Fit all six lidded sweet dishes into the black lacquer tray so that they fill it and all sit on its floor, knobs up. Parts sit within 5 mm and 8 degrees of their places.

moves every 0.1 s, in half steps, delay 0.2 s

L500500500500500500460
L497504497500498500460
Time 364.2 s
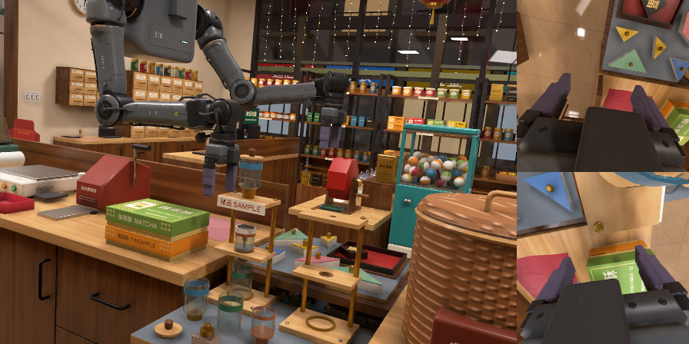C508 R478559551500600500452500412094e394510586 L561528631500600500452500412094e486489665

L492514494500494500460
L485524489500490500500
L480534483500486500500
L475542477500482500460
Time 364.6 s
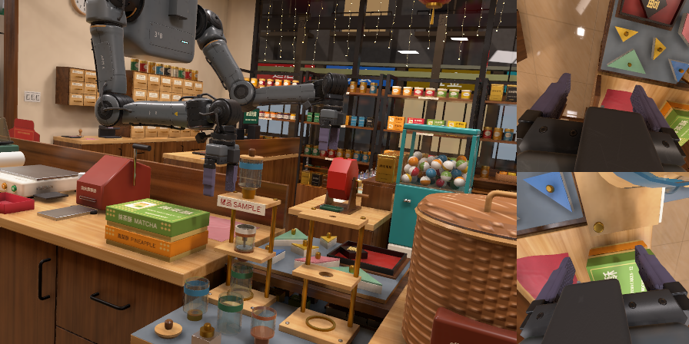C508 R478559551500600500452500412094e394510586 L559531630500600500456500410084e485491666

L469554474500478500470
L464562468500474500500
L459568465500472500500
L457572463499470498500
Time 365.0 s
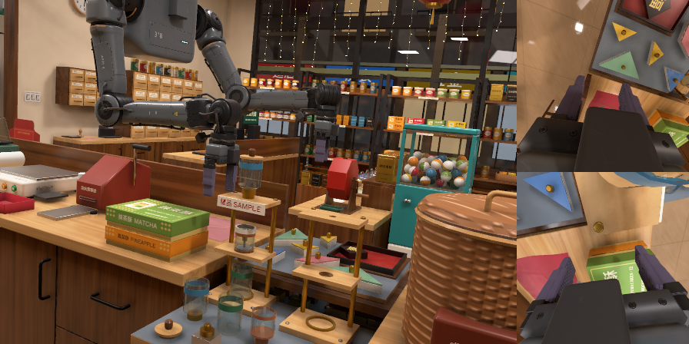C508 R478559551500600500452500412094e394510586 L554541625500600501469501405054e482494668

L457576463497470500500
L460578466497472500500
L464578468500474500500
L468578472500478500500
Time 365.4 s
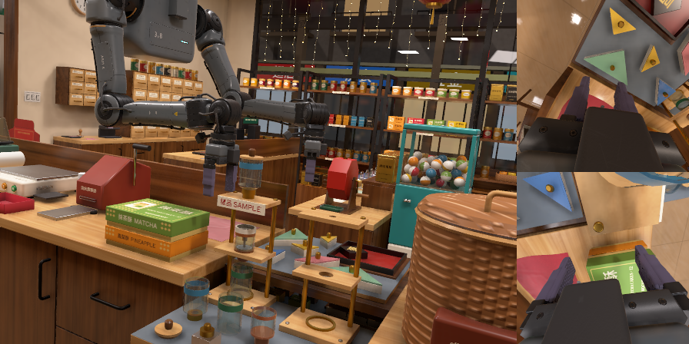C508 R478559551500600500452500412094e394510586 L543559616500600500494500400040e478498674

L476574476499482498500
L481568485499486498500
L488560489499492498500
L495550494500496500500
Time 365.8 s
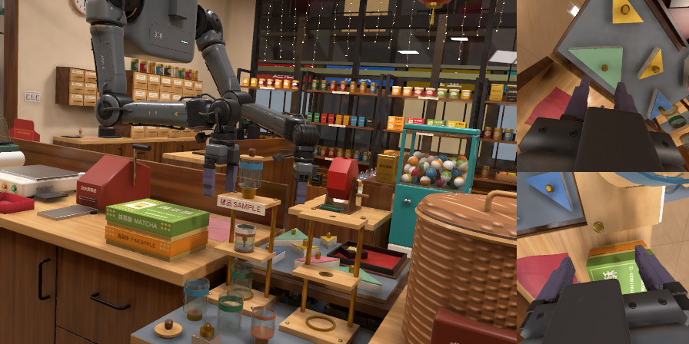C508 R478559551500600500452500412094e394510586 L538574611500600501507501400040e479498674

L499540496
L499528498
L498518501
L500510500
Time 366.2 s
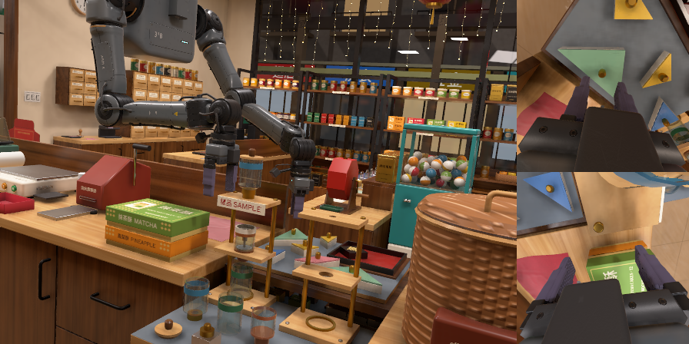C508 R478559551500600500452500412094e394510586 L537585610500600501511501401040e481495671

L502504499
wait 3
L500500503
L501500504500498500500 B500500498
L500500506 B500500497
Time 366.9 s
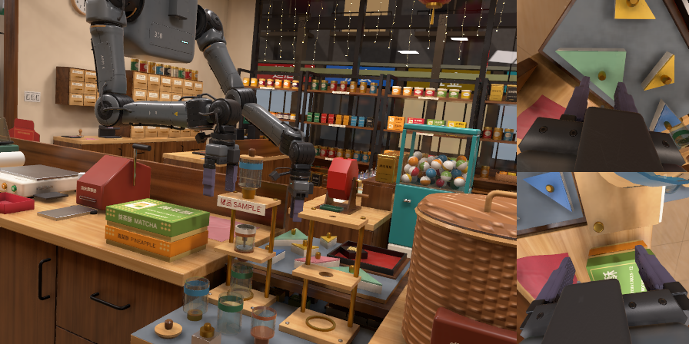C508 R478559551500600500452500412094e394510586 L537587610500600501510501401040e482494670

L500500506 B501500496
L501502510500498500500 B501500496
L504500510 B501501495
L502500511500498500500 B501501493
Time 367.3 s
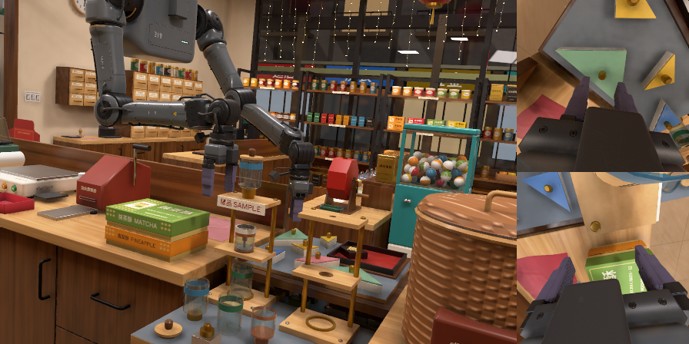C508 R477559550500600500451500413094e394510586 L536587610500600501510501401040e482495671

L502500514500496500500 B501501492
L502500514 B501500492
L502500517500496500500e500506518 B501500491
L503500519500496500500 B501501490
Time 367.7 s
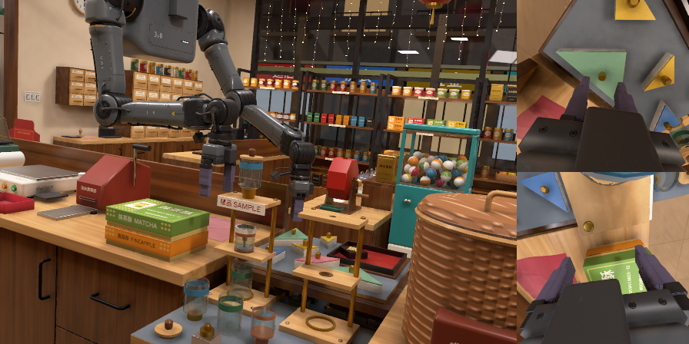C508 R475559549500600500449500414094e393510587 L537587610500600501511501401040e482497671

L504500523500496500500 B502501489
L503500524498494501500 B502501488
L501500523500494500500 B502501487
L504500526500494500500 B502501486
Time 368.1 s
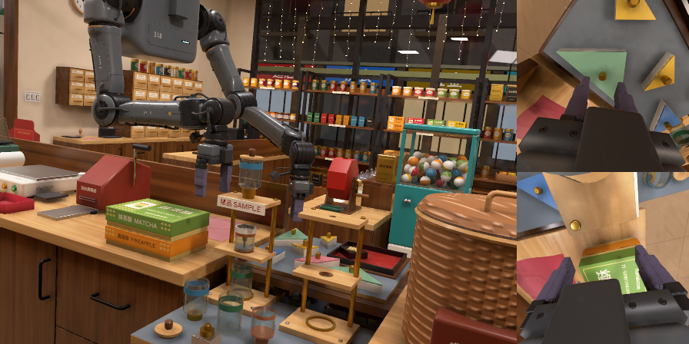C508 R473559547500600500447500415094e392510587 L537587610500600501511501401040e483498673

L504502529500494500500 B502501485
L504500529500494500500 B502501484
L502500530500494500500 B502501484
L505500530500494500500 B502501483
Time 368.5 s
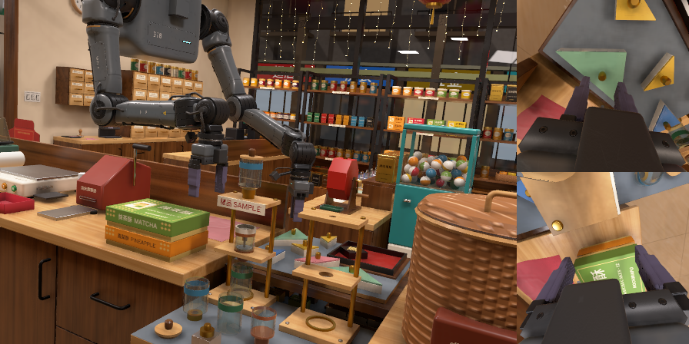C508 R469559544500600500443500418094e390510587 L537587610500600500511500401040e483501674

L505500533500494500500 B502501483
L503500534500492500500 B503501482
L503502537500492500500 B503501481
L505500536500492500500 B503501480
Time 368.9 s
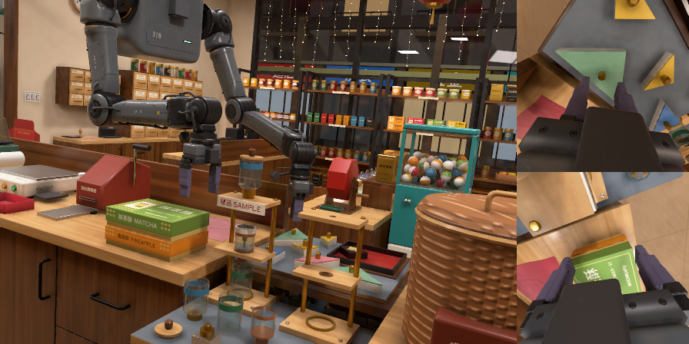C508 R464559540500600500438500421094e387510588 L537587610500600500511500401040e482504675

L503500537500492500500 B503502480
L504500539500492500500 B503502479
L507500542500492500500 B503501479
L506502540500492500500 B503501478
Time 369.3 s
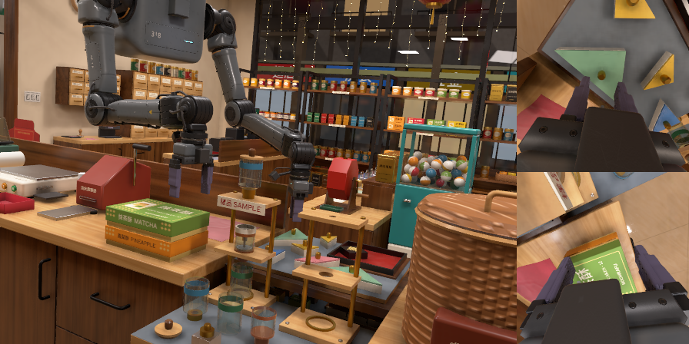C508 R459559536500600500434500425094e385510589 L536587610500600500511500401040e482506675

L504502539500492500500 B503501478
L504500541500490500500 B503502477
L504500544500490500500 B503502477
L506500543500490500500 B503502477
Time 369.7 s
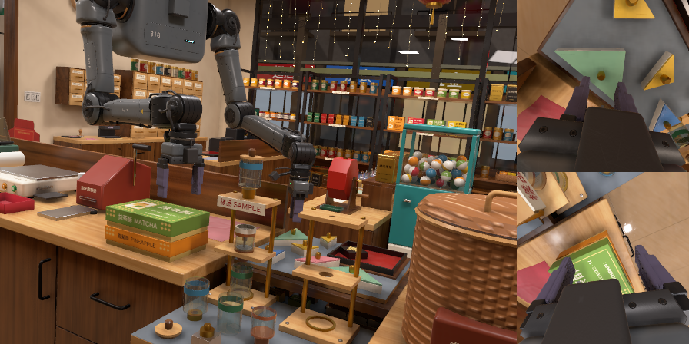C508 R453559533500600500429500429094e383510590 L537587610500600500510500401040e482508675

L506500543500490500500 B503501477
L504500544501492502500 B503501476
L504500544501492502500 B503502476
L507500544500490500500 B504502476
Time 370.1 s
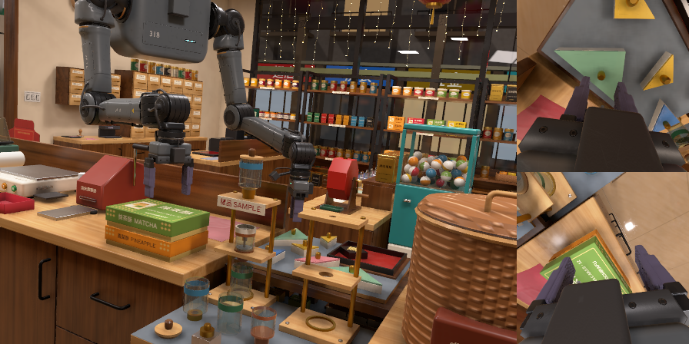C508 R446559530500600500424500435094e380510592 L537587610500600499511499401040e481509675

L507500547502490499500 B504501476
L504500544500490500500 B503501475
L504502544500490500500e488502526 B503502475
L505502546500490500500 B503502476
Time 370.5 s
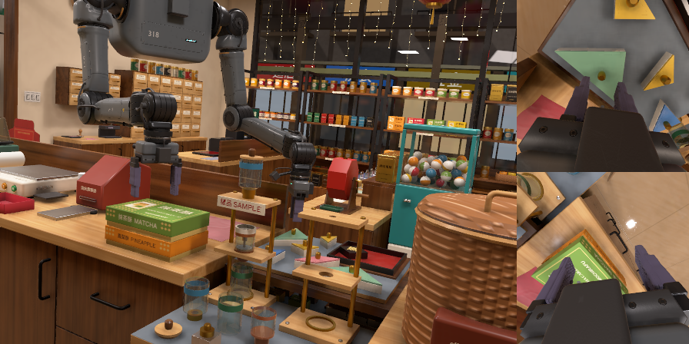C508 R438559527500600500420500441094e377510593 L537587610500600500510500401040e481510675

L508498546500490500500 B504502476
L502500546500490500500 B504501475
L505500546500492500500 B503501475
L507500544500492500500 B503502476
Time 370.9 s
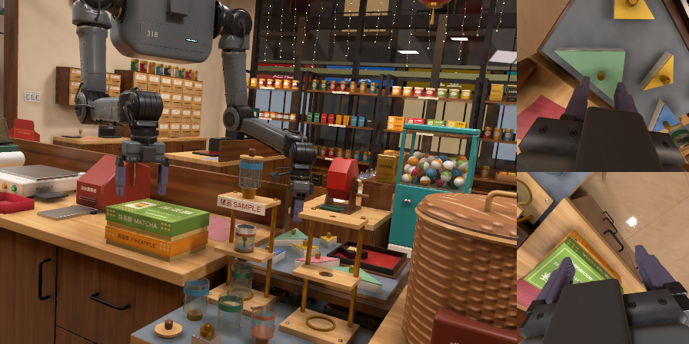C508 R430559524500600500415500447094e375510595 L536587610500600500511500401040e481511674

L507500544502490499500 B503502477
L506500543502490499500 B503502477
L503502543500490500500 B503501476
L506502543500492500500 B504501477
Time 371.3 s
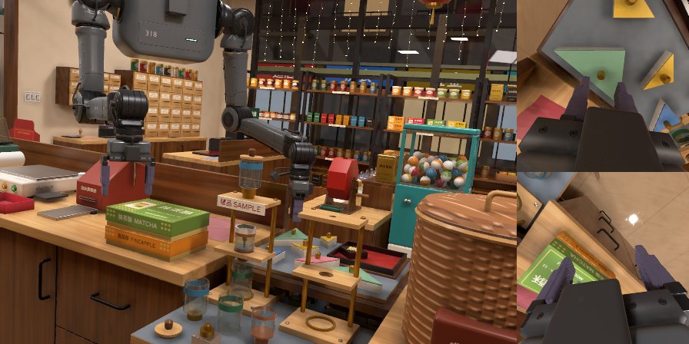C508 R422559522500600500411500454094e372510598 L537587609500600500510500401040e480511673

L507500542500492500500 B504502477
L507498542500490500500 B503502478
L504500541500490500500 B503501478
L503502540500492500500 B503501479
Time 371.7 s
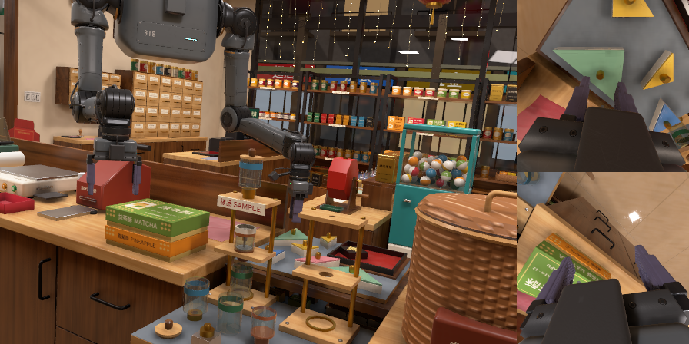C508 R414559521500600500408500460094e370510600 L536587609500600500510500400040e479511672

L506500537500492500500 B503501479
L506498537500492500500 B503502480
L503500537501492502500 B502502480
L505500536500492500500 B502501481
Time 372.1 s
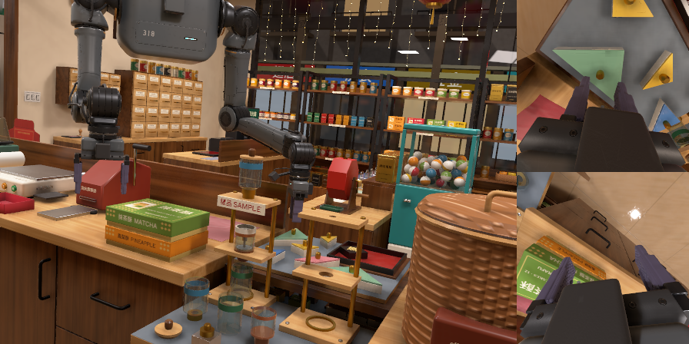C508 R407559520500600500406500466094e368510602 L536587609500600500510500401040e477510670

L503500534500494500500e493496517 B503501481
L503502531500494500500e495496515 B503501482
L509500532500494500500 B502501483
L502500533500492500500 B502501484
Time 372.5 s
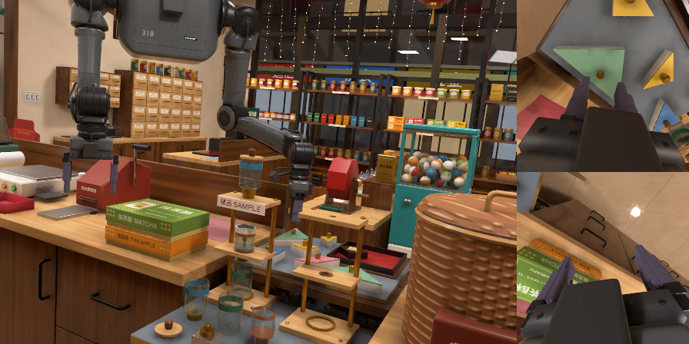C508 R400559521500600500404500472094e366510604 L536587609500600500510500400040e477509668

L502500530500494500500 B502501484
L504500526500494500500 B502501485
L504500526502494499500 B502501486
L503500524502496499500 B502501487
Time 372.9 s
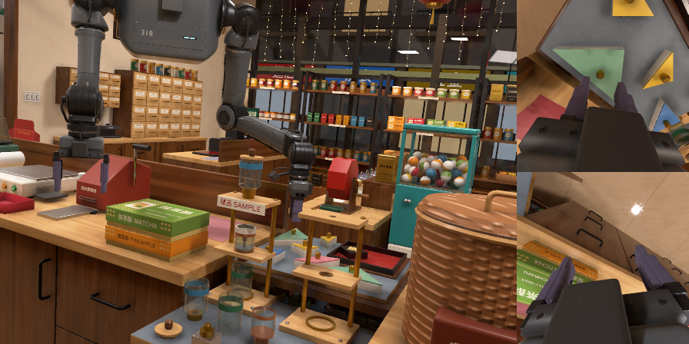C508 R395559521500600500403500477094e365510606 L536587609500600500510500400040e476509666

L503500521500496500500 B502501488
L504500520500496500500 B502501489
L503500519500496500500 B501501489
L503500519500496500500 B501500490
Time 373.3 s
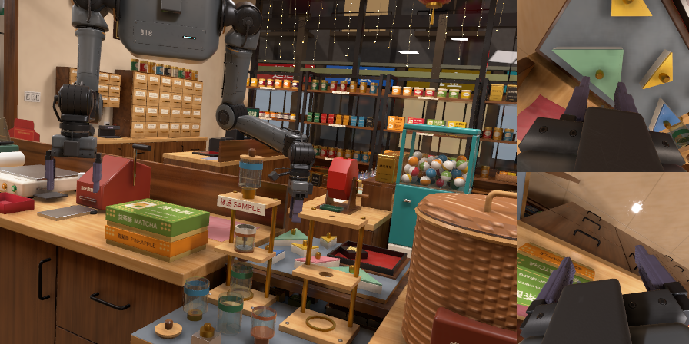C508 R390559521500600500402500481094e364510608 L536587608501600500510500400040e475508665

L502500517501496502500 B501500492
L501500513 B501501493
L503500513500498500500 B501501493
L502500511500498500500 B501500494
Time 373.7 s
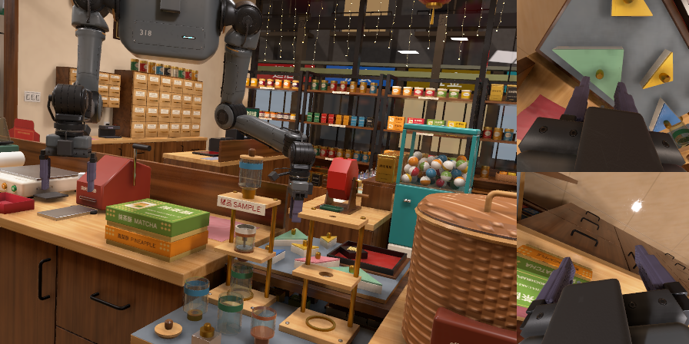C508 R387559521500600500401500484094e363510609 L536587608500600500510500400040e474508664

L499500508500498500500 B501500495
L501500507500498500500 B501500496
L502500506500498500500 B500500497
L500500503
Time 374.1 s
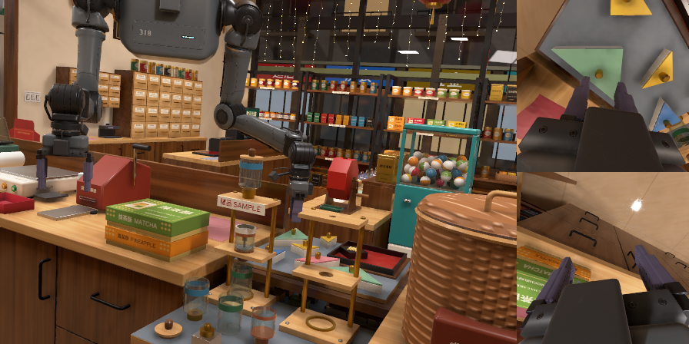C508 R385559522500600500401500486094e363510609 L536587608500600500509500400040e474508662

hold
hold
hold
hold
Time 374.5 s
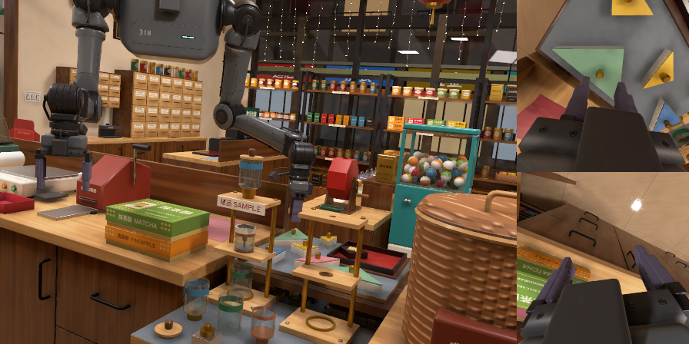C508 R384559522500600500401500487094e363510610 L536587608500600500509500400040e473508662

L500510503
L502520506
L501530507
L501534504
L500532503
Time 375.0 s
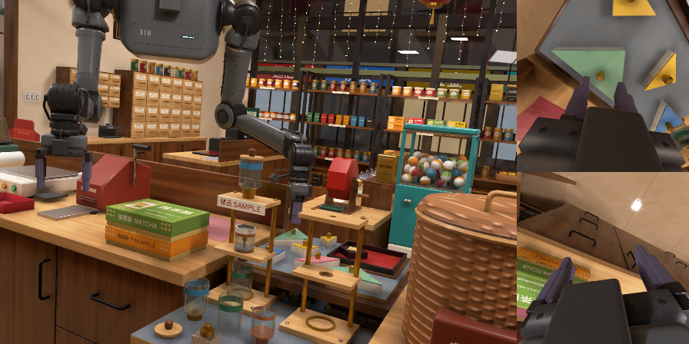C508 R384559522500600500401500487094e363510610 L536589609500600500509500400040e475507664

L500528500
L500522500
L500514500
L500508500
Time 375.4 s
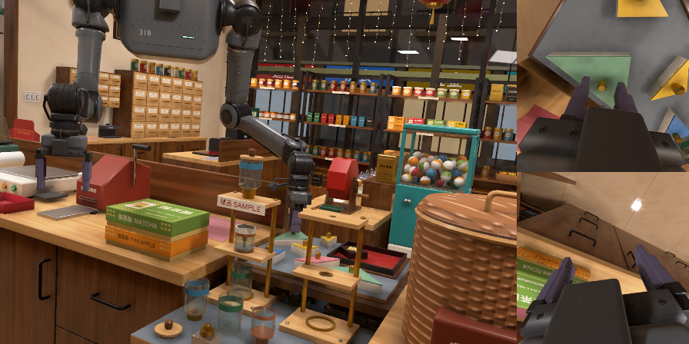C508 R384559522500600500401500487094e363510610 L536596610500600500509500400040e479507666

hold
hold
L500500500500500500460
hold
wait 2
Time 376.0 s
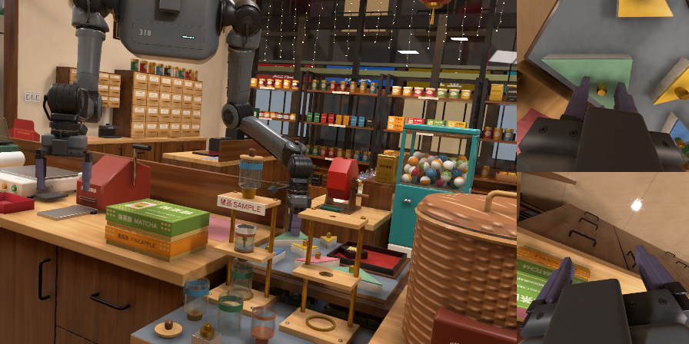C508 R384559522500600500401500487094e363510610 L536599610500600500509500400040e480507666

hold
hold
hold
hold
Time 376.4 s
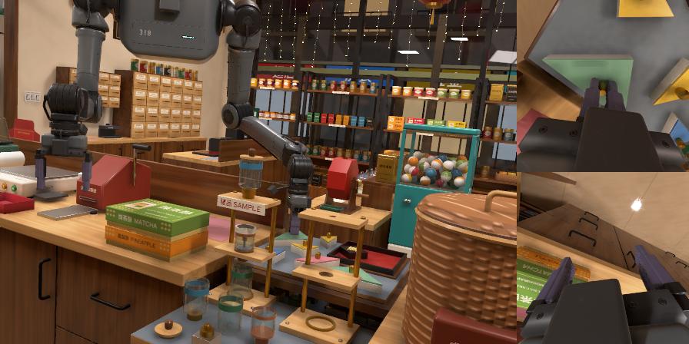C508 R384559522500600500401500487094e363510610 L536599610500600500509500400014e480507666

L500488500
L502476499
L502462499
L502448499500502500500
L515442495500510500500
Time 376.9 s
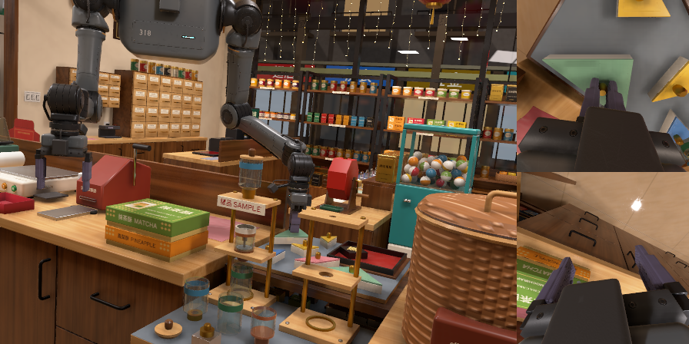C508 R384559522500600500401500487094e363510610 L536596610500600500509500400015e479507666

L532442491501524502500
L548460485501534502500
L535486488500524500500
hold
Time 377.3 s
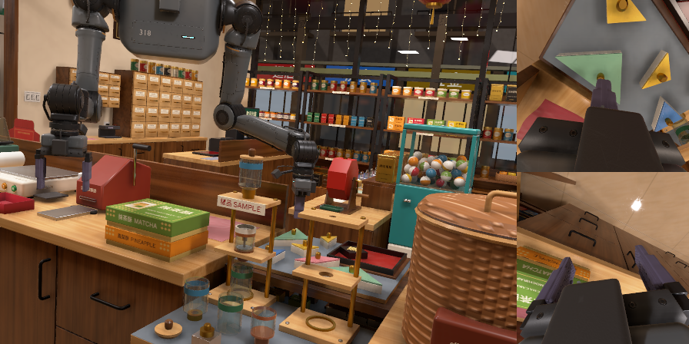C508 R384559522500600500401500487094e363510610 L541582608500600500497500400000e475509655

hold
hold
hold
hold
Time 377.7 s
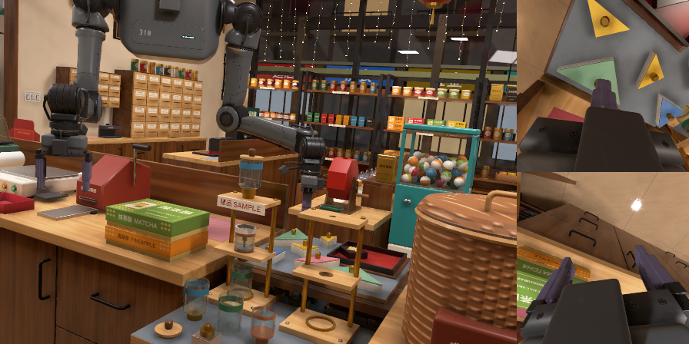C508 R384559522500600500401500487094e363510610 L544582607500600500489500401000e477510654

L491504502500500500540
L483510504
L474520510
L471526509
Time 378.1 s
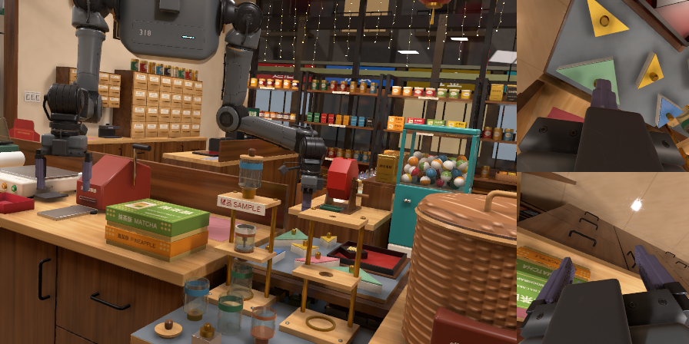C508 R384559522500600500401500487094e363510610 L544582607500600500490500401000e477510655

L475530508
L483528504
L491522502
L496516501
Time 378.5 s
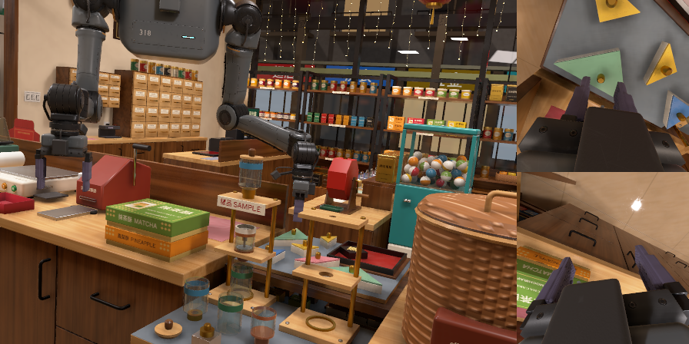C508 R384559522500600500401500487094e363510610 L538588609500600500489500401040e477508663

hold
hold
hold
hold
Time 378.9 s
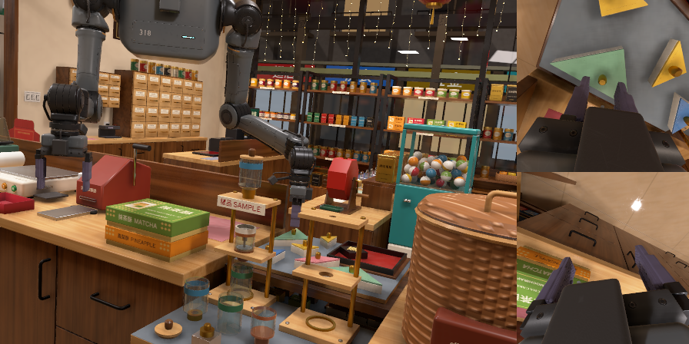C508 R384559522500600500401500487094e363510610 L537591610500600500490500401040e478507666

L502510499
L502522499
L500526500
L499524498
L500520500
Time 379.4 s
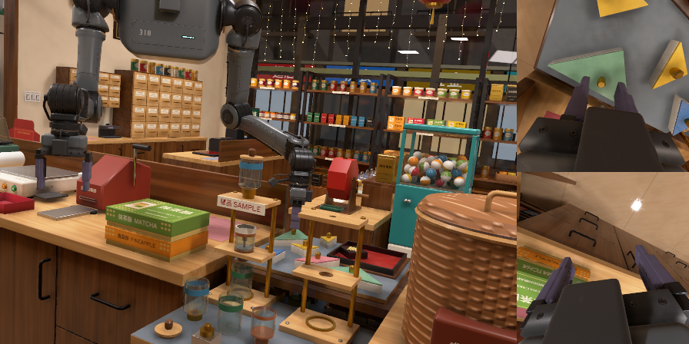C508 R384559522500600500401500487094e363510610 L537594609500600500490500401040e480507666

L500516503
L500508503
L500502500
hold
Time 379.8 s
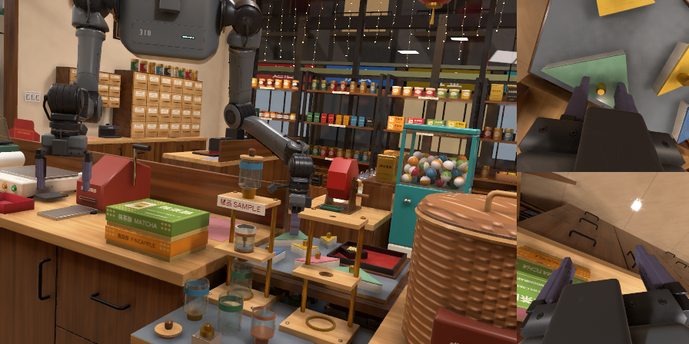C508 R384559522500600500401500487094e363510610 L537598609500600500490500401040e482507667

hold
L500500500500500500460
hold
hold
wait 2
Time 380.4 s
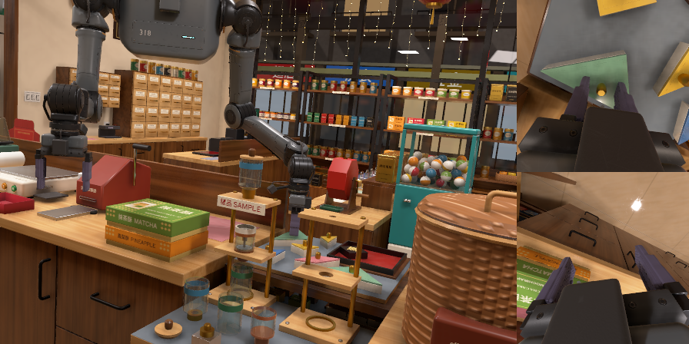C508 R384559522500600500401500487094e363510610 L537598609500600500490500401027e483507667

hold
hold
hold
L500490500
L500476500
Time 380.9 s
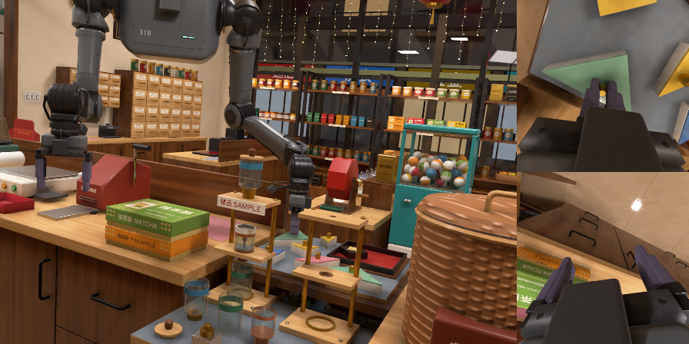C508 R384559522500600500401500487094e363510610 L537598609500600500490500401014e483507667

L502462499
L503450497500502500500
L516440494500510500500
L533440490500524500500
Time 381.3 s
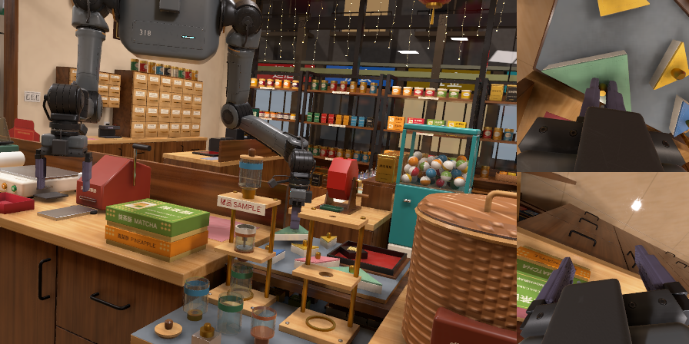C508 R384559522500600500401500487094e363510610 L537591609500600500489500401014e478507665

L559456483500544500500e538516437
L581478474500560500500
L597490471502566499500
L597496469500568500500
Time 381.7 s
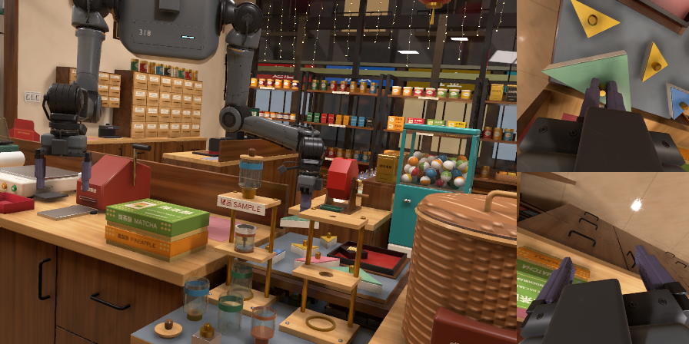C508 R384559522500600500401500487094e363510610 L546582606500600499465499406014e480509656

L594496468500568500500
L594496468500568500500
L594498471500568500500
L594498471499568498500
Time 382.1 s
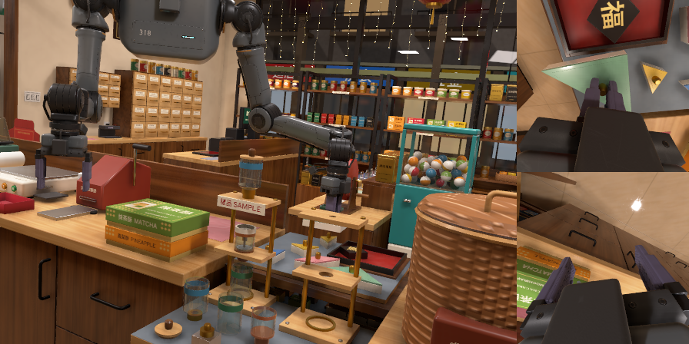C508 R384559522500600500401500487094e363510610 L570581599500600500418500443014e512505649

L588498474499564498500
L580500473500558500500
L567508476500548500500
L554518482499538498500
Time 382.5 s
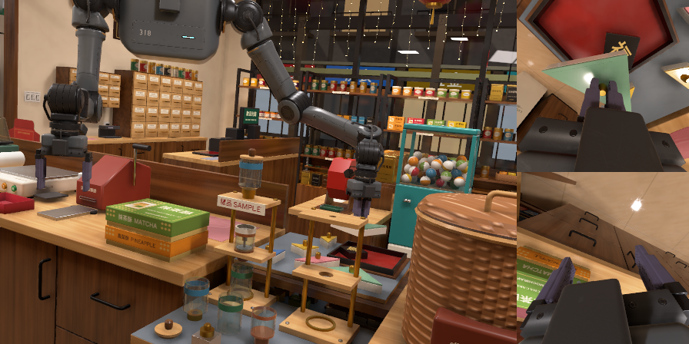C508 R384559522500600500401500487094e363510610 L587581593499600500401499483014e530496645

L535528491500526497500
L517530496500512497500
L505526496500504500500
L499516498500502500500
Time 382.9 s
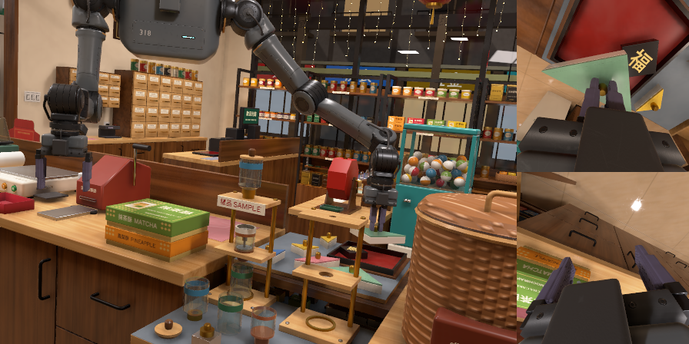C508 R384559522500600500401500487094e363510610 L598586590500600500400500509014e542487635

L499506498
hold
L500500500
hold
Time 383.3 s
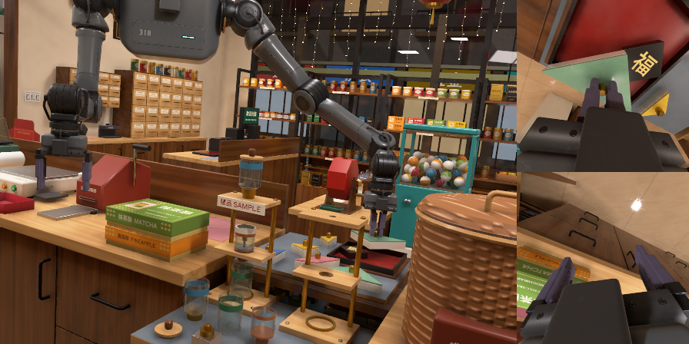C508 R384559522500600500401500487094e363510610 L598589590500600500400500510014e542486632

hold
L500500500
L500504503
L500508503
L500510500
L502514499
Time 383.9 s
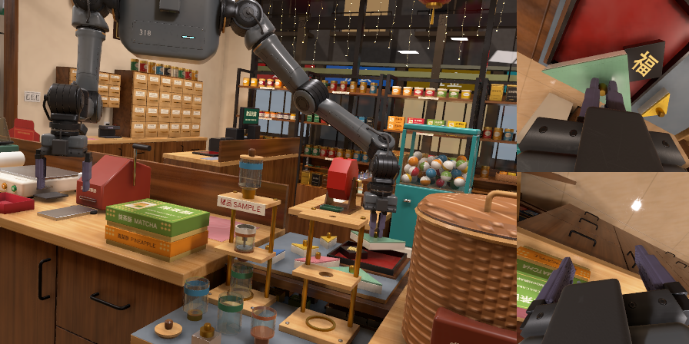C508 R384559522500600500401500487094e363510610 L598590591500600500400500510014e542486631

L500518500
L500518500
L501518502
L503516500
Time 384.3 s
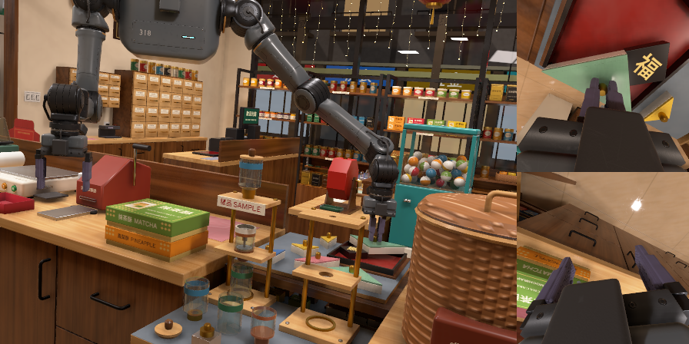C508 R384559522500600500401500487094e363510610 L598594591500600500400500510014e542486628

L500512500
L500506500
hold
hold
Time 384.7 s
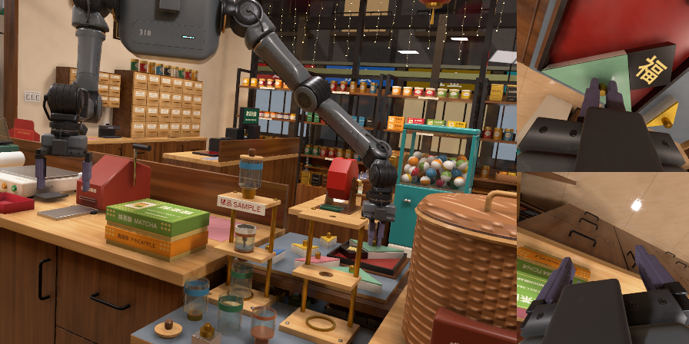C508 R384559522500600500401500487094e363510610 L598597591500600500400500510014e542484624

hold
L500502500500500500526
hold
hold
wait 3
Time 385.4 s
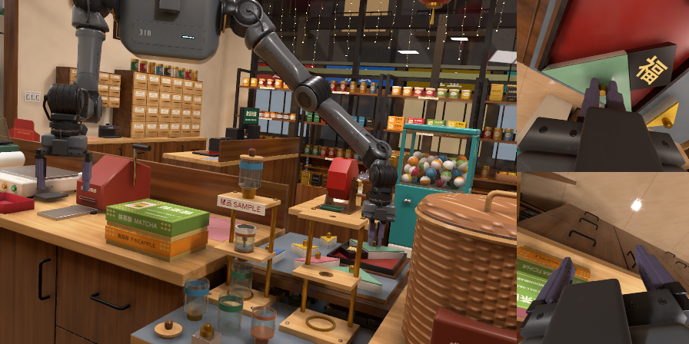C508 R384559522500600500401500487094e363510610 L598597591500600500400500510021e542484623

hold
hold
L501490502
L500478500
L500464500
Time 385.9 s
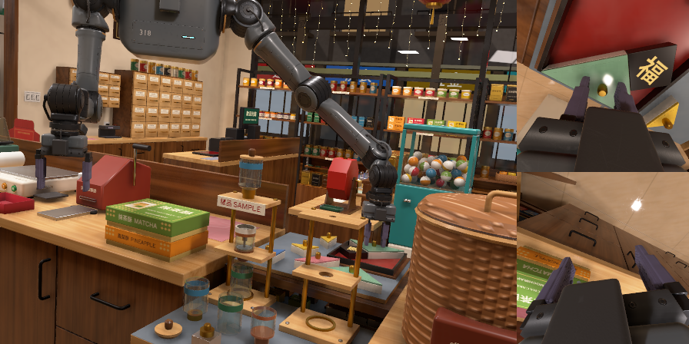C508 R384559522500600500401500487094e363510610 L598597591500600500400500510040e542484623

L497454497500502500500
L491450481500508500500
L480454462500516500500
L469466440498526501500
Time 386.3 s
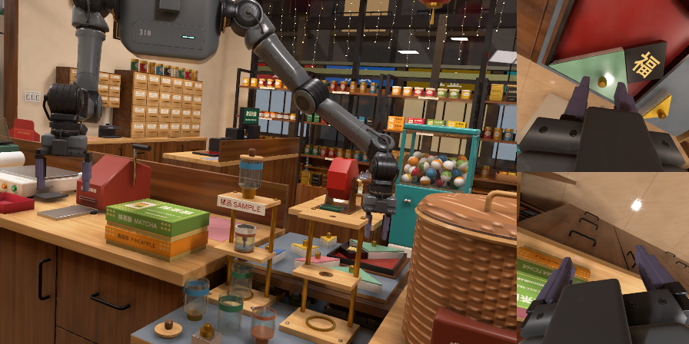C508 R384559522500600500401500487094e363510610 L598590590500600500401500510040e542486632

L463480424500532503500
L462486417501534502500
L460488418500534500500
L459490419500536500500
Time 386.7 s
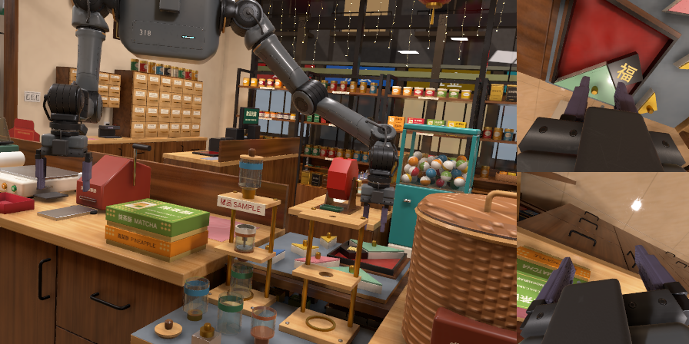C508 R384559522500600500401500487094e363510610 L592582578500600500404500528040e541487630

L458490418500536500500
L459490416500534500500
L460490418500534500500
L463490424500532500500
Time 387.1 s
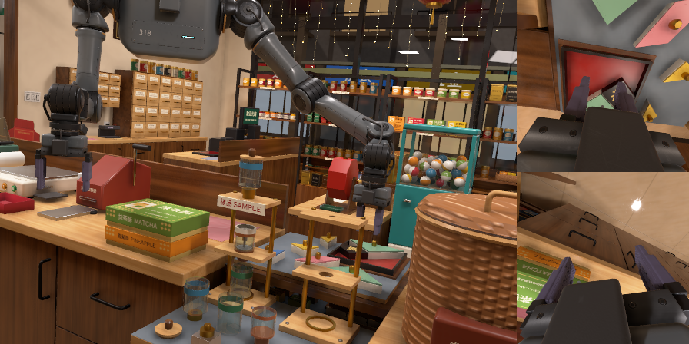C508 R384559522500600500401500487094e363510610 L583580560500600500415500553040e539486618

L465490430500530500500
L470492438500526500500
L475494447500522500500
L479494457500518500500
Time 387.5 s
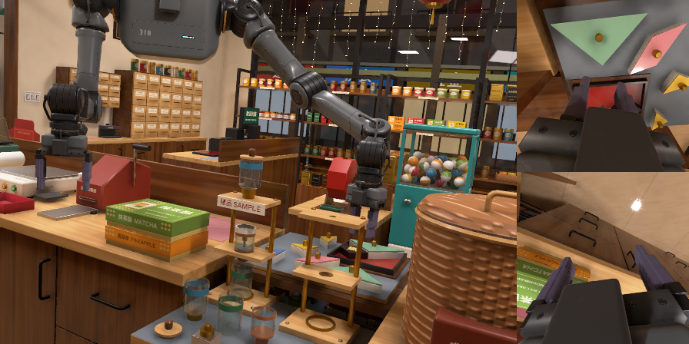C508 R384559522500600500401500487094e363510610 L574578543500600500431500573040e536482605

L484496466500514500500
L489498478500510500500
L493498485499506498500
hold
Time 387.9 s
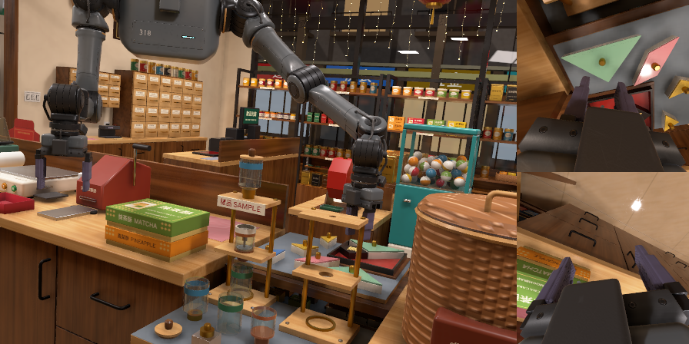C508 R384559522500600500401500487094e363510610 L570576533500600500443500582040e533478595

L499500498
hold
hold
L500502500e498504501
R500510500e500510500 L500510500e498512501
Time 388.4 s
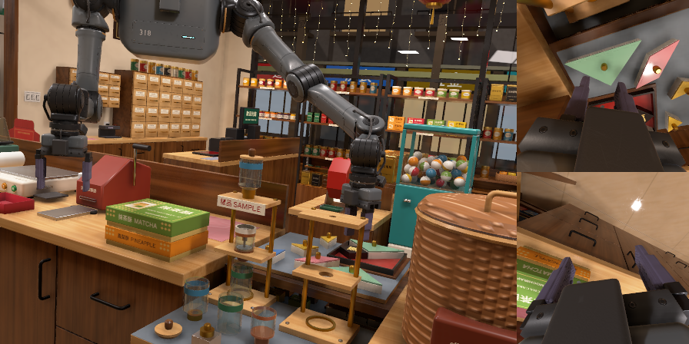C508 R384559522500600500401500487094e363510610 L568576531501600500445501583040e532478595

R500526500e500526500 L500526500e500528500
R500542500e500538500 L500542500e499538498
R500548500e500542500 L500548500e498538494
R500546500e500540500 L499546498e498538494
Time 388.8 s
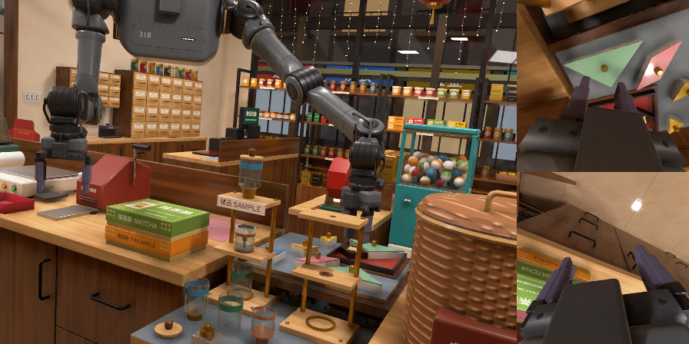C508 R384562522500600500401500487094e363513610 L569579531501600500445501583040e532481595

R500540500e500540500 L500540500e499540498
R500528500e500538500 L500528500e504542507
R500510500 Le504524507
hold
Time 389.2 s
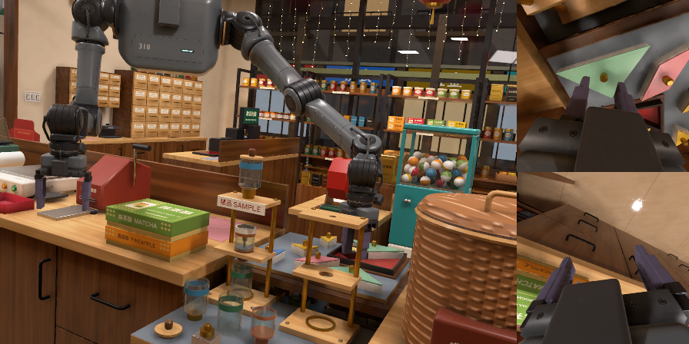C508 R384572522500600500401500487094e363522610 L568589531500600500445500583040e532490594

hold
hold
hold
L500506503
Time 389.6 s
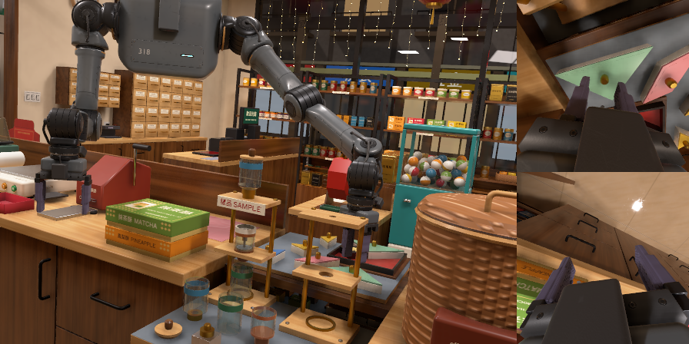C508 R384573522500600500401500487094e363525610 L569590530501600500445501583040e532493595

L501514504
L500522506
L498524501
L499522498e491494484
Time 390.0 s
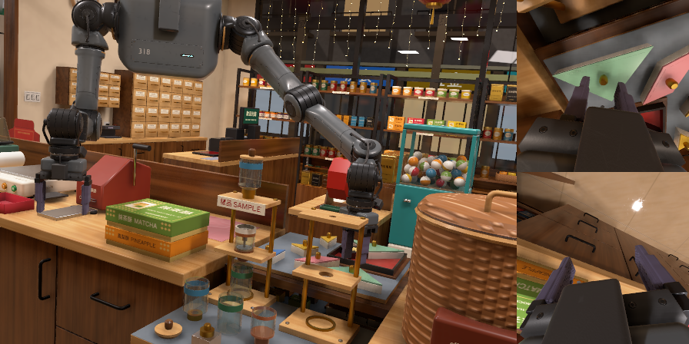C508 R384573522500600500401500487094e363525610 L569592531500600500445500583040e532493594

L502520499e491496487
L501516502500500500500e492500494
L498510501e495502497
L500506500e497504500
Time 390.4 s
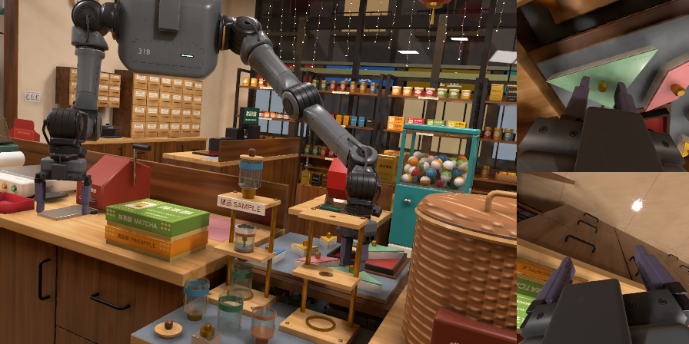C508 R384573522500600500401500487094e363525610 L569597531500600500445500583040e530491591

Le497502500
hold
hold
L500500500500500500460
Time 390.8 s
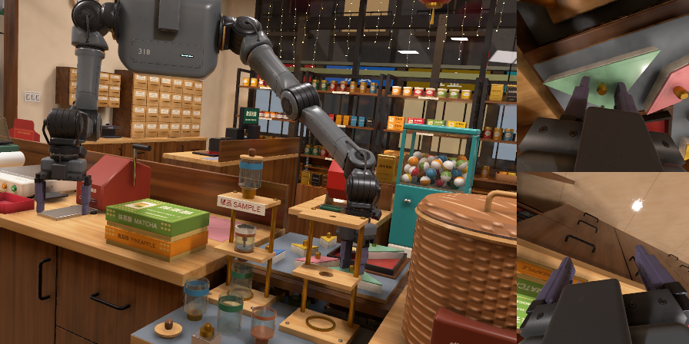C508 R384573522500600500401500487094e363525610 L568599532500600500445500583040e529492591

L500500500
hold
hold
hold
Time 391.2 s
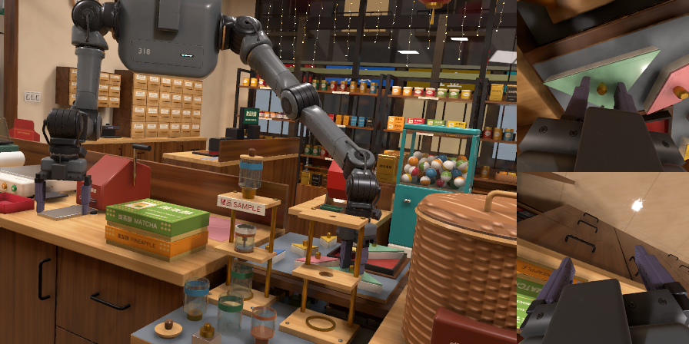C508 R384573522500600500401500487094e363524610 L568599532500600500445500583024e529492591

hold
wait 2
L500490500
L500478500
L502462499
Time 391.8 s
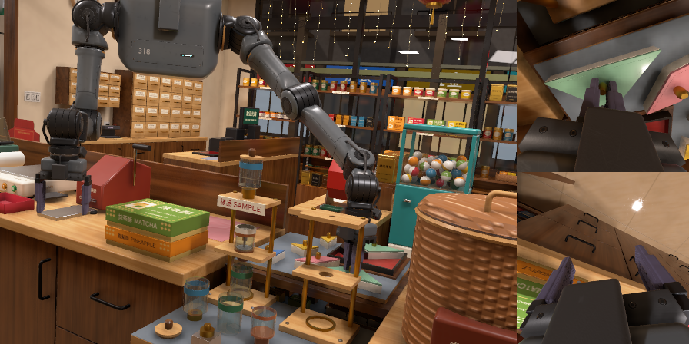C508 R384573522500600500401500487094e363524610 L568599531500600500445500583014e529492591

L503450500
L509442511500490503500
L520440523500476503500
L537454539500456500500
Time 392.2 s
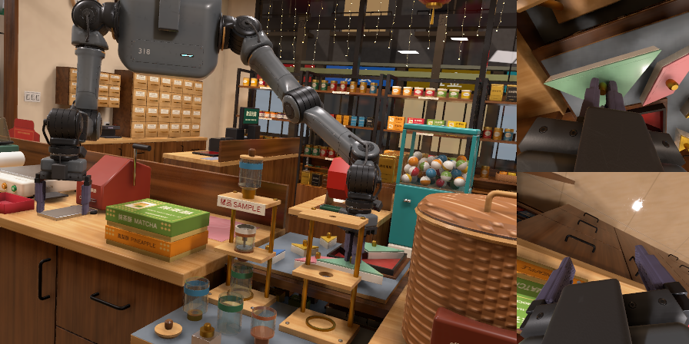C508 R384573522500600500401500487094e363524610 L568591531501600500445500583014e532494596

L550472552500438500500
L554488559501432502500
L554496559500432500500
L553500558500432500500
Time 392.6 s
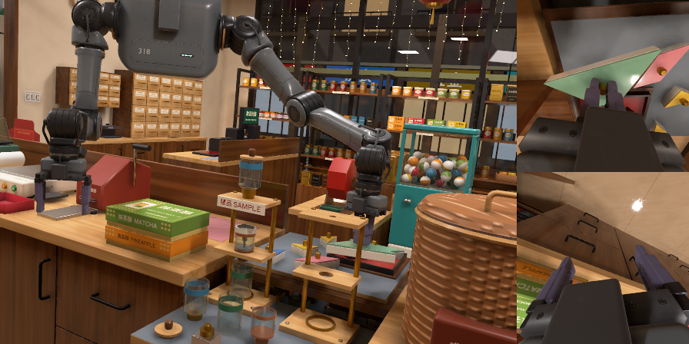C508 R384573522500600500401500487094e363524610 L576581540500600500421500562014e536497605

L554500559500432500500
L554498559500434500500
L553498558500434500500
L550502555500436500500
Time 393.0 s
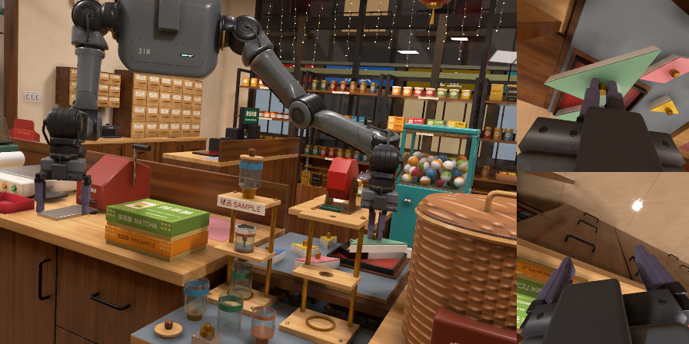C508 R384573522500600500401500487094e363524610 L589581554500600500400500506014e539499615

L546504550502442499500
L540512542502450499500
L533520535500460500500
L520528523500476500500
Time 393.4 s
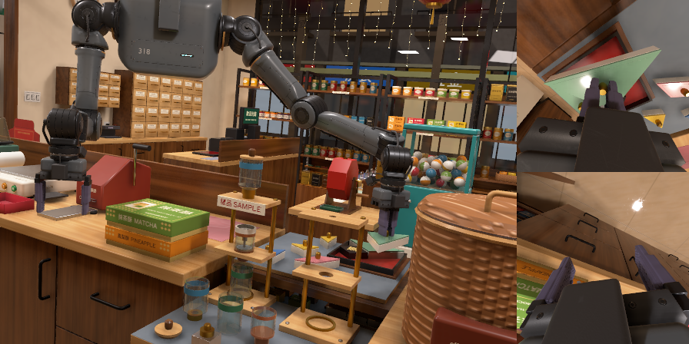C508 R384573522500600500401500487094e363524610 L599581565500600500406500465014e540499618

L509530511500488500500
L504524502
L503514500
hold
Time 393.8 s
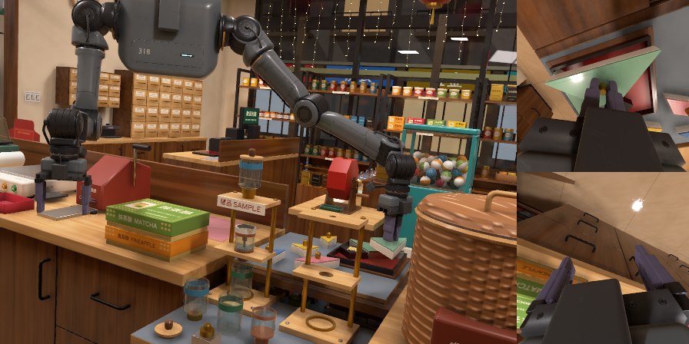C508 R384573522500600500401500487094e363524610 L604588571499600500416499446014e542497619

L500502500
hold
hold
L500498500500498500500
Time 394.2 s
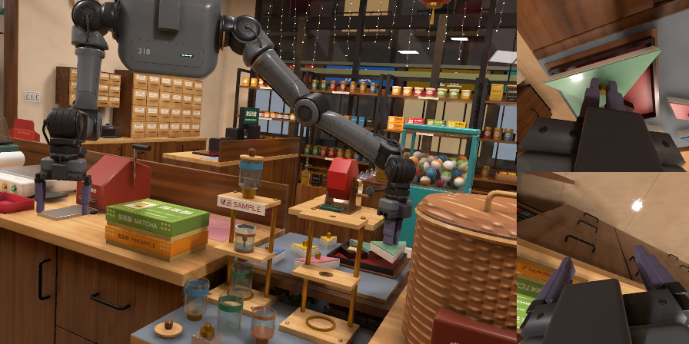C508 R384573522500600500401500487094e363524610 L604590571500600500416500445014e542497618

L500500500
L500506500
L502512499
L502514499
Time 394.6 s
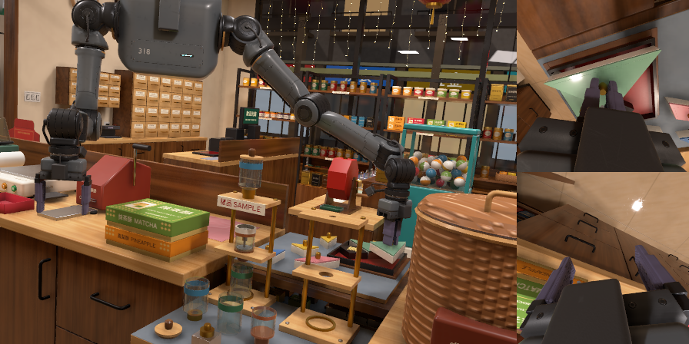C508 R384573522500600500401500487094e363524610 L604590571500600500417500445014e542497618

L502516499
L502518499
L501518502
L501516502
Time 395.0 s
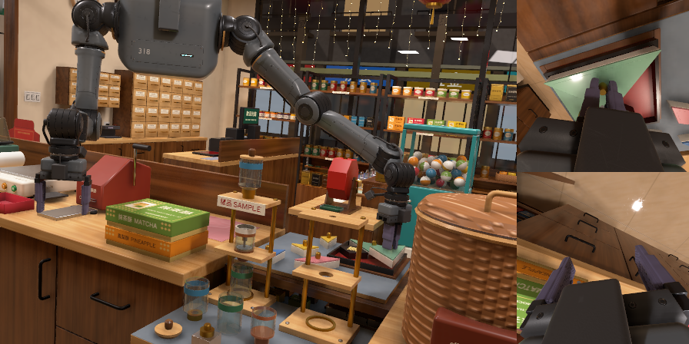C508 R384573522500600500401500487094e363524610 L604593570500600500417499445014e543495616

L501512502
L502506499
hold
hold
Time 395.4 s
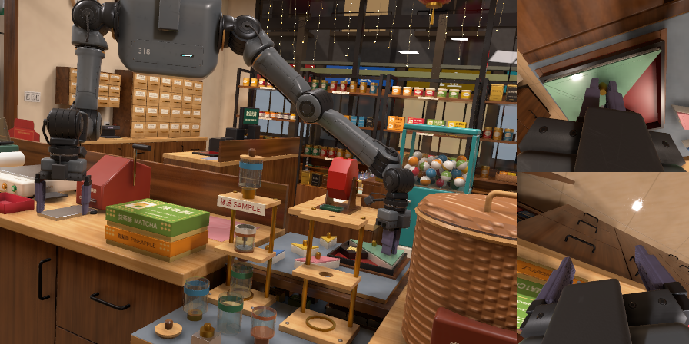C508 R384573522500600500401500487094e363524610 L604597571500600500417500445014e543493613

L500502500500500500526
hold
hold
hold
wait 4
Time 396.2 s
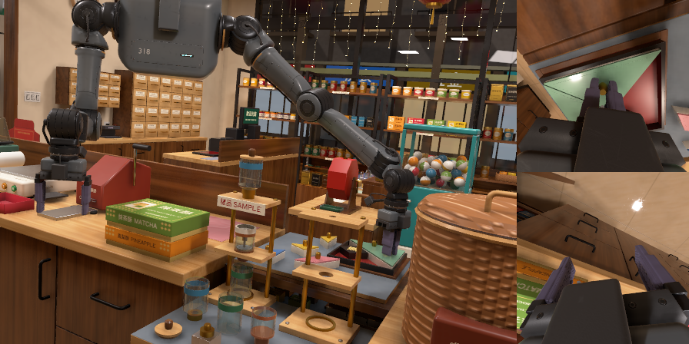C508 R384573522500600500401500487094e363524610 L604597571500600500417500445014e543493612

hold
hold
hold
hold
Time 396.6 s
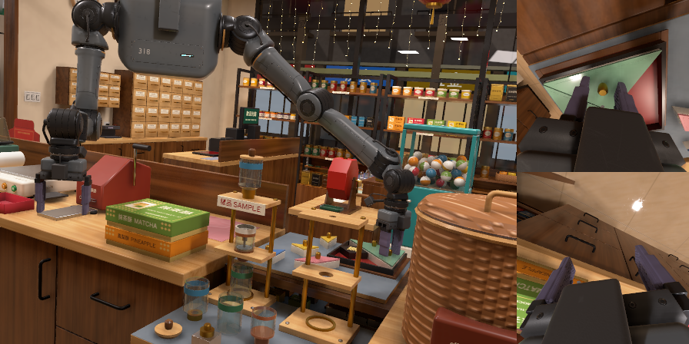C508 R384573522500600500401500487094e363524610 L604598571500600500417500445040e543493612

L499488498
L499476498
L498464501
L492456499500502500500
L469458495500508500500
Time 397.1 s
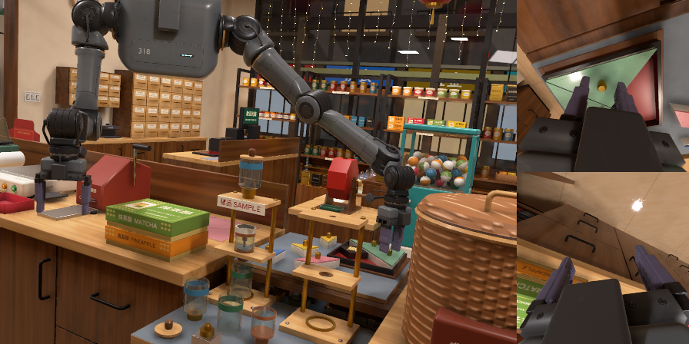C508 R384573522500600500401500487094e363524610 L604594570500600500417500445040e543494614

L444466493498514501500
L421482492498520501500
L410496491501522502500
L403502489501524502500
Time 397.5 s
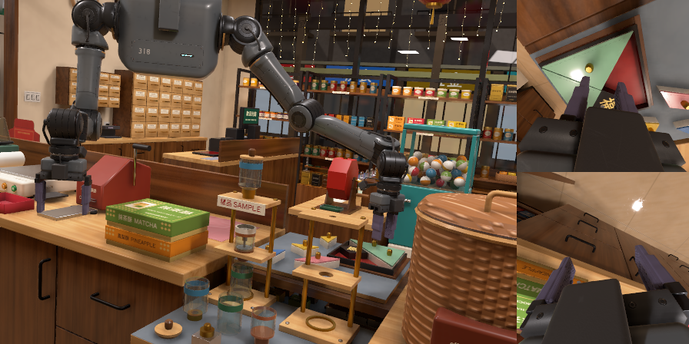C508 R384573522500600500401500487094e363524610 L595585569501600499413500451040e538502622

L402502487501524502500
L402502487500524503500e426544501
L402502485498526501500e410546491
L402504487501526502500e401542490
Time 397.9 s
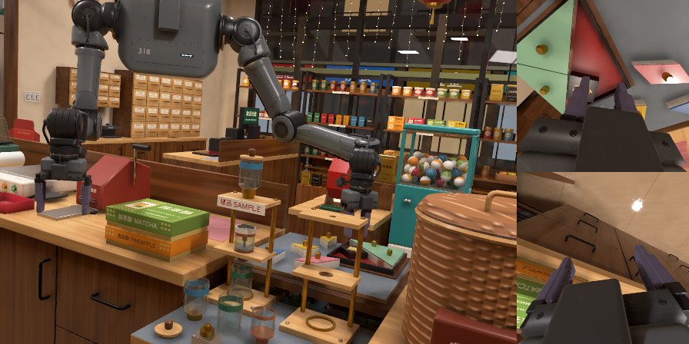C508 R384573522500600500401500487094e363524610 L574585567501600500405501468040e526512627

L402502487501524502500e398534493
L403500486500524500500e406526502
L404502488500524500500e419520510
L404502488501524502500e433512511
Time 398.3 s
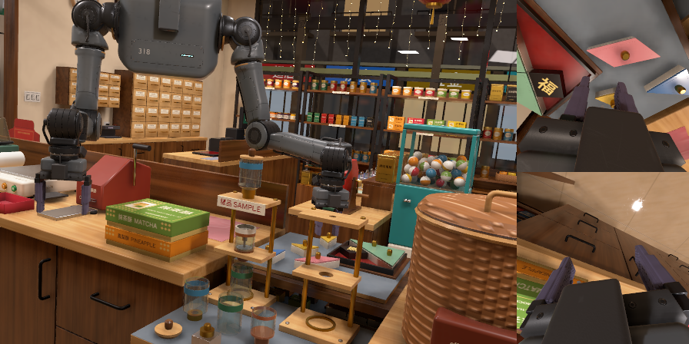C508 R384573522500600500401500487094e363524610 L552585564500600499401500487040e505521625

L406500486501524502500e444508515
L410500488500522500500e452506521
L417502490500520500500e463504522
L428506491500518500500e479502518
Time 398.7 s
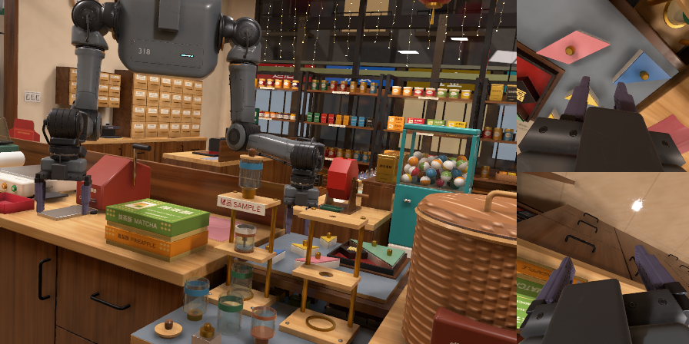C508 R384573522500600500401500487094e363524610 L531585561500600500400500505040e489525628

L442512492500516500500
L461518494500512500500
L473524497
L487522498500502503500
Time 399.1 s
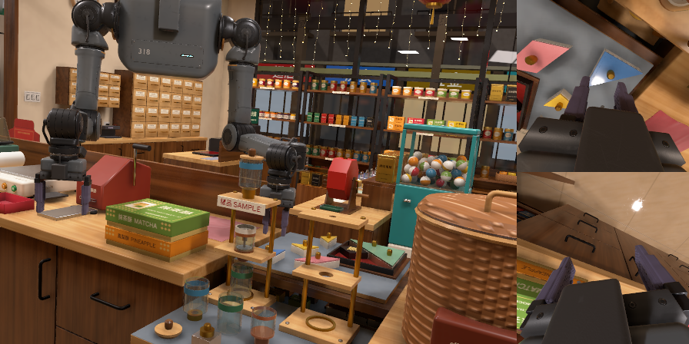C508 R384573522500600500401500487094e363525610 L517587559501600500402501519040e484525633

L496516498
L499508498
hold
hold
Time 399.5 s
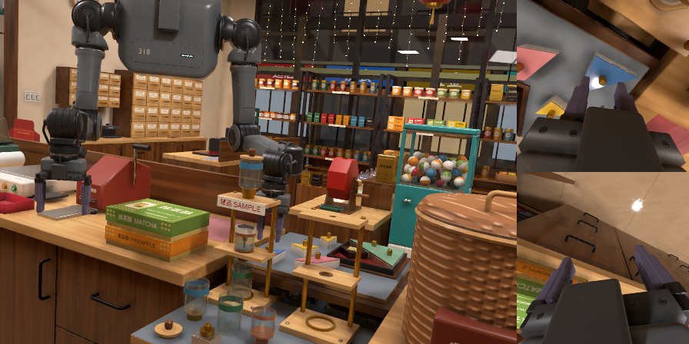C508 R384573522500600500401500487094e363525610 L514591559500600500402500520040e489525636

hold
L500510500
L501520502
L503524503
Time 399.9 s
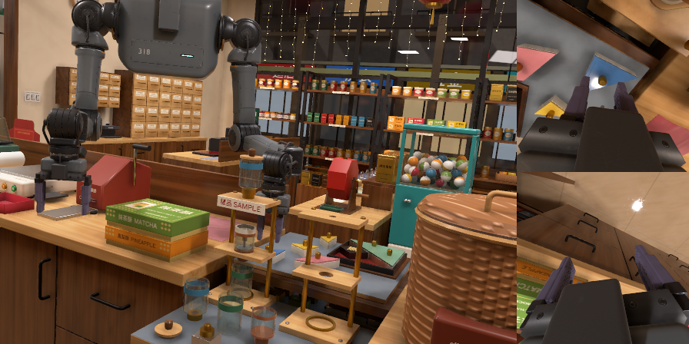C508 R384573522500600500401500487094e363525610 L514591559500600500402500520040e489525636

L500526500
L500522500
L501516502
hold
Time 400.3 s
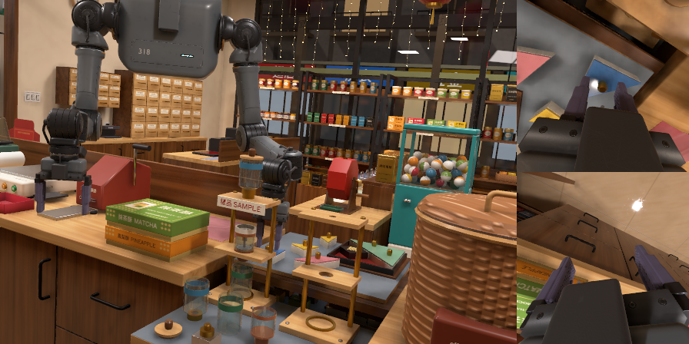C508 R384573522500600500401500487094e363525610 L514597559500600500402500520040e495525638

L500502500
hold
hold
L500500500499500498460
hold
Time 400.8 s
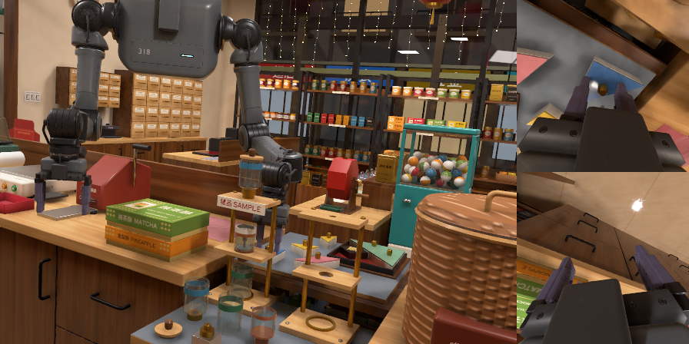C508 R384573522500600500401500487094e363525610 L514598559500600500402500520040e497524639

hold
hold
hold
hold
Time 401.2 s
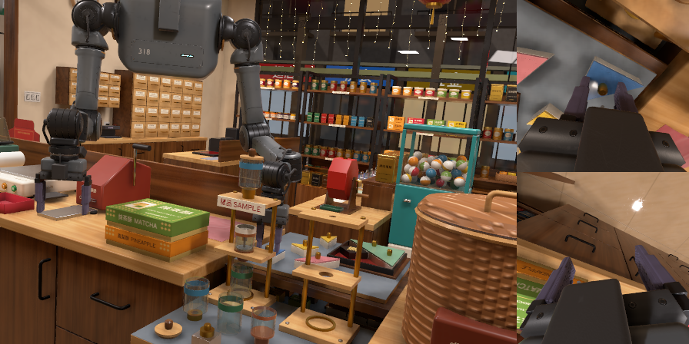C508 R384573522500600500401500487094e363525610 L514599559500600499402500520038e498524639

hold
hold
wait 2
L500490500
L500476500
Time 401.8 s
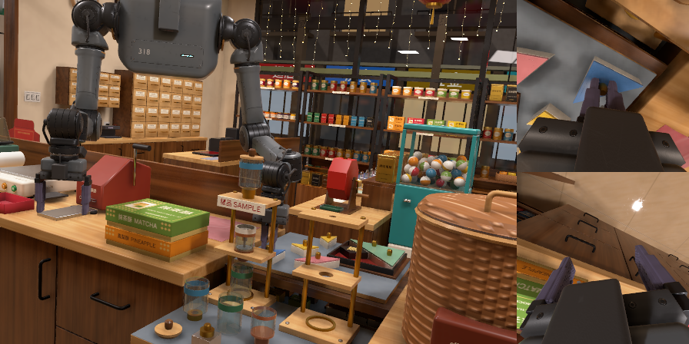C508 R384573522500600500401500487094e363525610 L514599559500600499402500520014e498524640

L499462498
L502452499503502500500
L514444501503512500500
L529440506500524500500e425498454
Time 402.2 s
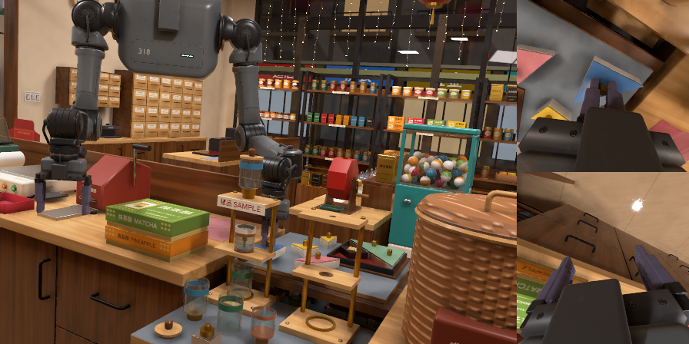C508 R384573522500600500401500487094e363525610 L514592559500600499402500521014e489525636

L553456515500542500500e453496461
L572476519502560499500e492496470
L588488519502568499500e521498479
L588496519502568499500e535498485
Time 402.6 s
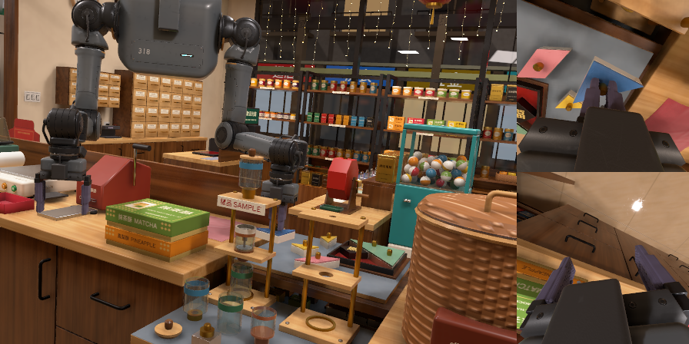C508 R384573522500600500401500487094e363524610 L521582561499600499408500539014e479525629

L586498520499568498500e545498488
L586498520499570498500e550496488
L585498519499570498500e555494490
L584500517500568500500e559492494
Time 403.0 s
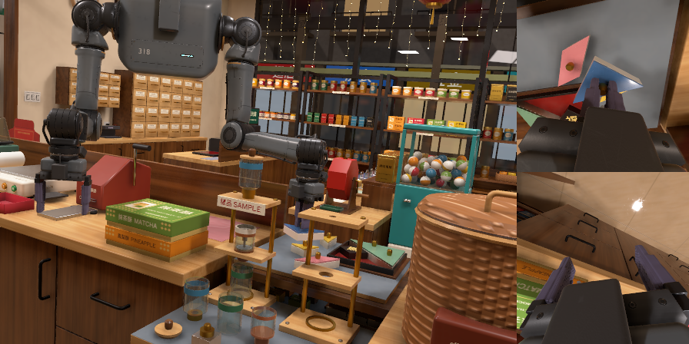C508 R384573522500600500401500487094e363524610 L540581565500600500440500580014e485524625

L581500517500564500500e561490497
L573502516499558498500e562490504
L563510514499550498500e561490516
L550520512502540499500e561488524
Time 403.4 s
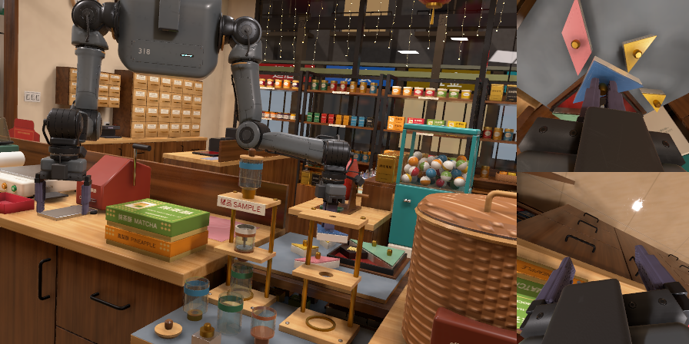C508 R384573522500600500401500487094e363524610 L561581570499600500493500600014e502522623

L532528506500526500500
L515530502499514498500
L504524502
L501516502
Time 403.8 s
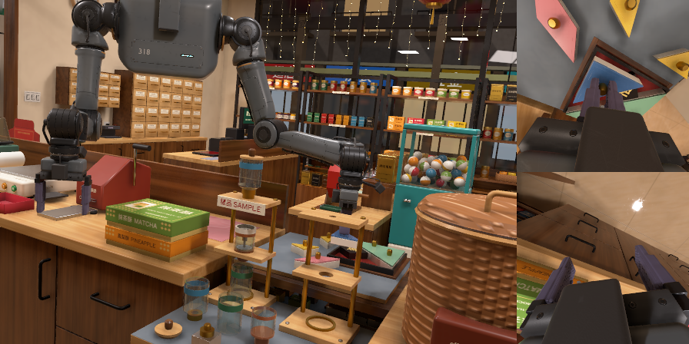C508 R384573522500600500401500487094e363525610 L570585572500600500518500598014e512519627

hold
L500500500
hold
hold
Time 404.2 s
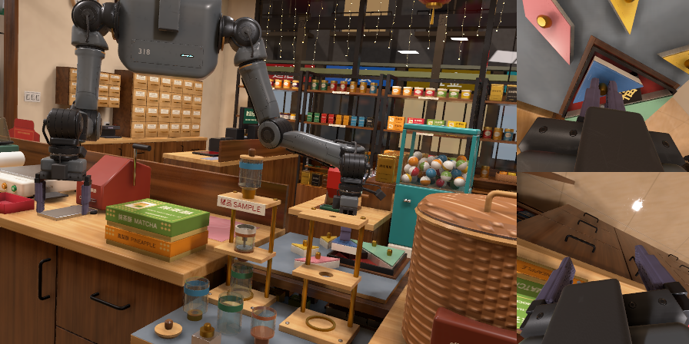C508 R384573522500600500401500487094e363525610 L571589572500600500521500598014e515519630

L500502500
L499506498
L499508498
L500510500
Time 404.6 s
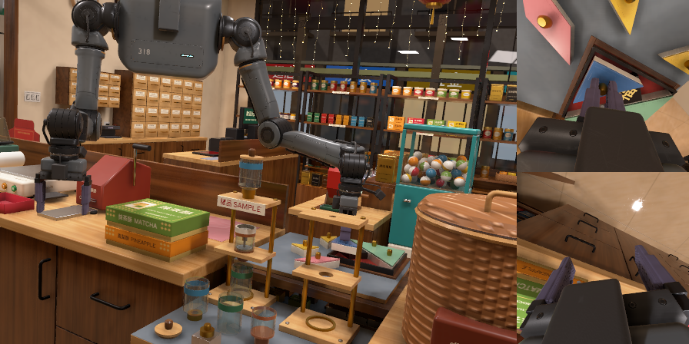C508 R384573522500600500401500487094e363525610 L570589572500600500520500598014e515519630

L500516500
L500518500
L500518500
L500518500
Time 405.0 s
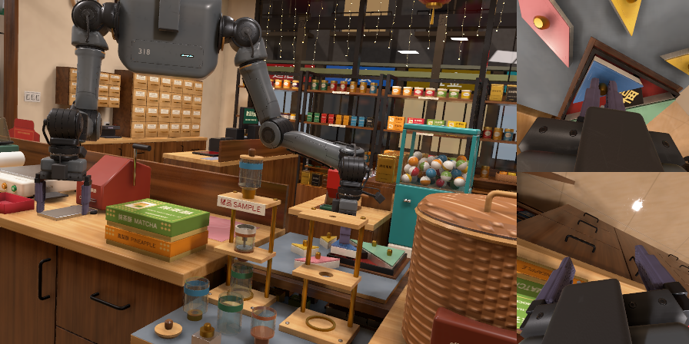C508 R384573522500600500401500487094e363525610 L570592572500600500520500598014e516518632

L500516500
L500512500
L500506500
hold
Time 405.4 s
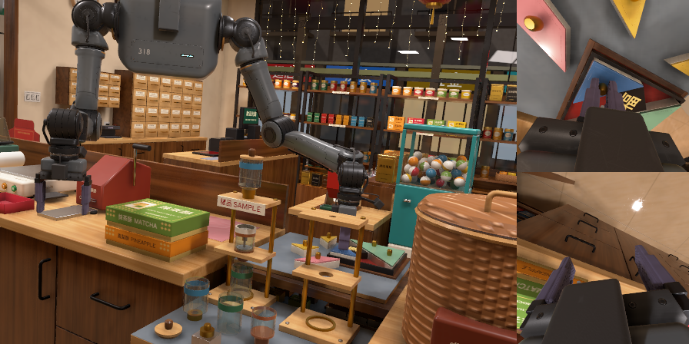C508 R384573522500600500401500487094e363525610 L570596572500600500520500598014e518518633

hold
L500502500500500500526
hold
hold
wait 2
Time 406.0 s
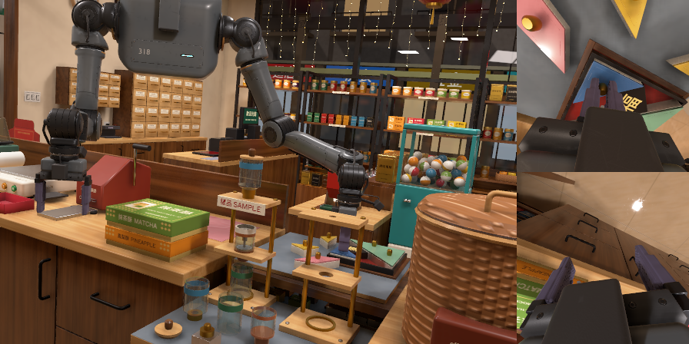C508 R384573522500600500401500487094e363525610 L570597572500600500520500598014e518517633

hold
hold
hold
hold
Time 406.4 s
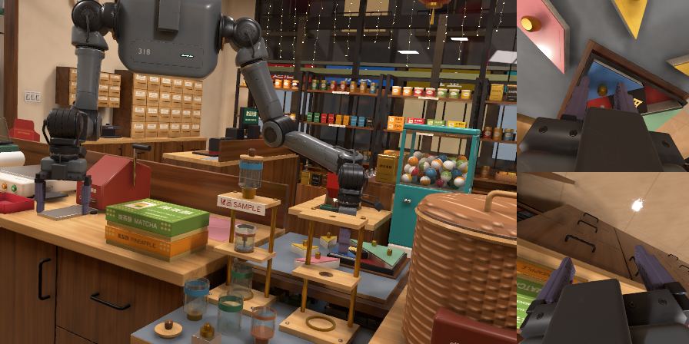C508 R384573522500600500401500487094e363525610 L570597572500600500520500598040e518518633

hold
L500488500
L499476498
L496462495500496500500
L492454494501490502500
L479458481501470502500
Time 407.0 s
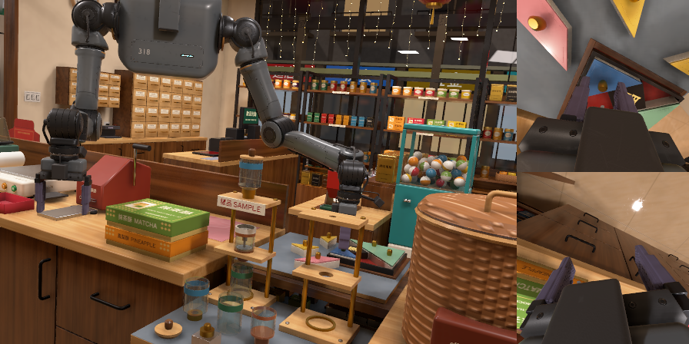C508 R384573522500600500401500487094e363525610 L570592572500600500519500598040e516518632

L465470469500448500500
L455486460500434500500
L452496457501428502500
L453498456500430500500
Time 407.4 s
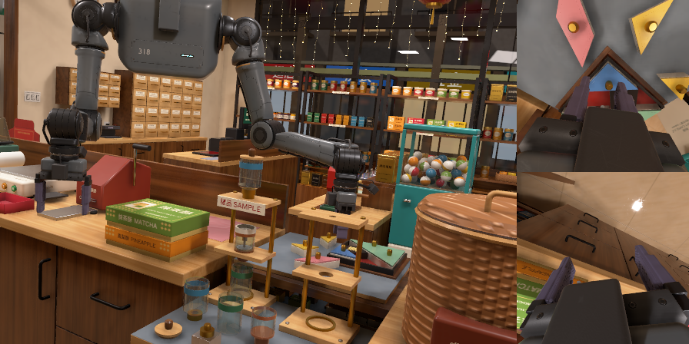C508 R384573522500600500401500487094e363525610 L564586567500600499491501600040e508521627

L456500459500436500500
L463506466500444500500
L468510469500452500500
L476516478500462500500
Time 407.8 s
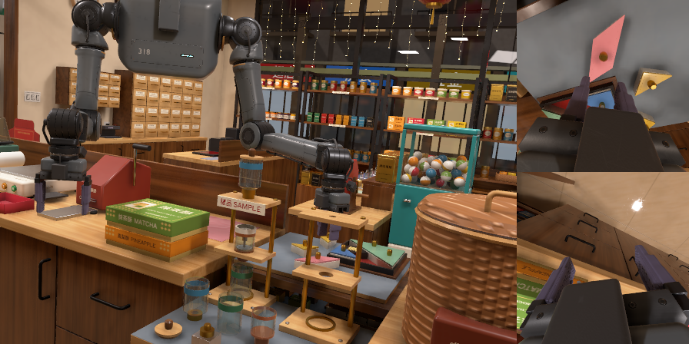C508 R384573522500600500401500487094e363525610 L554585557500600500442500582040e500522624

L481524485500474500500
L491522492500486500500
L497516497
hold
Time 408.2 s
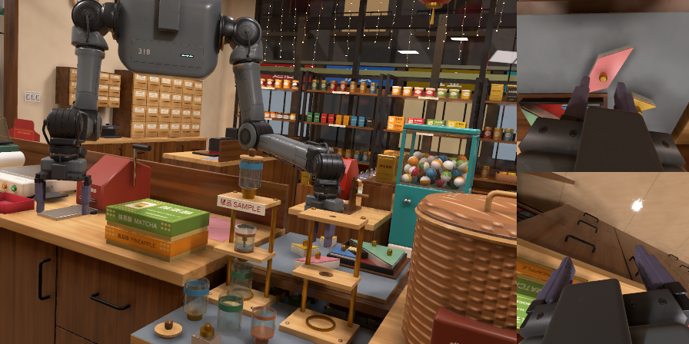C508 R384573522500600500401500487094e363525610 L549590553500600500423500563040e499523624

hold
L500500500
hold
L500502500
L501510502
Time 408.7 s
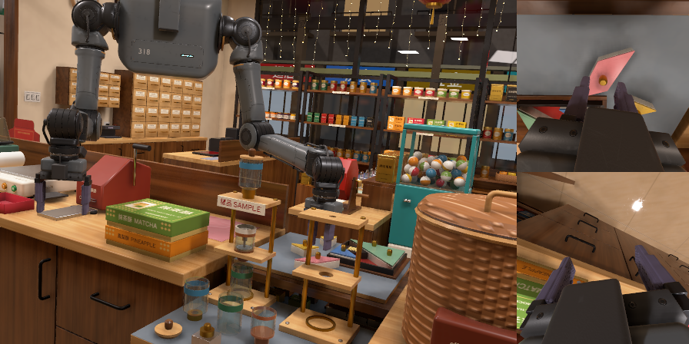C508 R384573522500600500401500487094e363525610 L549591553500600500423500563040e500523625

L501518504
L500524503
L500526500
L502522499
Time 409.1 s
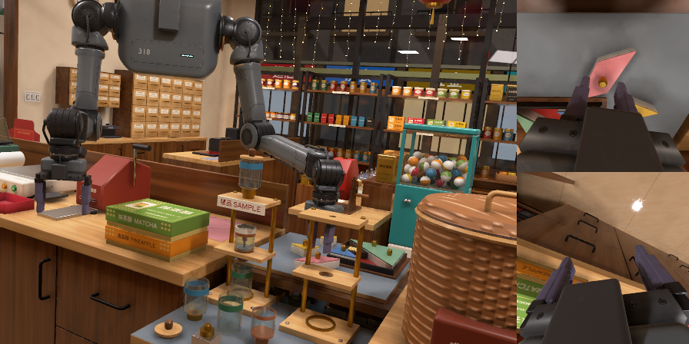C508 R384573522500600500401500487094e363525610 L549594553500600500423500563040e500522625

L500516500
hold
hold
hold
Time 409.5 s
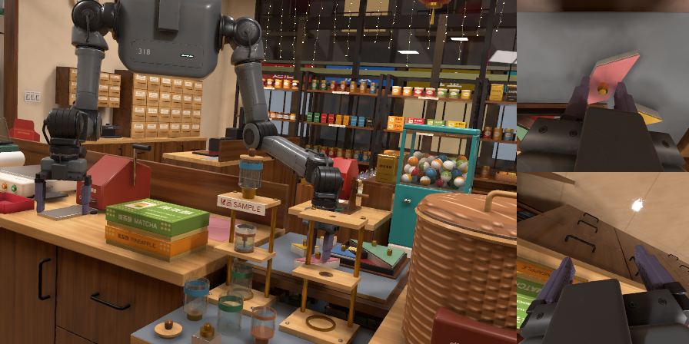C508 R384573522500600500401500487094e363525610 L549599553500600500423500563040e502522625

L500500500500500500460
hold
hold
hold
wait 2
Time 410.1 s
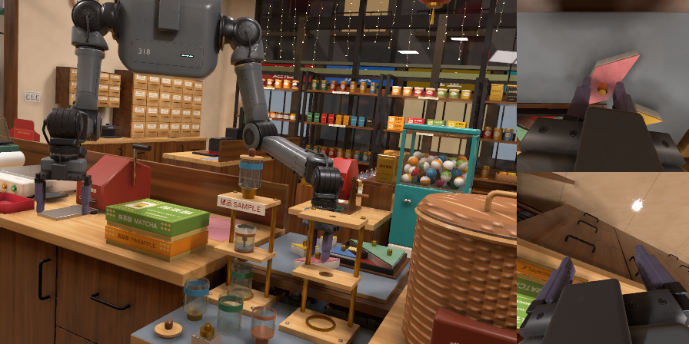C508 R384573522500600500401500487094e363525610 L549598553500600500423500563028e502522625

hold
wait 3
L500490500
L500476500
L500462500
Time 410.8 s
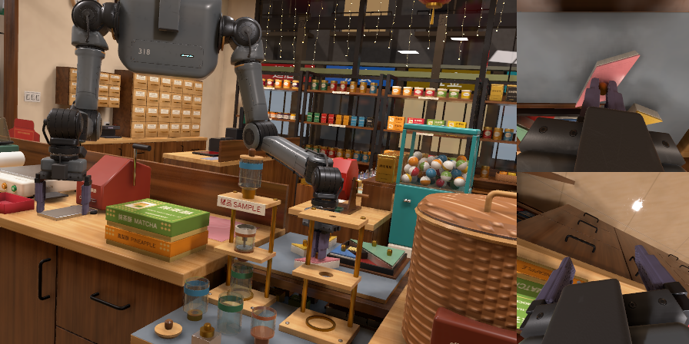C508 R384573522500600500401500487094e363525610 L549598553500600500423500563014e502522625

L503452500500502500500
L515442502500512500500
L532440506500526500500
L559456510500546500500
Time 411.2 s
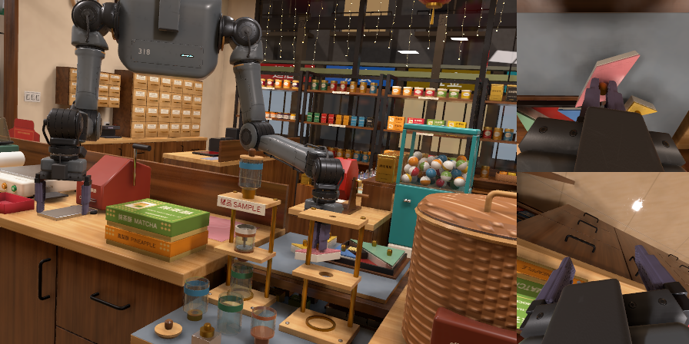C508 R384573522500600500401500487094e363525610 L549591553500600499423500564014e499523625

L578478514502562499500
L588490516502568499500
L587496517500568500500e573472490
L581500517500566500500e575468495
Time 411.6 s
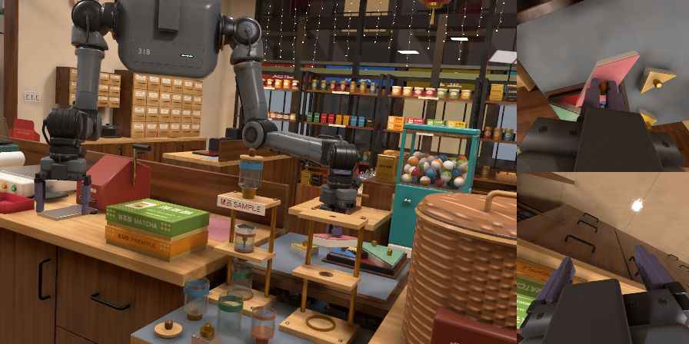C508 R384573522500600500401500487094e363525610 L561581555500600500448500586014e505520620

L574502515500560500500e578462501
L566510512500552500500e572462504
L552520508499542498500
L532528506499526498500
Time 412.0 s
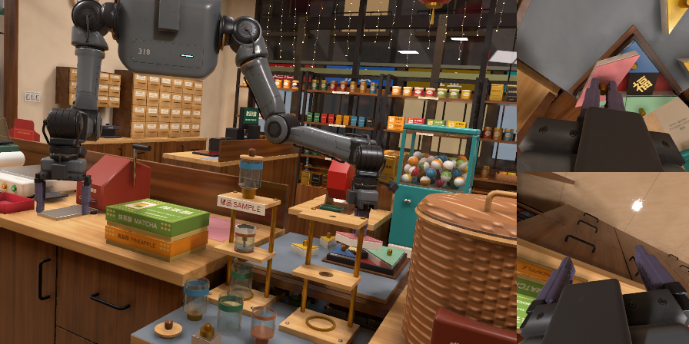C508 R384573522500600500401500487094e363525610 L579581559500600500496500600014e522513618

L517530504500514500500
L506526500
L503516500
hold
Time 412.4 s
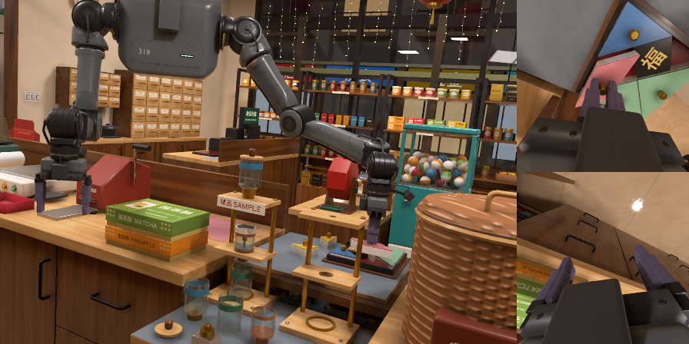C508 R384573522500600500401500487094e363525610 L587587561500600500519500598014e532507619

hold
L499500498
hold
hold
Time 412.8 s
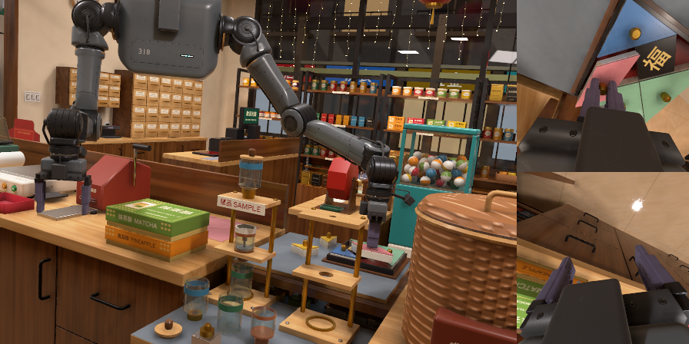C508 R384573522500600500401500487094e363525610 L588589561500600500520500598014e533506619

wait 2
L500502500
L500506500
L500510500
L500516497
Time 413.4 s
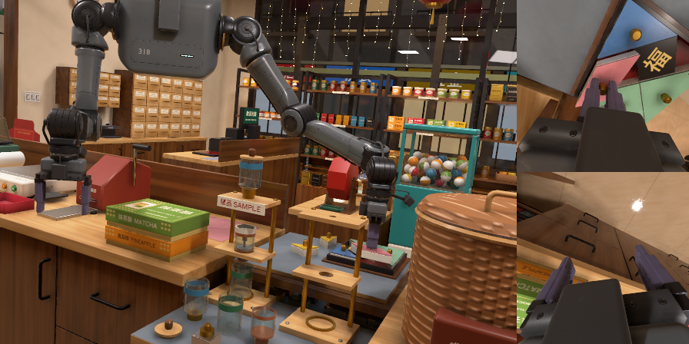C508 R384573522500600500401500487094e363525610 L588590561500600500519500598014e532506619

L500518497
L500518500
L500518500
L500516500
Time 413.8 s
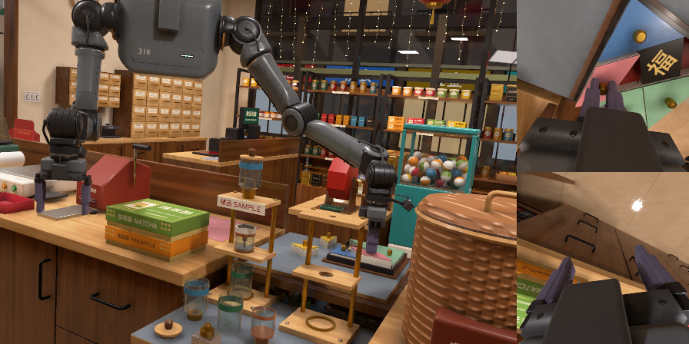C508 R384573522500600500401500487094e363525610 L587594560500600500519500598014e533505618

L502512499
hold
hold
L500500500
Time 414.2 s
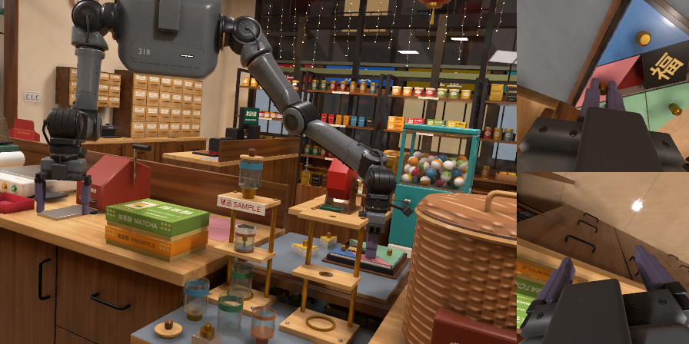C508 R384573522500600500401500487094e363525610 L587597560500600500519500598014e534505617

hold
L500500500500500500526
hold
hold
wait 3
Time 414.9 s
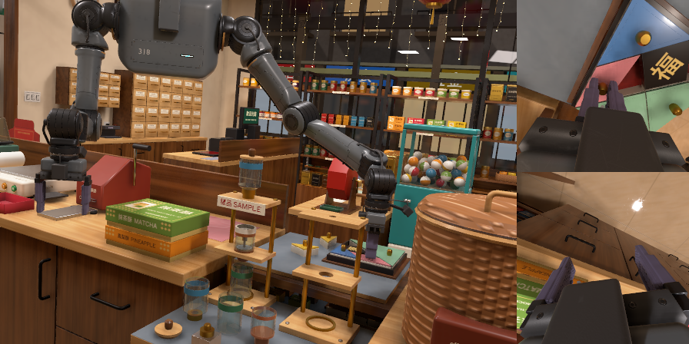C508 R384573522500600500401500487094e363525610 L587597560500600500519500598023e534504617

hold
hold
L499490498
L499478498
L498464501
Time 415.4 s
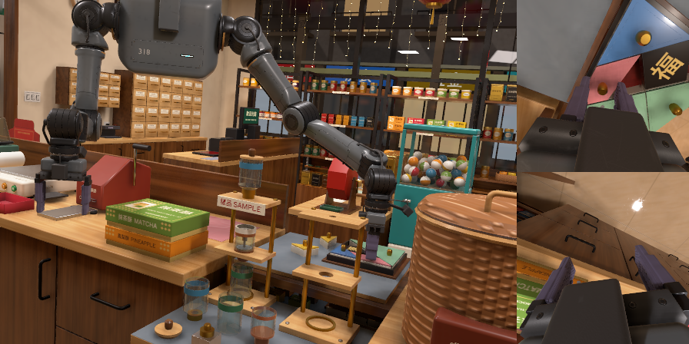C508 R384573522500600500401500487094e363525610 L588597560500600500519500598040e534504617

L491456505498496501500
L469460513498488501500
L444470524500480500500e432550525
L424484534501472502500
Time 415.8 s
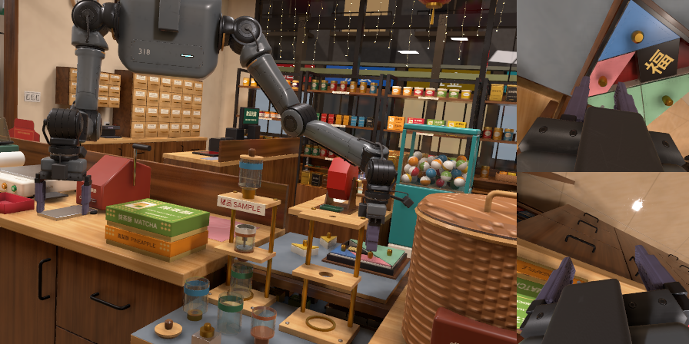C508 R384573522500600500401500487094e363525610 L587590561500600499518500598040e532507619

L412496539501468502500
L411502541501466502500
L410504543501466502500
L414502541501468502500
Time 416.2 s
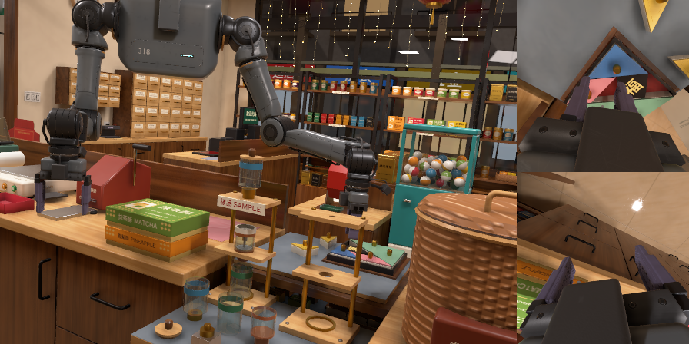C508 R384573522500600500401500487094e363524610 L572585567500600499499501600040e514518625

L421502534501470502500
L431508528501474502500
L443514526501478502500
L459520520500484500500
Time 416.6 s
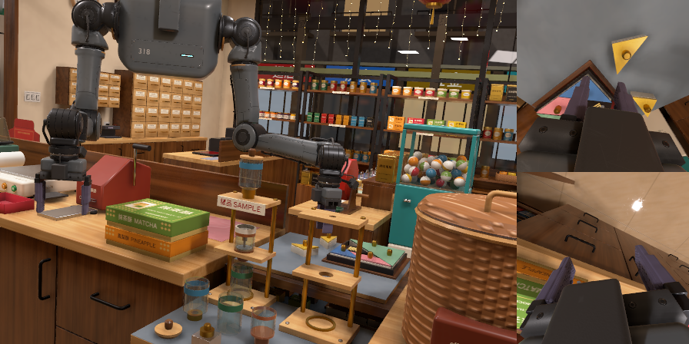C508 R384573522500600500401500487094e363524610 L553585576500600499474501597040e492525631

L474524510500492500500
L488520505500496500500
L496516501
hold
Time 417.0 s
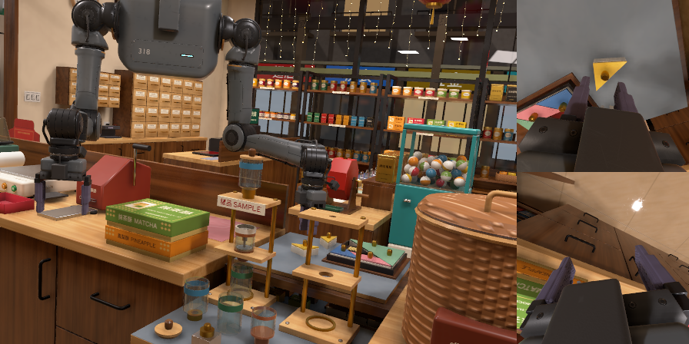C508 R384573522500600500401500487094e363524610 L543590580500600500462500593040e486526640

hold
hold
hold
L502510499
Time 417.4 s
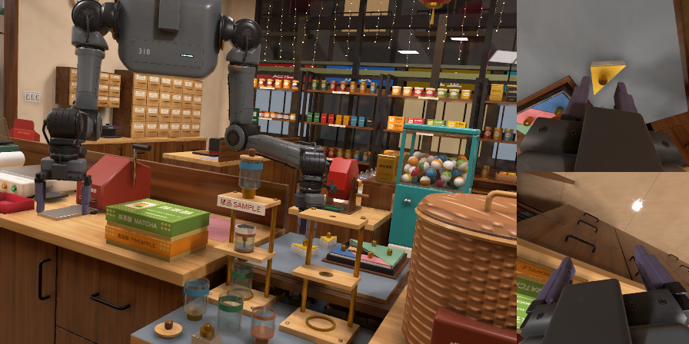C508 R384573522500600500401500487094e363524610 L543591580500600500462500592040e487525641

L503520500
L503524503
L498524501
L500522500
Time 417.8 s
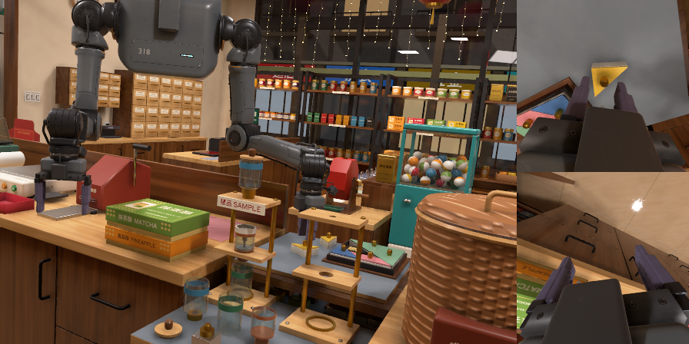C508 R384573522500600500401500487094e363524610 L543593580500600500462500592040e489525643

L501516502
hold
hold
L499500498
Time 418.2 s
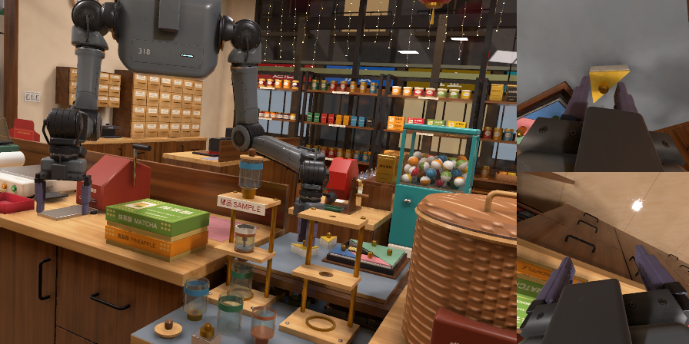C508 R384573522500600500401500487094e363524610 L543598581500600500462500592040e493525646

hold
L500500500500500500460
hold
hold
hold
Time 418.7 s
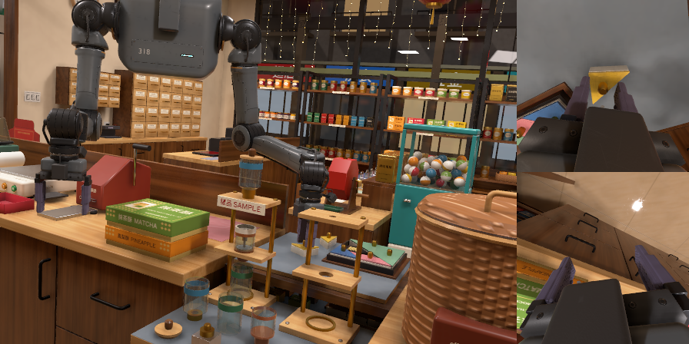C508 R384573522500600500401500487094e363524610 L543598581500600500462500592040e493525646

hold
hold
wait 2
L500488500
L500476500
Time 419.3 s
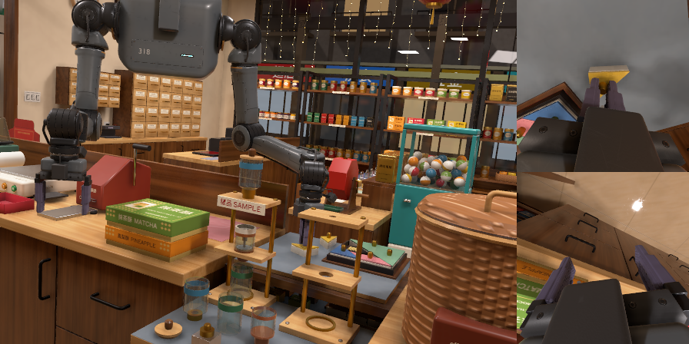C508 R384573522500600500401500487094e363524610 L543598581500600500462500592014e492525646

L499462498
L504448502500496500500
L519440507501482502500
L537442515503466500500
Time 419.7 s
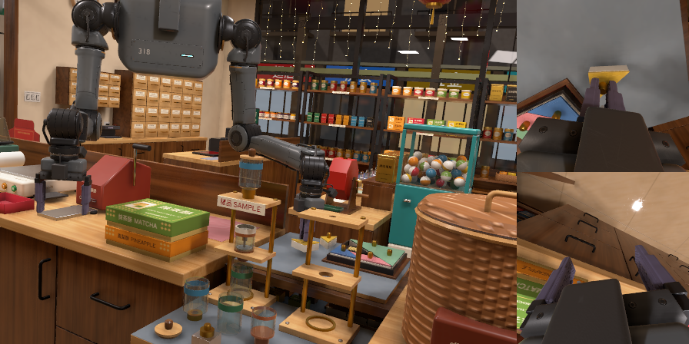C508 R384573522500600500401500487094e363524610 L543593581500600499462501592014e488525643

L556460525503446500500
L573482535500430500500
L581494538500424500500
L580498537502426499500
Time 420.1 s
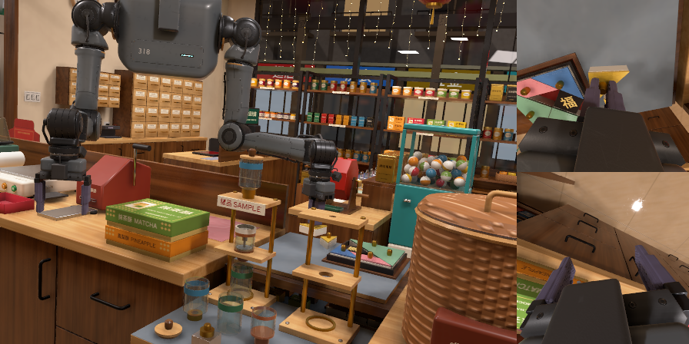C508 R384573522500600500401500487094e363524610 L553581585500600500434500575014e484525631

L574500534502430499500
L569502530500434500500
L559508525499444498500
L550516520500454497500
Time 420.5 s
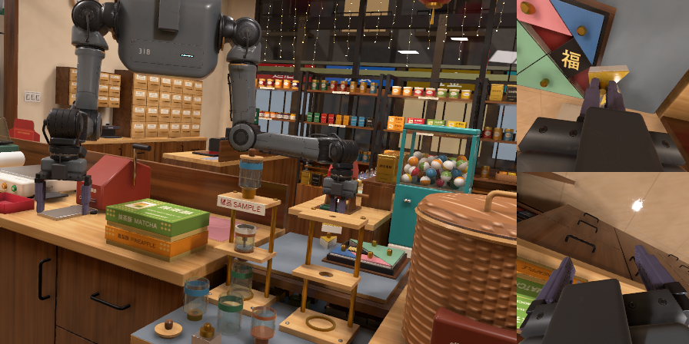C508 R384573522500600500401500487094e363524610 L568581592500600500406500534014e491525631

L533528516502468499500
L518532508500482500500
L505526503
L501518502
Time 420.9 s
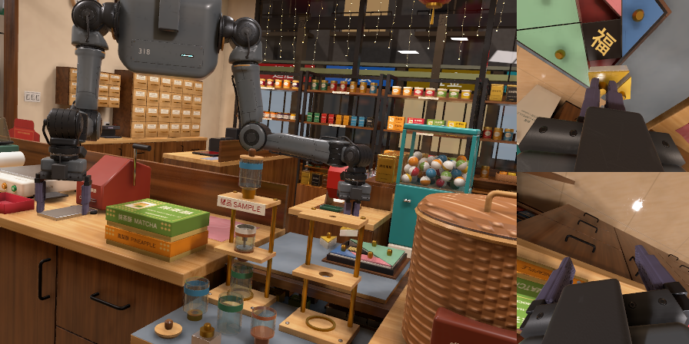C508 R384573522500600500401500487094e363524610 L579585597500600500400500498014e499524633

L500508500
hold
hold
hold
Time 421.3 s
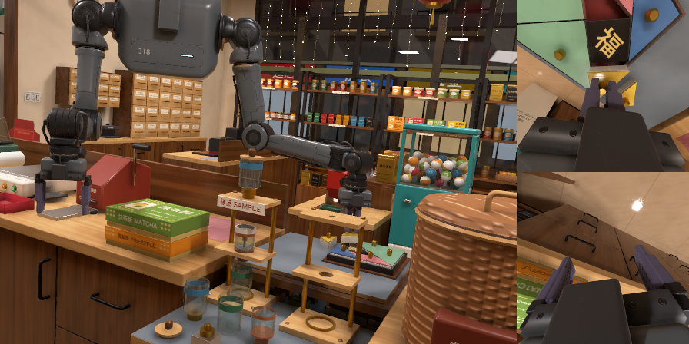C508 R384573522500600500401500487094e363524610 L580589597500600500400500495014e501523635

L499502498
L500506497
L500510500
L500512500
L500514500
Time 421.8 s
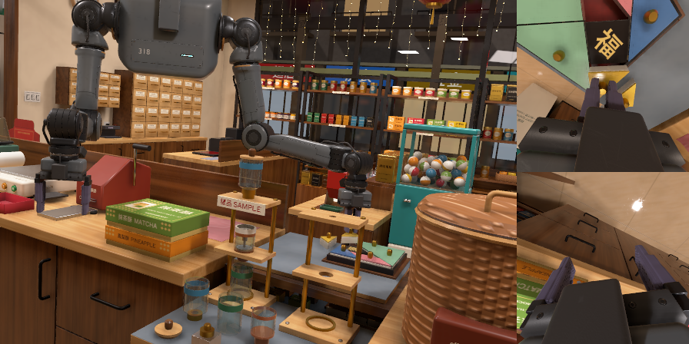C508 R384573522500600500401500487094e363524610 L580590597500600500400500496014e501523635

L500518500
L500520500
L502518499
L502516499
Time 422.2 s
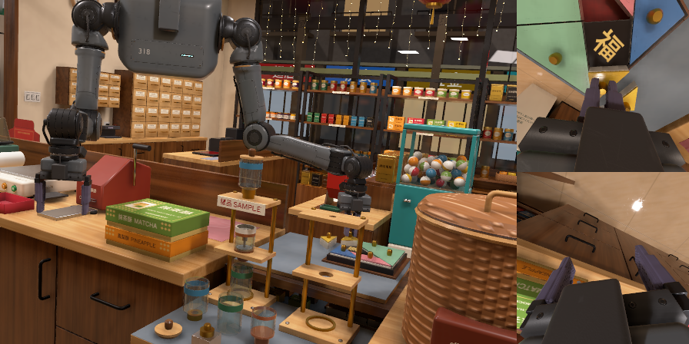C508 R384573522500600500401500487094e363524610 L580594597500600500400500496014e502523636

L500512500
hold
hold
L500504500500500500526
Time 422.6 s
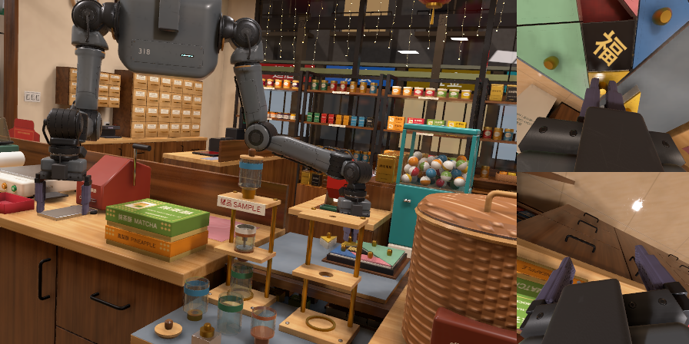C508 R384573522500600500401500487094e363524610 L580597597500600500400500496014e503523637

hold
hold
hold
hold
L500498500
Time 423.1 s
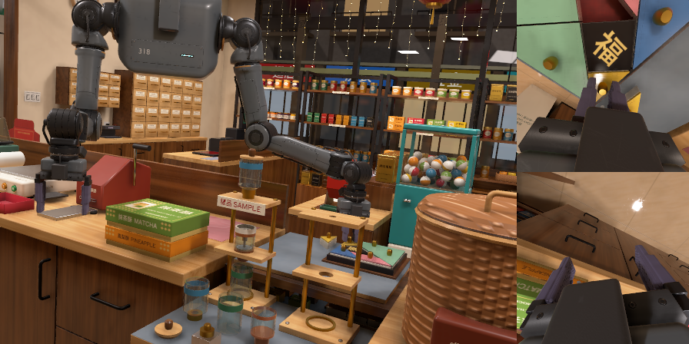C508 R384573522500600500401500487094e363525610 L580598597500600500400500496029e503523637

hold
hold
L500488500
L500476500
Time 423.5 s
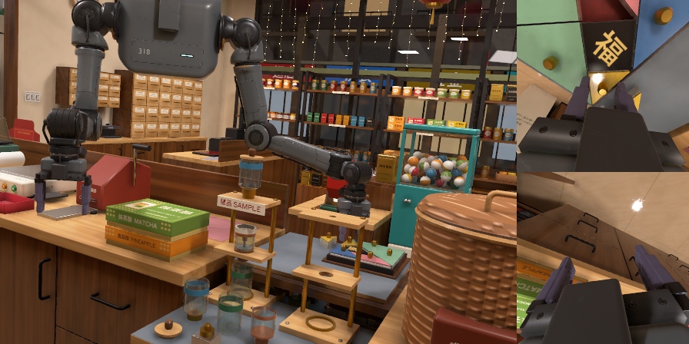C508 R384573522500600500401500487094e363524610 L580597597500600500400500496040e503523637

L497462500500498500500
L491452505500492500500
L472458522500472500500
L453472538501452502500
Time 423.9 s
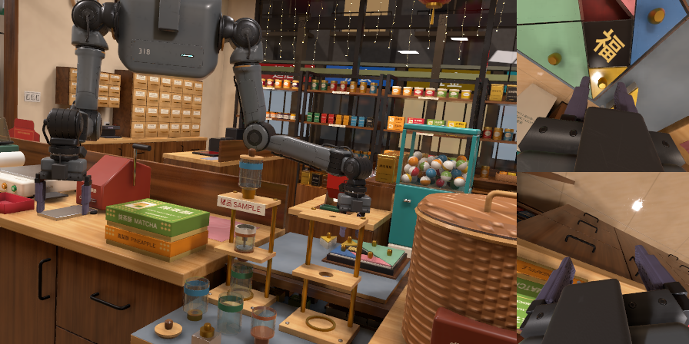C508 R384573522500600500401500487094e363524610 L580592597500600500400500495040e501523636

L446492542501448502500
L452506536500452500500
L465518527500464500500
L477524520501476502500
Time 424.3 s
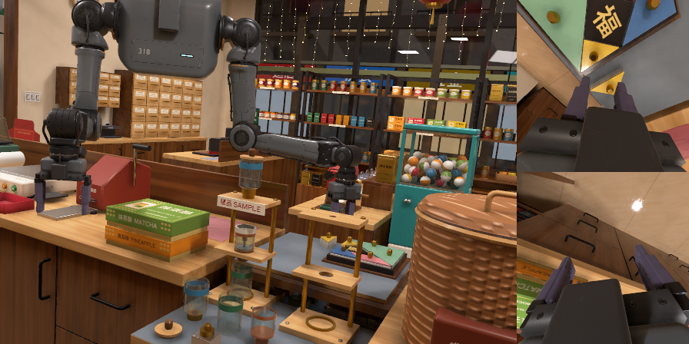C508 R384573522500600500401500487094e363524610 L571586603500600500406500466040e488525637

L489522509501488502500
L495518504500496500500
hold
L500502500
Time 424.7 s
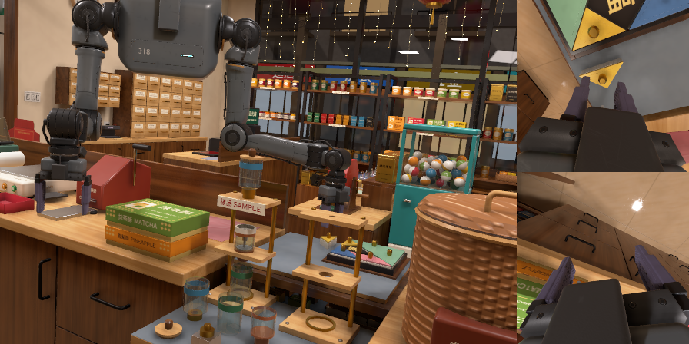C508 R384573522500600500401500487094e363524610 L565590608500600500415500448040e482526640

hold
hold
L500510500
L500520500
L500526500
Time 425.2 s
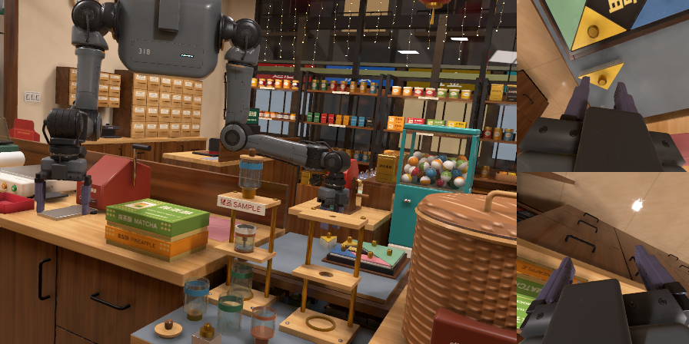C508 R384573522500600500401500487094e363524610 L565591608500600500415500447040e482526641

L500524500
L500520500
L500516500
hold
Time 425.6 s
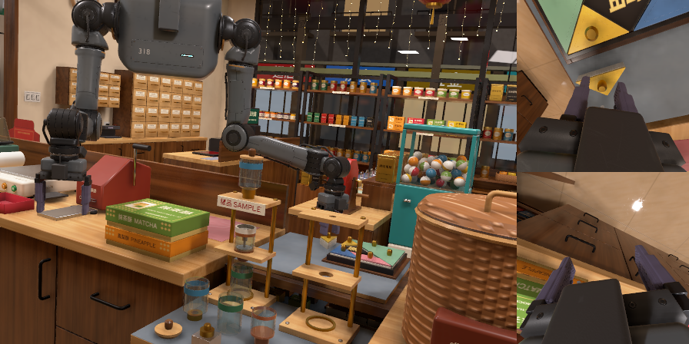C508 R384573522500600500401500487094e363524610 L565596608500600500415500447040e484526642

L500502500
hold
hold
L500500500500500500460
hold
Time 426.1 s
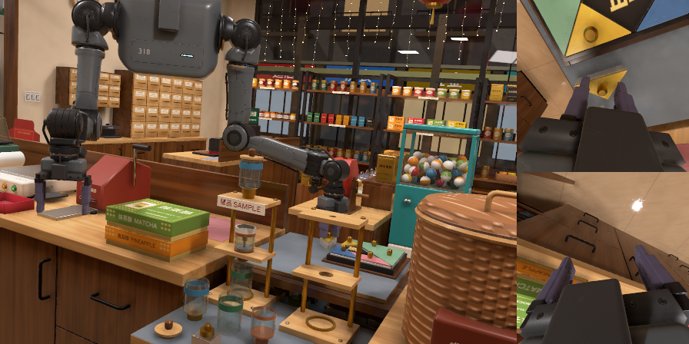C508 R384573522500600500401500487094e363524610 L565598608500600500415500447040e484526642

hold
hold
hold
hold
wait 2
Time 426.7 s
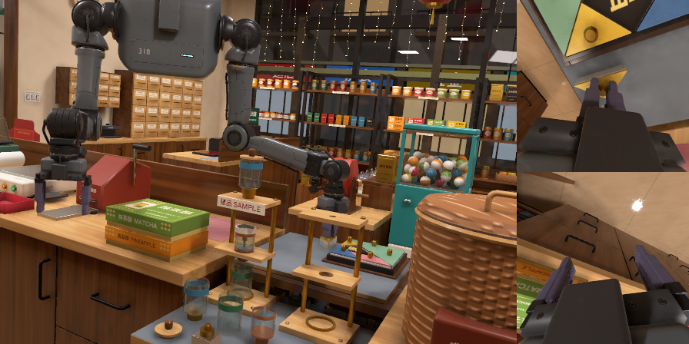C508 R384573522500600500401500487094e363524610 L565598608500600500415500447014e484526642

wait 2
L500490500
L500478500
L500464500
L502454499500502500500
L506444489500512500500
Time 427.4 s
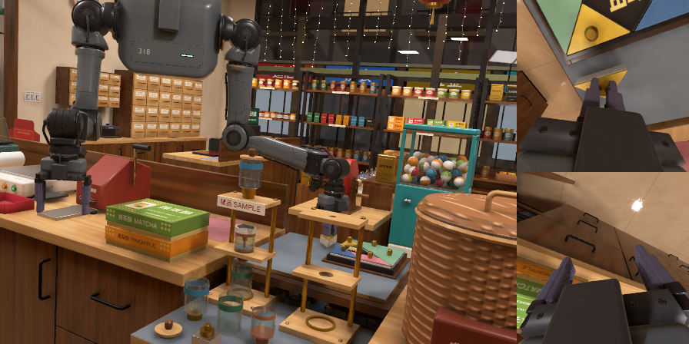C508 R384573522500600500401500487094e363524610 L565596608500600500415500447014e484526642

L513440478500526500500
L523454462501544502500
L529476451501560502500
L533490447500566500500
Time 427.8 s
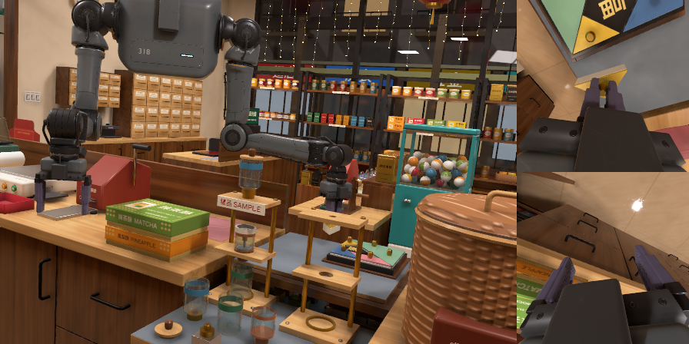C508 R384573522500600500401500487094e363524610 L567584606500600499410500456014e483526638

L534496444499566498500
L534498444499566498500
L532498446500566500500
L532500446500566500500
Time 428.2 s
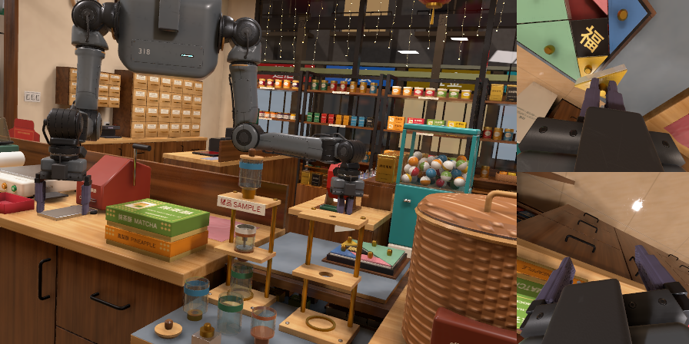C508 R384573522500600500401500487094e363524610 L574581594500600500400500504014e494524632

L532500446500566500500
L529500448498562501500
L527502452497558500500
L524512458499550498500
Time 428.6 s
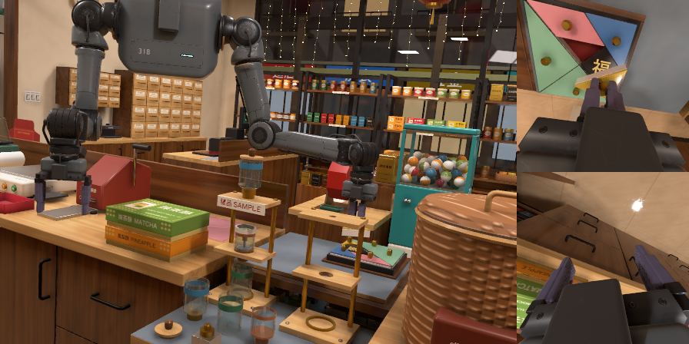C508 R384573522500600500401500487094e363524610 L581581582500600501415500553014e508521627

L521520466500540500500
L513526478500526500500
L506530489499514498500
L502526496
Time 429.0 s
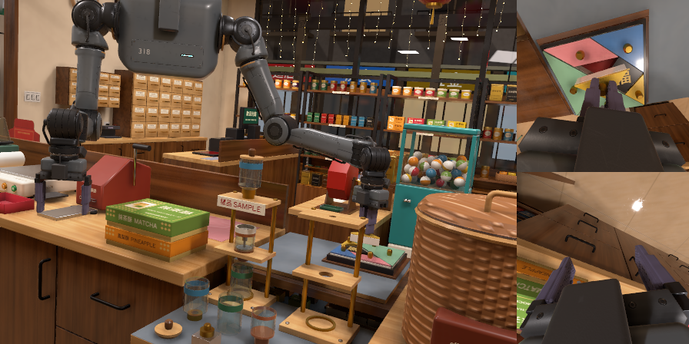C508 R384573522500600500401500487094e363524610 L586584572500600500442500581014e520515624

L502516499
L500506500
hold
hold
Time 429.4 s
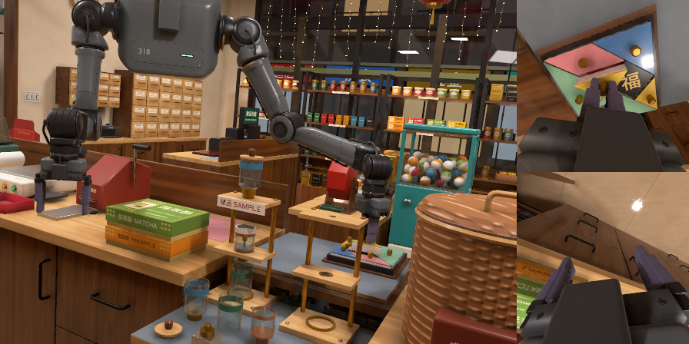C508 R384573522500600500401500487094e363524610 L587589571500600500447500585014e524513625

L500500500
hold
L500502500
L498506501
L498510501
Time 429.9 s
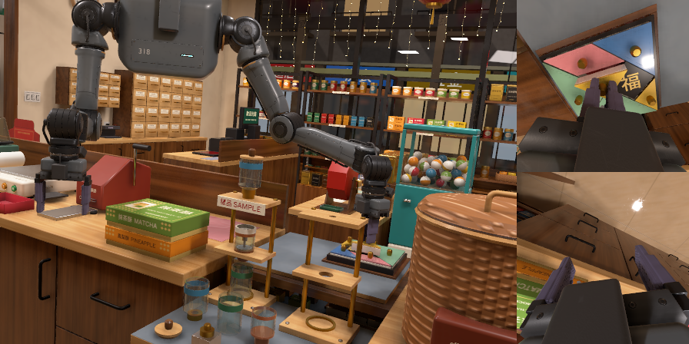C508 R384573522500600500401500487094e363524610 L587590571500600500447500585014e524513625

L500512500
L502514499
L502518499
L499520498
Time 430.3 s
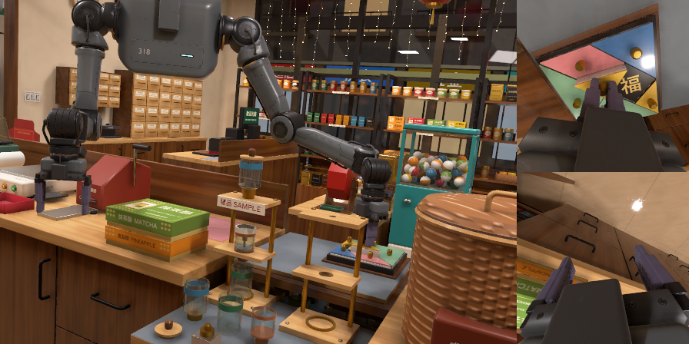C508 R384573522500600500401500487094e363524610 L587592571500600500447500585014e524513626

L500518500
L500516500
L500512500
L500506500
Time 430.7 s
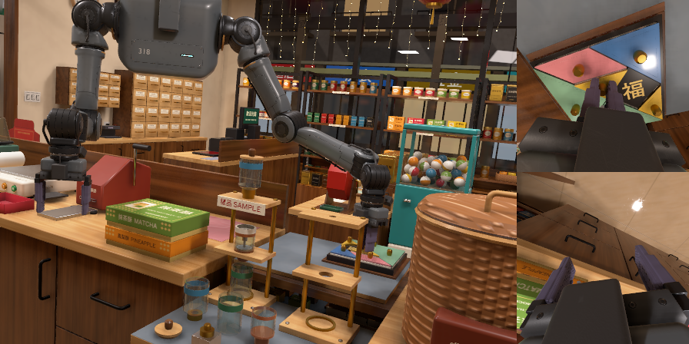C508 R384573522500600500401500487094e363524610 L587596571500600500447500585014e526512626

hold
hold
L500502500500500500526
hold
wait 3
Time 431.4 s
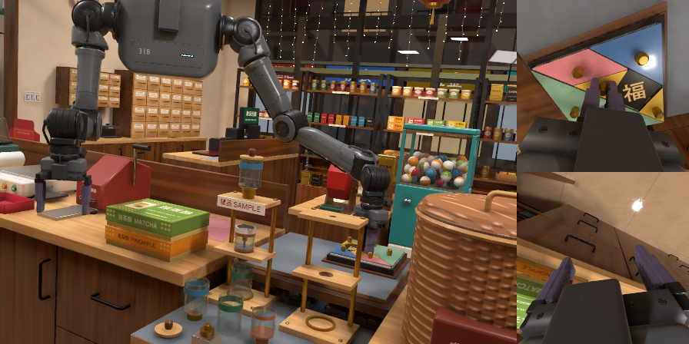C508 R384573522500600500401500487094e363524610 L587597571500600500447500585014e526512625

hold
hold
hold
L500492500
L500480500
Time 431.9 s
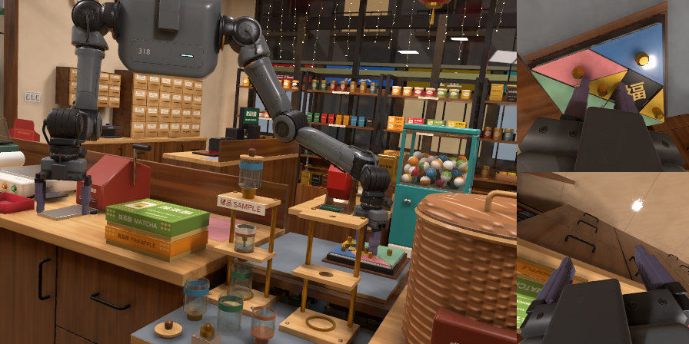C508 R384573522500600500401500487094e363524610 L587598571500600500447500585040e526512625

L500468500
L498458501
L493446504
L485440507
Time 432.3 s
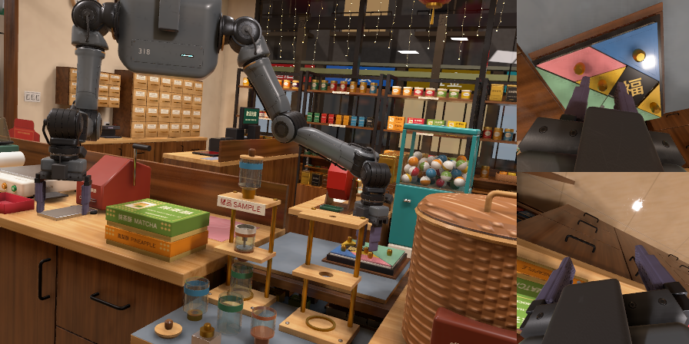C508 R384573522500600500401500487094e363524610 L587593571500600500447500585040e525513626

L479446513
L476454515
L478464514
L481474511
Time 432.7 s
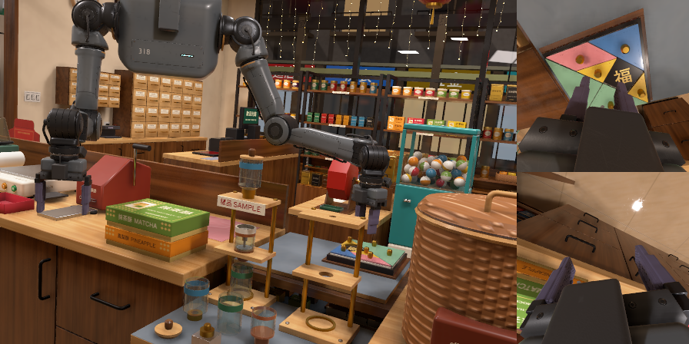C508 R384573522500600500401500487094e363524610 L584581573501600500447501585040e518516624

L487484509
L491490505
hold
L497498500
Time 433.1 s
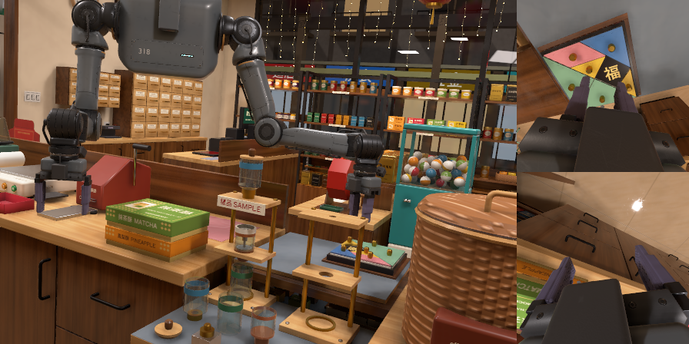C508 R384573522500600500401500487094e363524610 L580574576501600500447501585040e510519620

hold
L500500500
hold
hold
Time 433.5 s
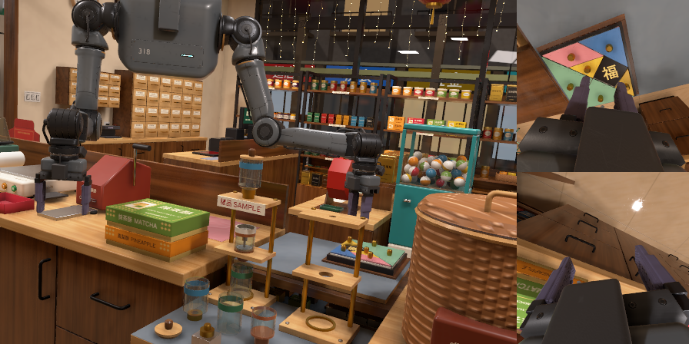C508 R384573522500600500401500487094e363524610 L579574576500600500447500585040e509519620

hold
hold
hold
hold
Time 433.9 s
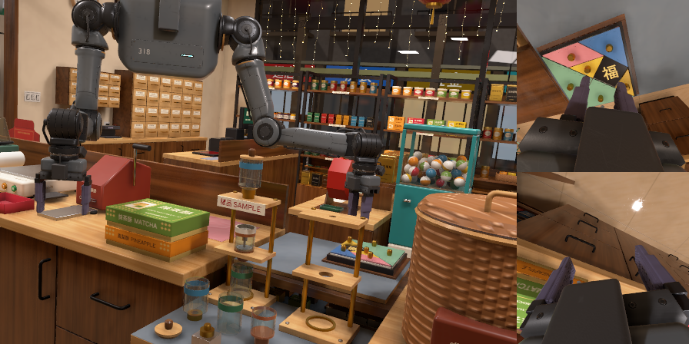C508 R384573522500600500401500487094e363524610 L579574576500600500447500585040e510519620

hold
hold
hold
hold
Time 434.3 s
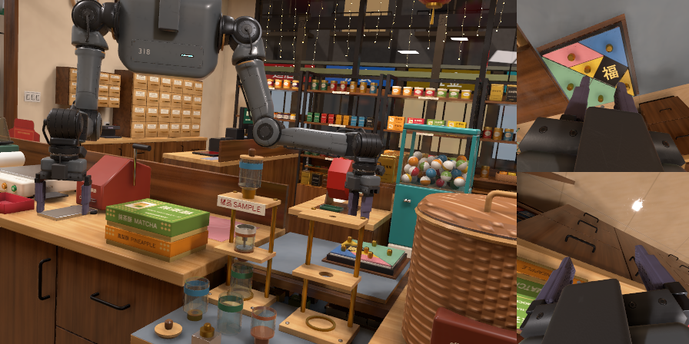C508 R384573522500600500401500487094e363524610 L579574576500600500447500585040e510519620

done
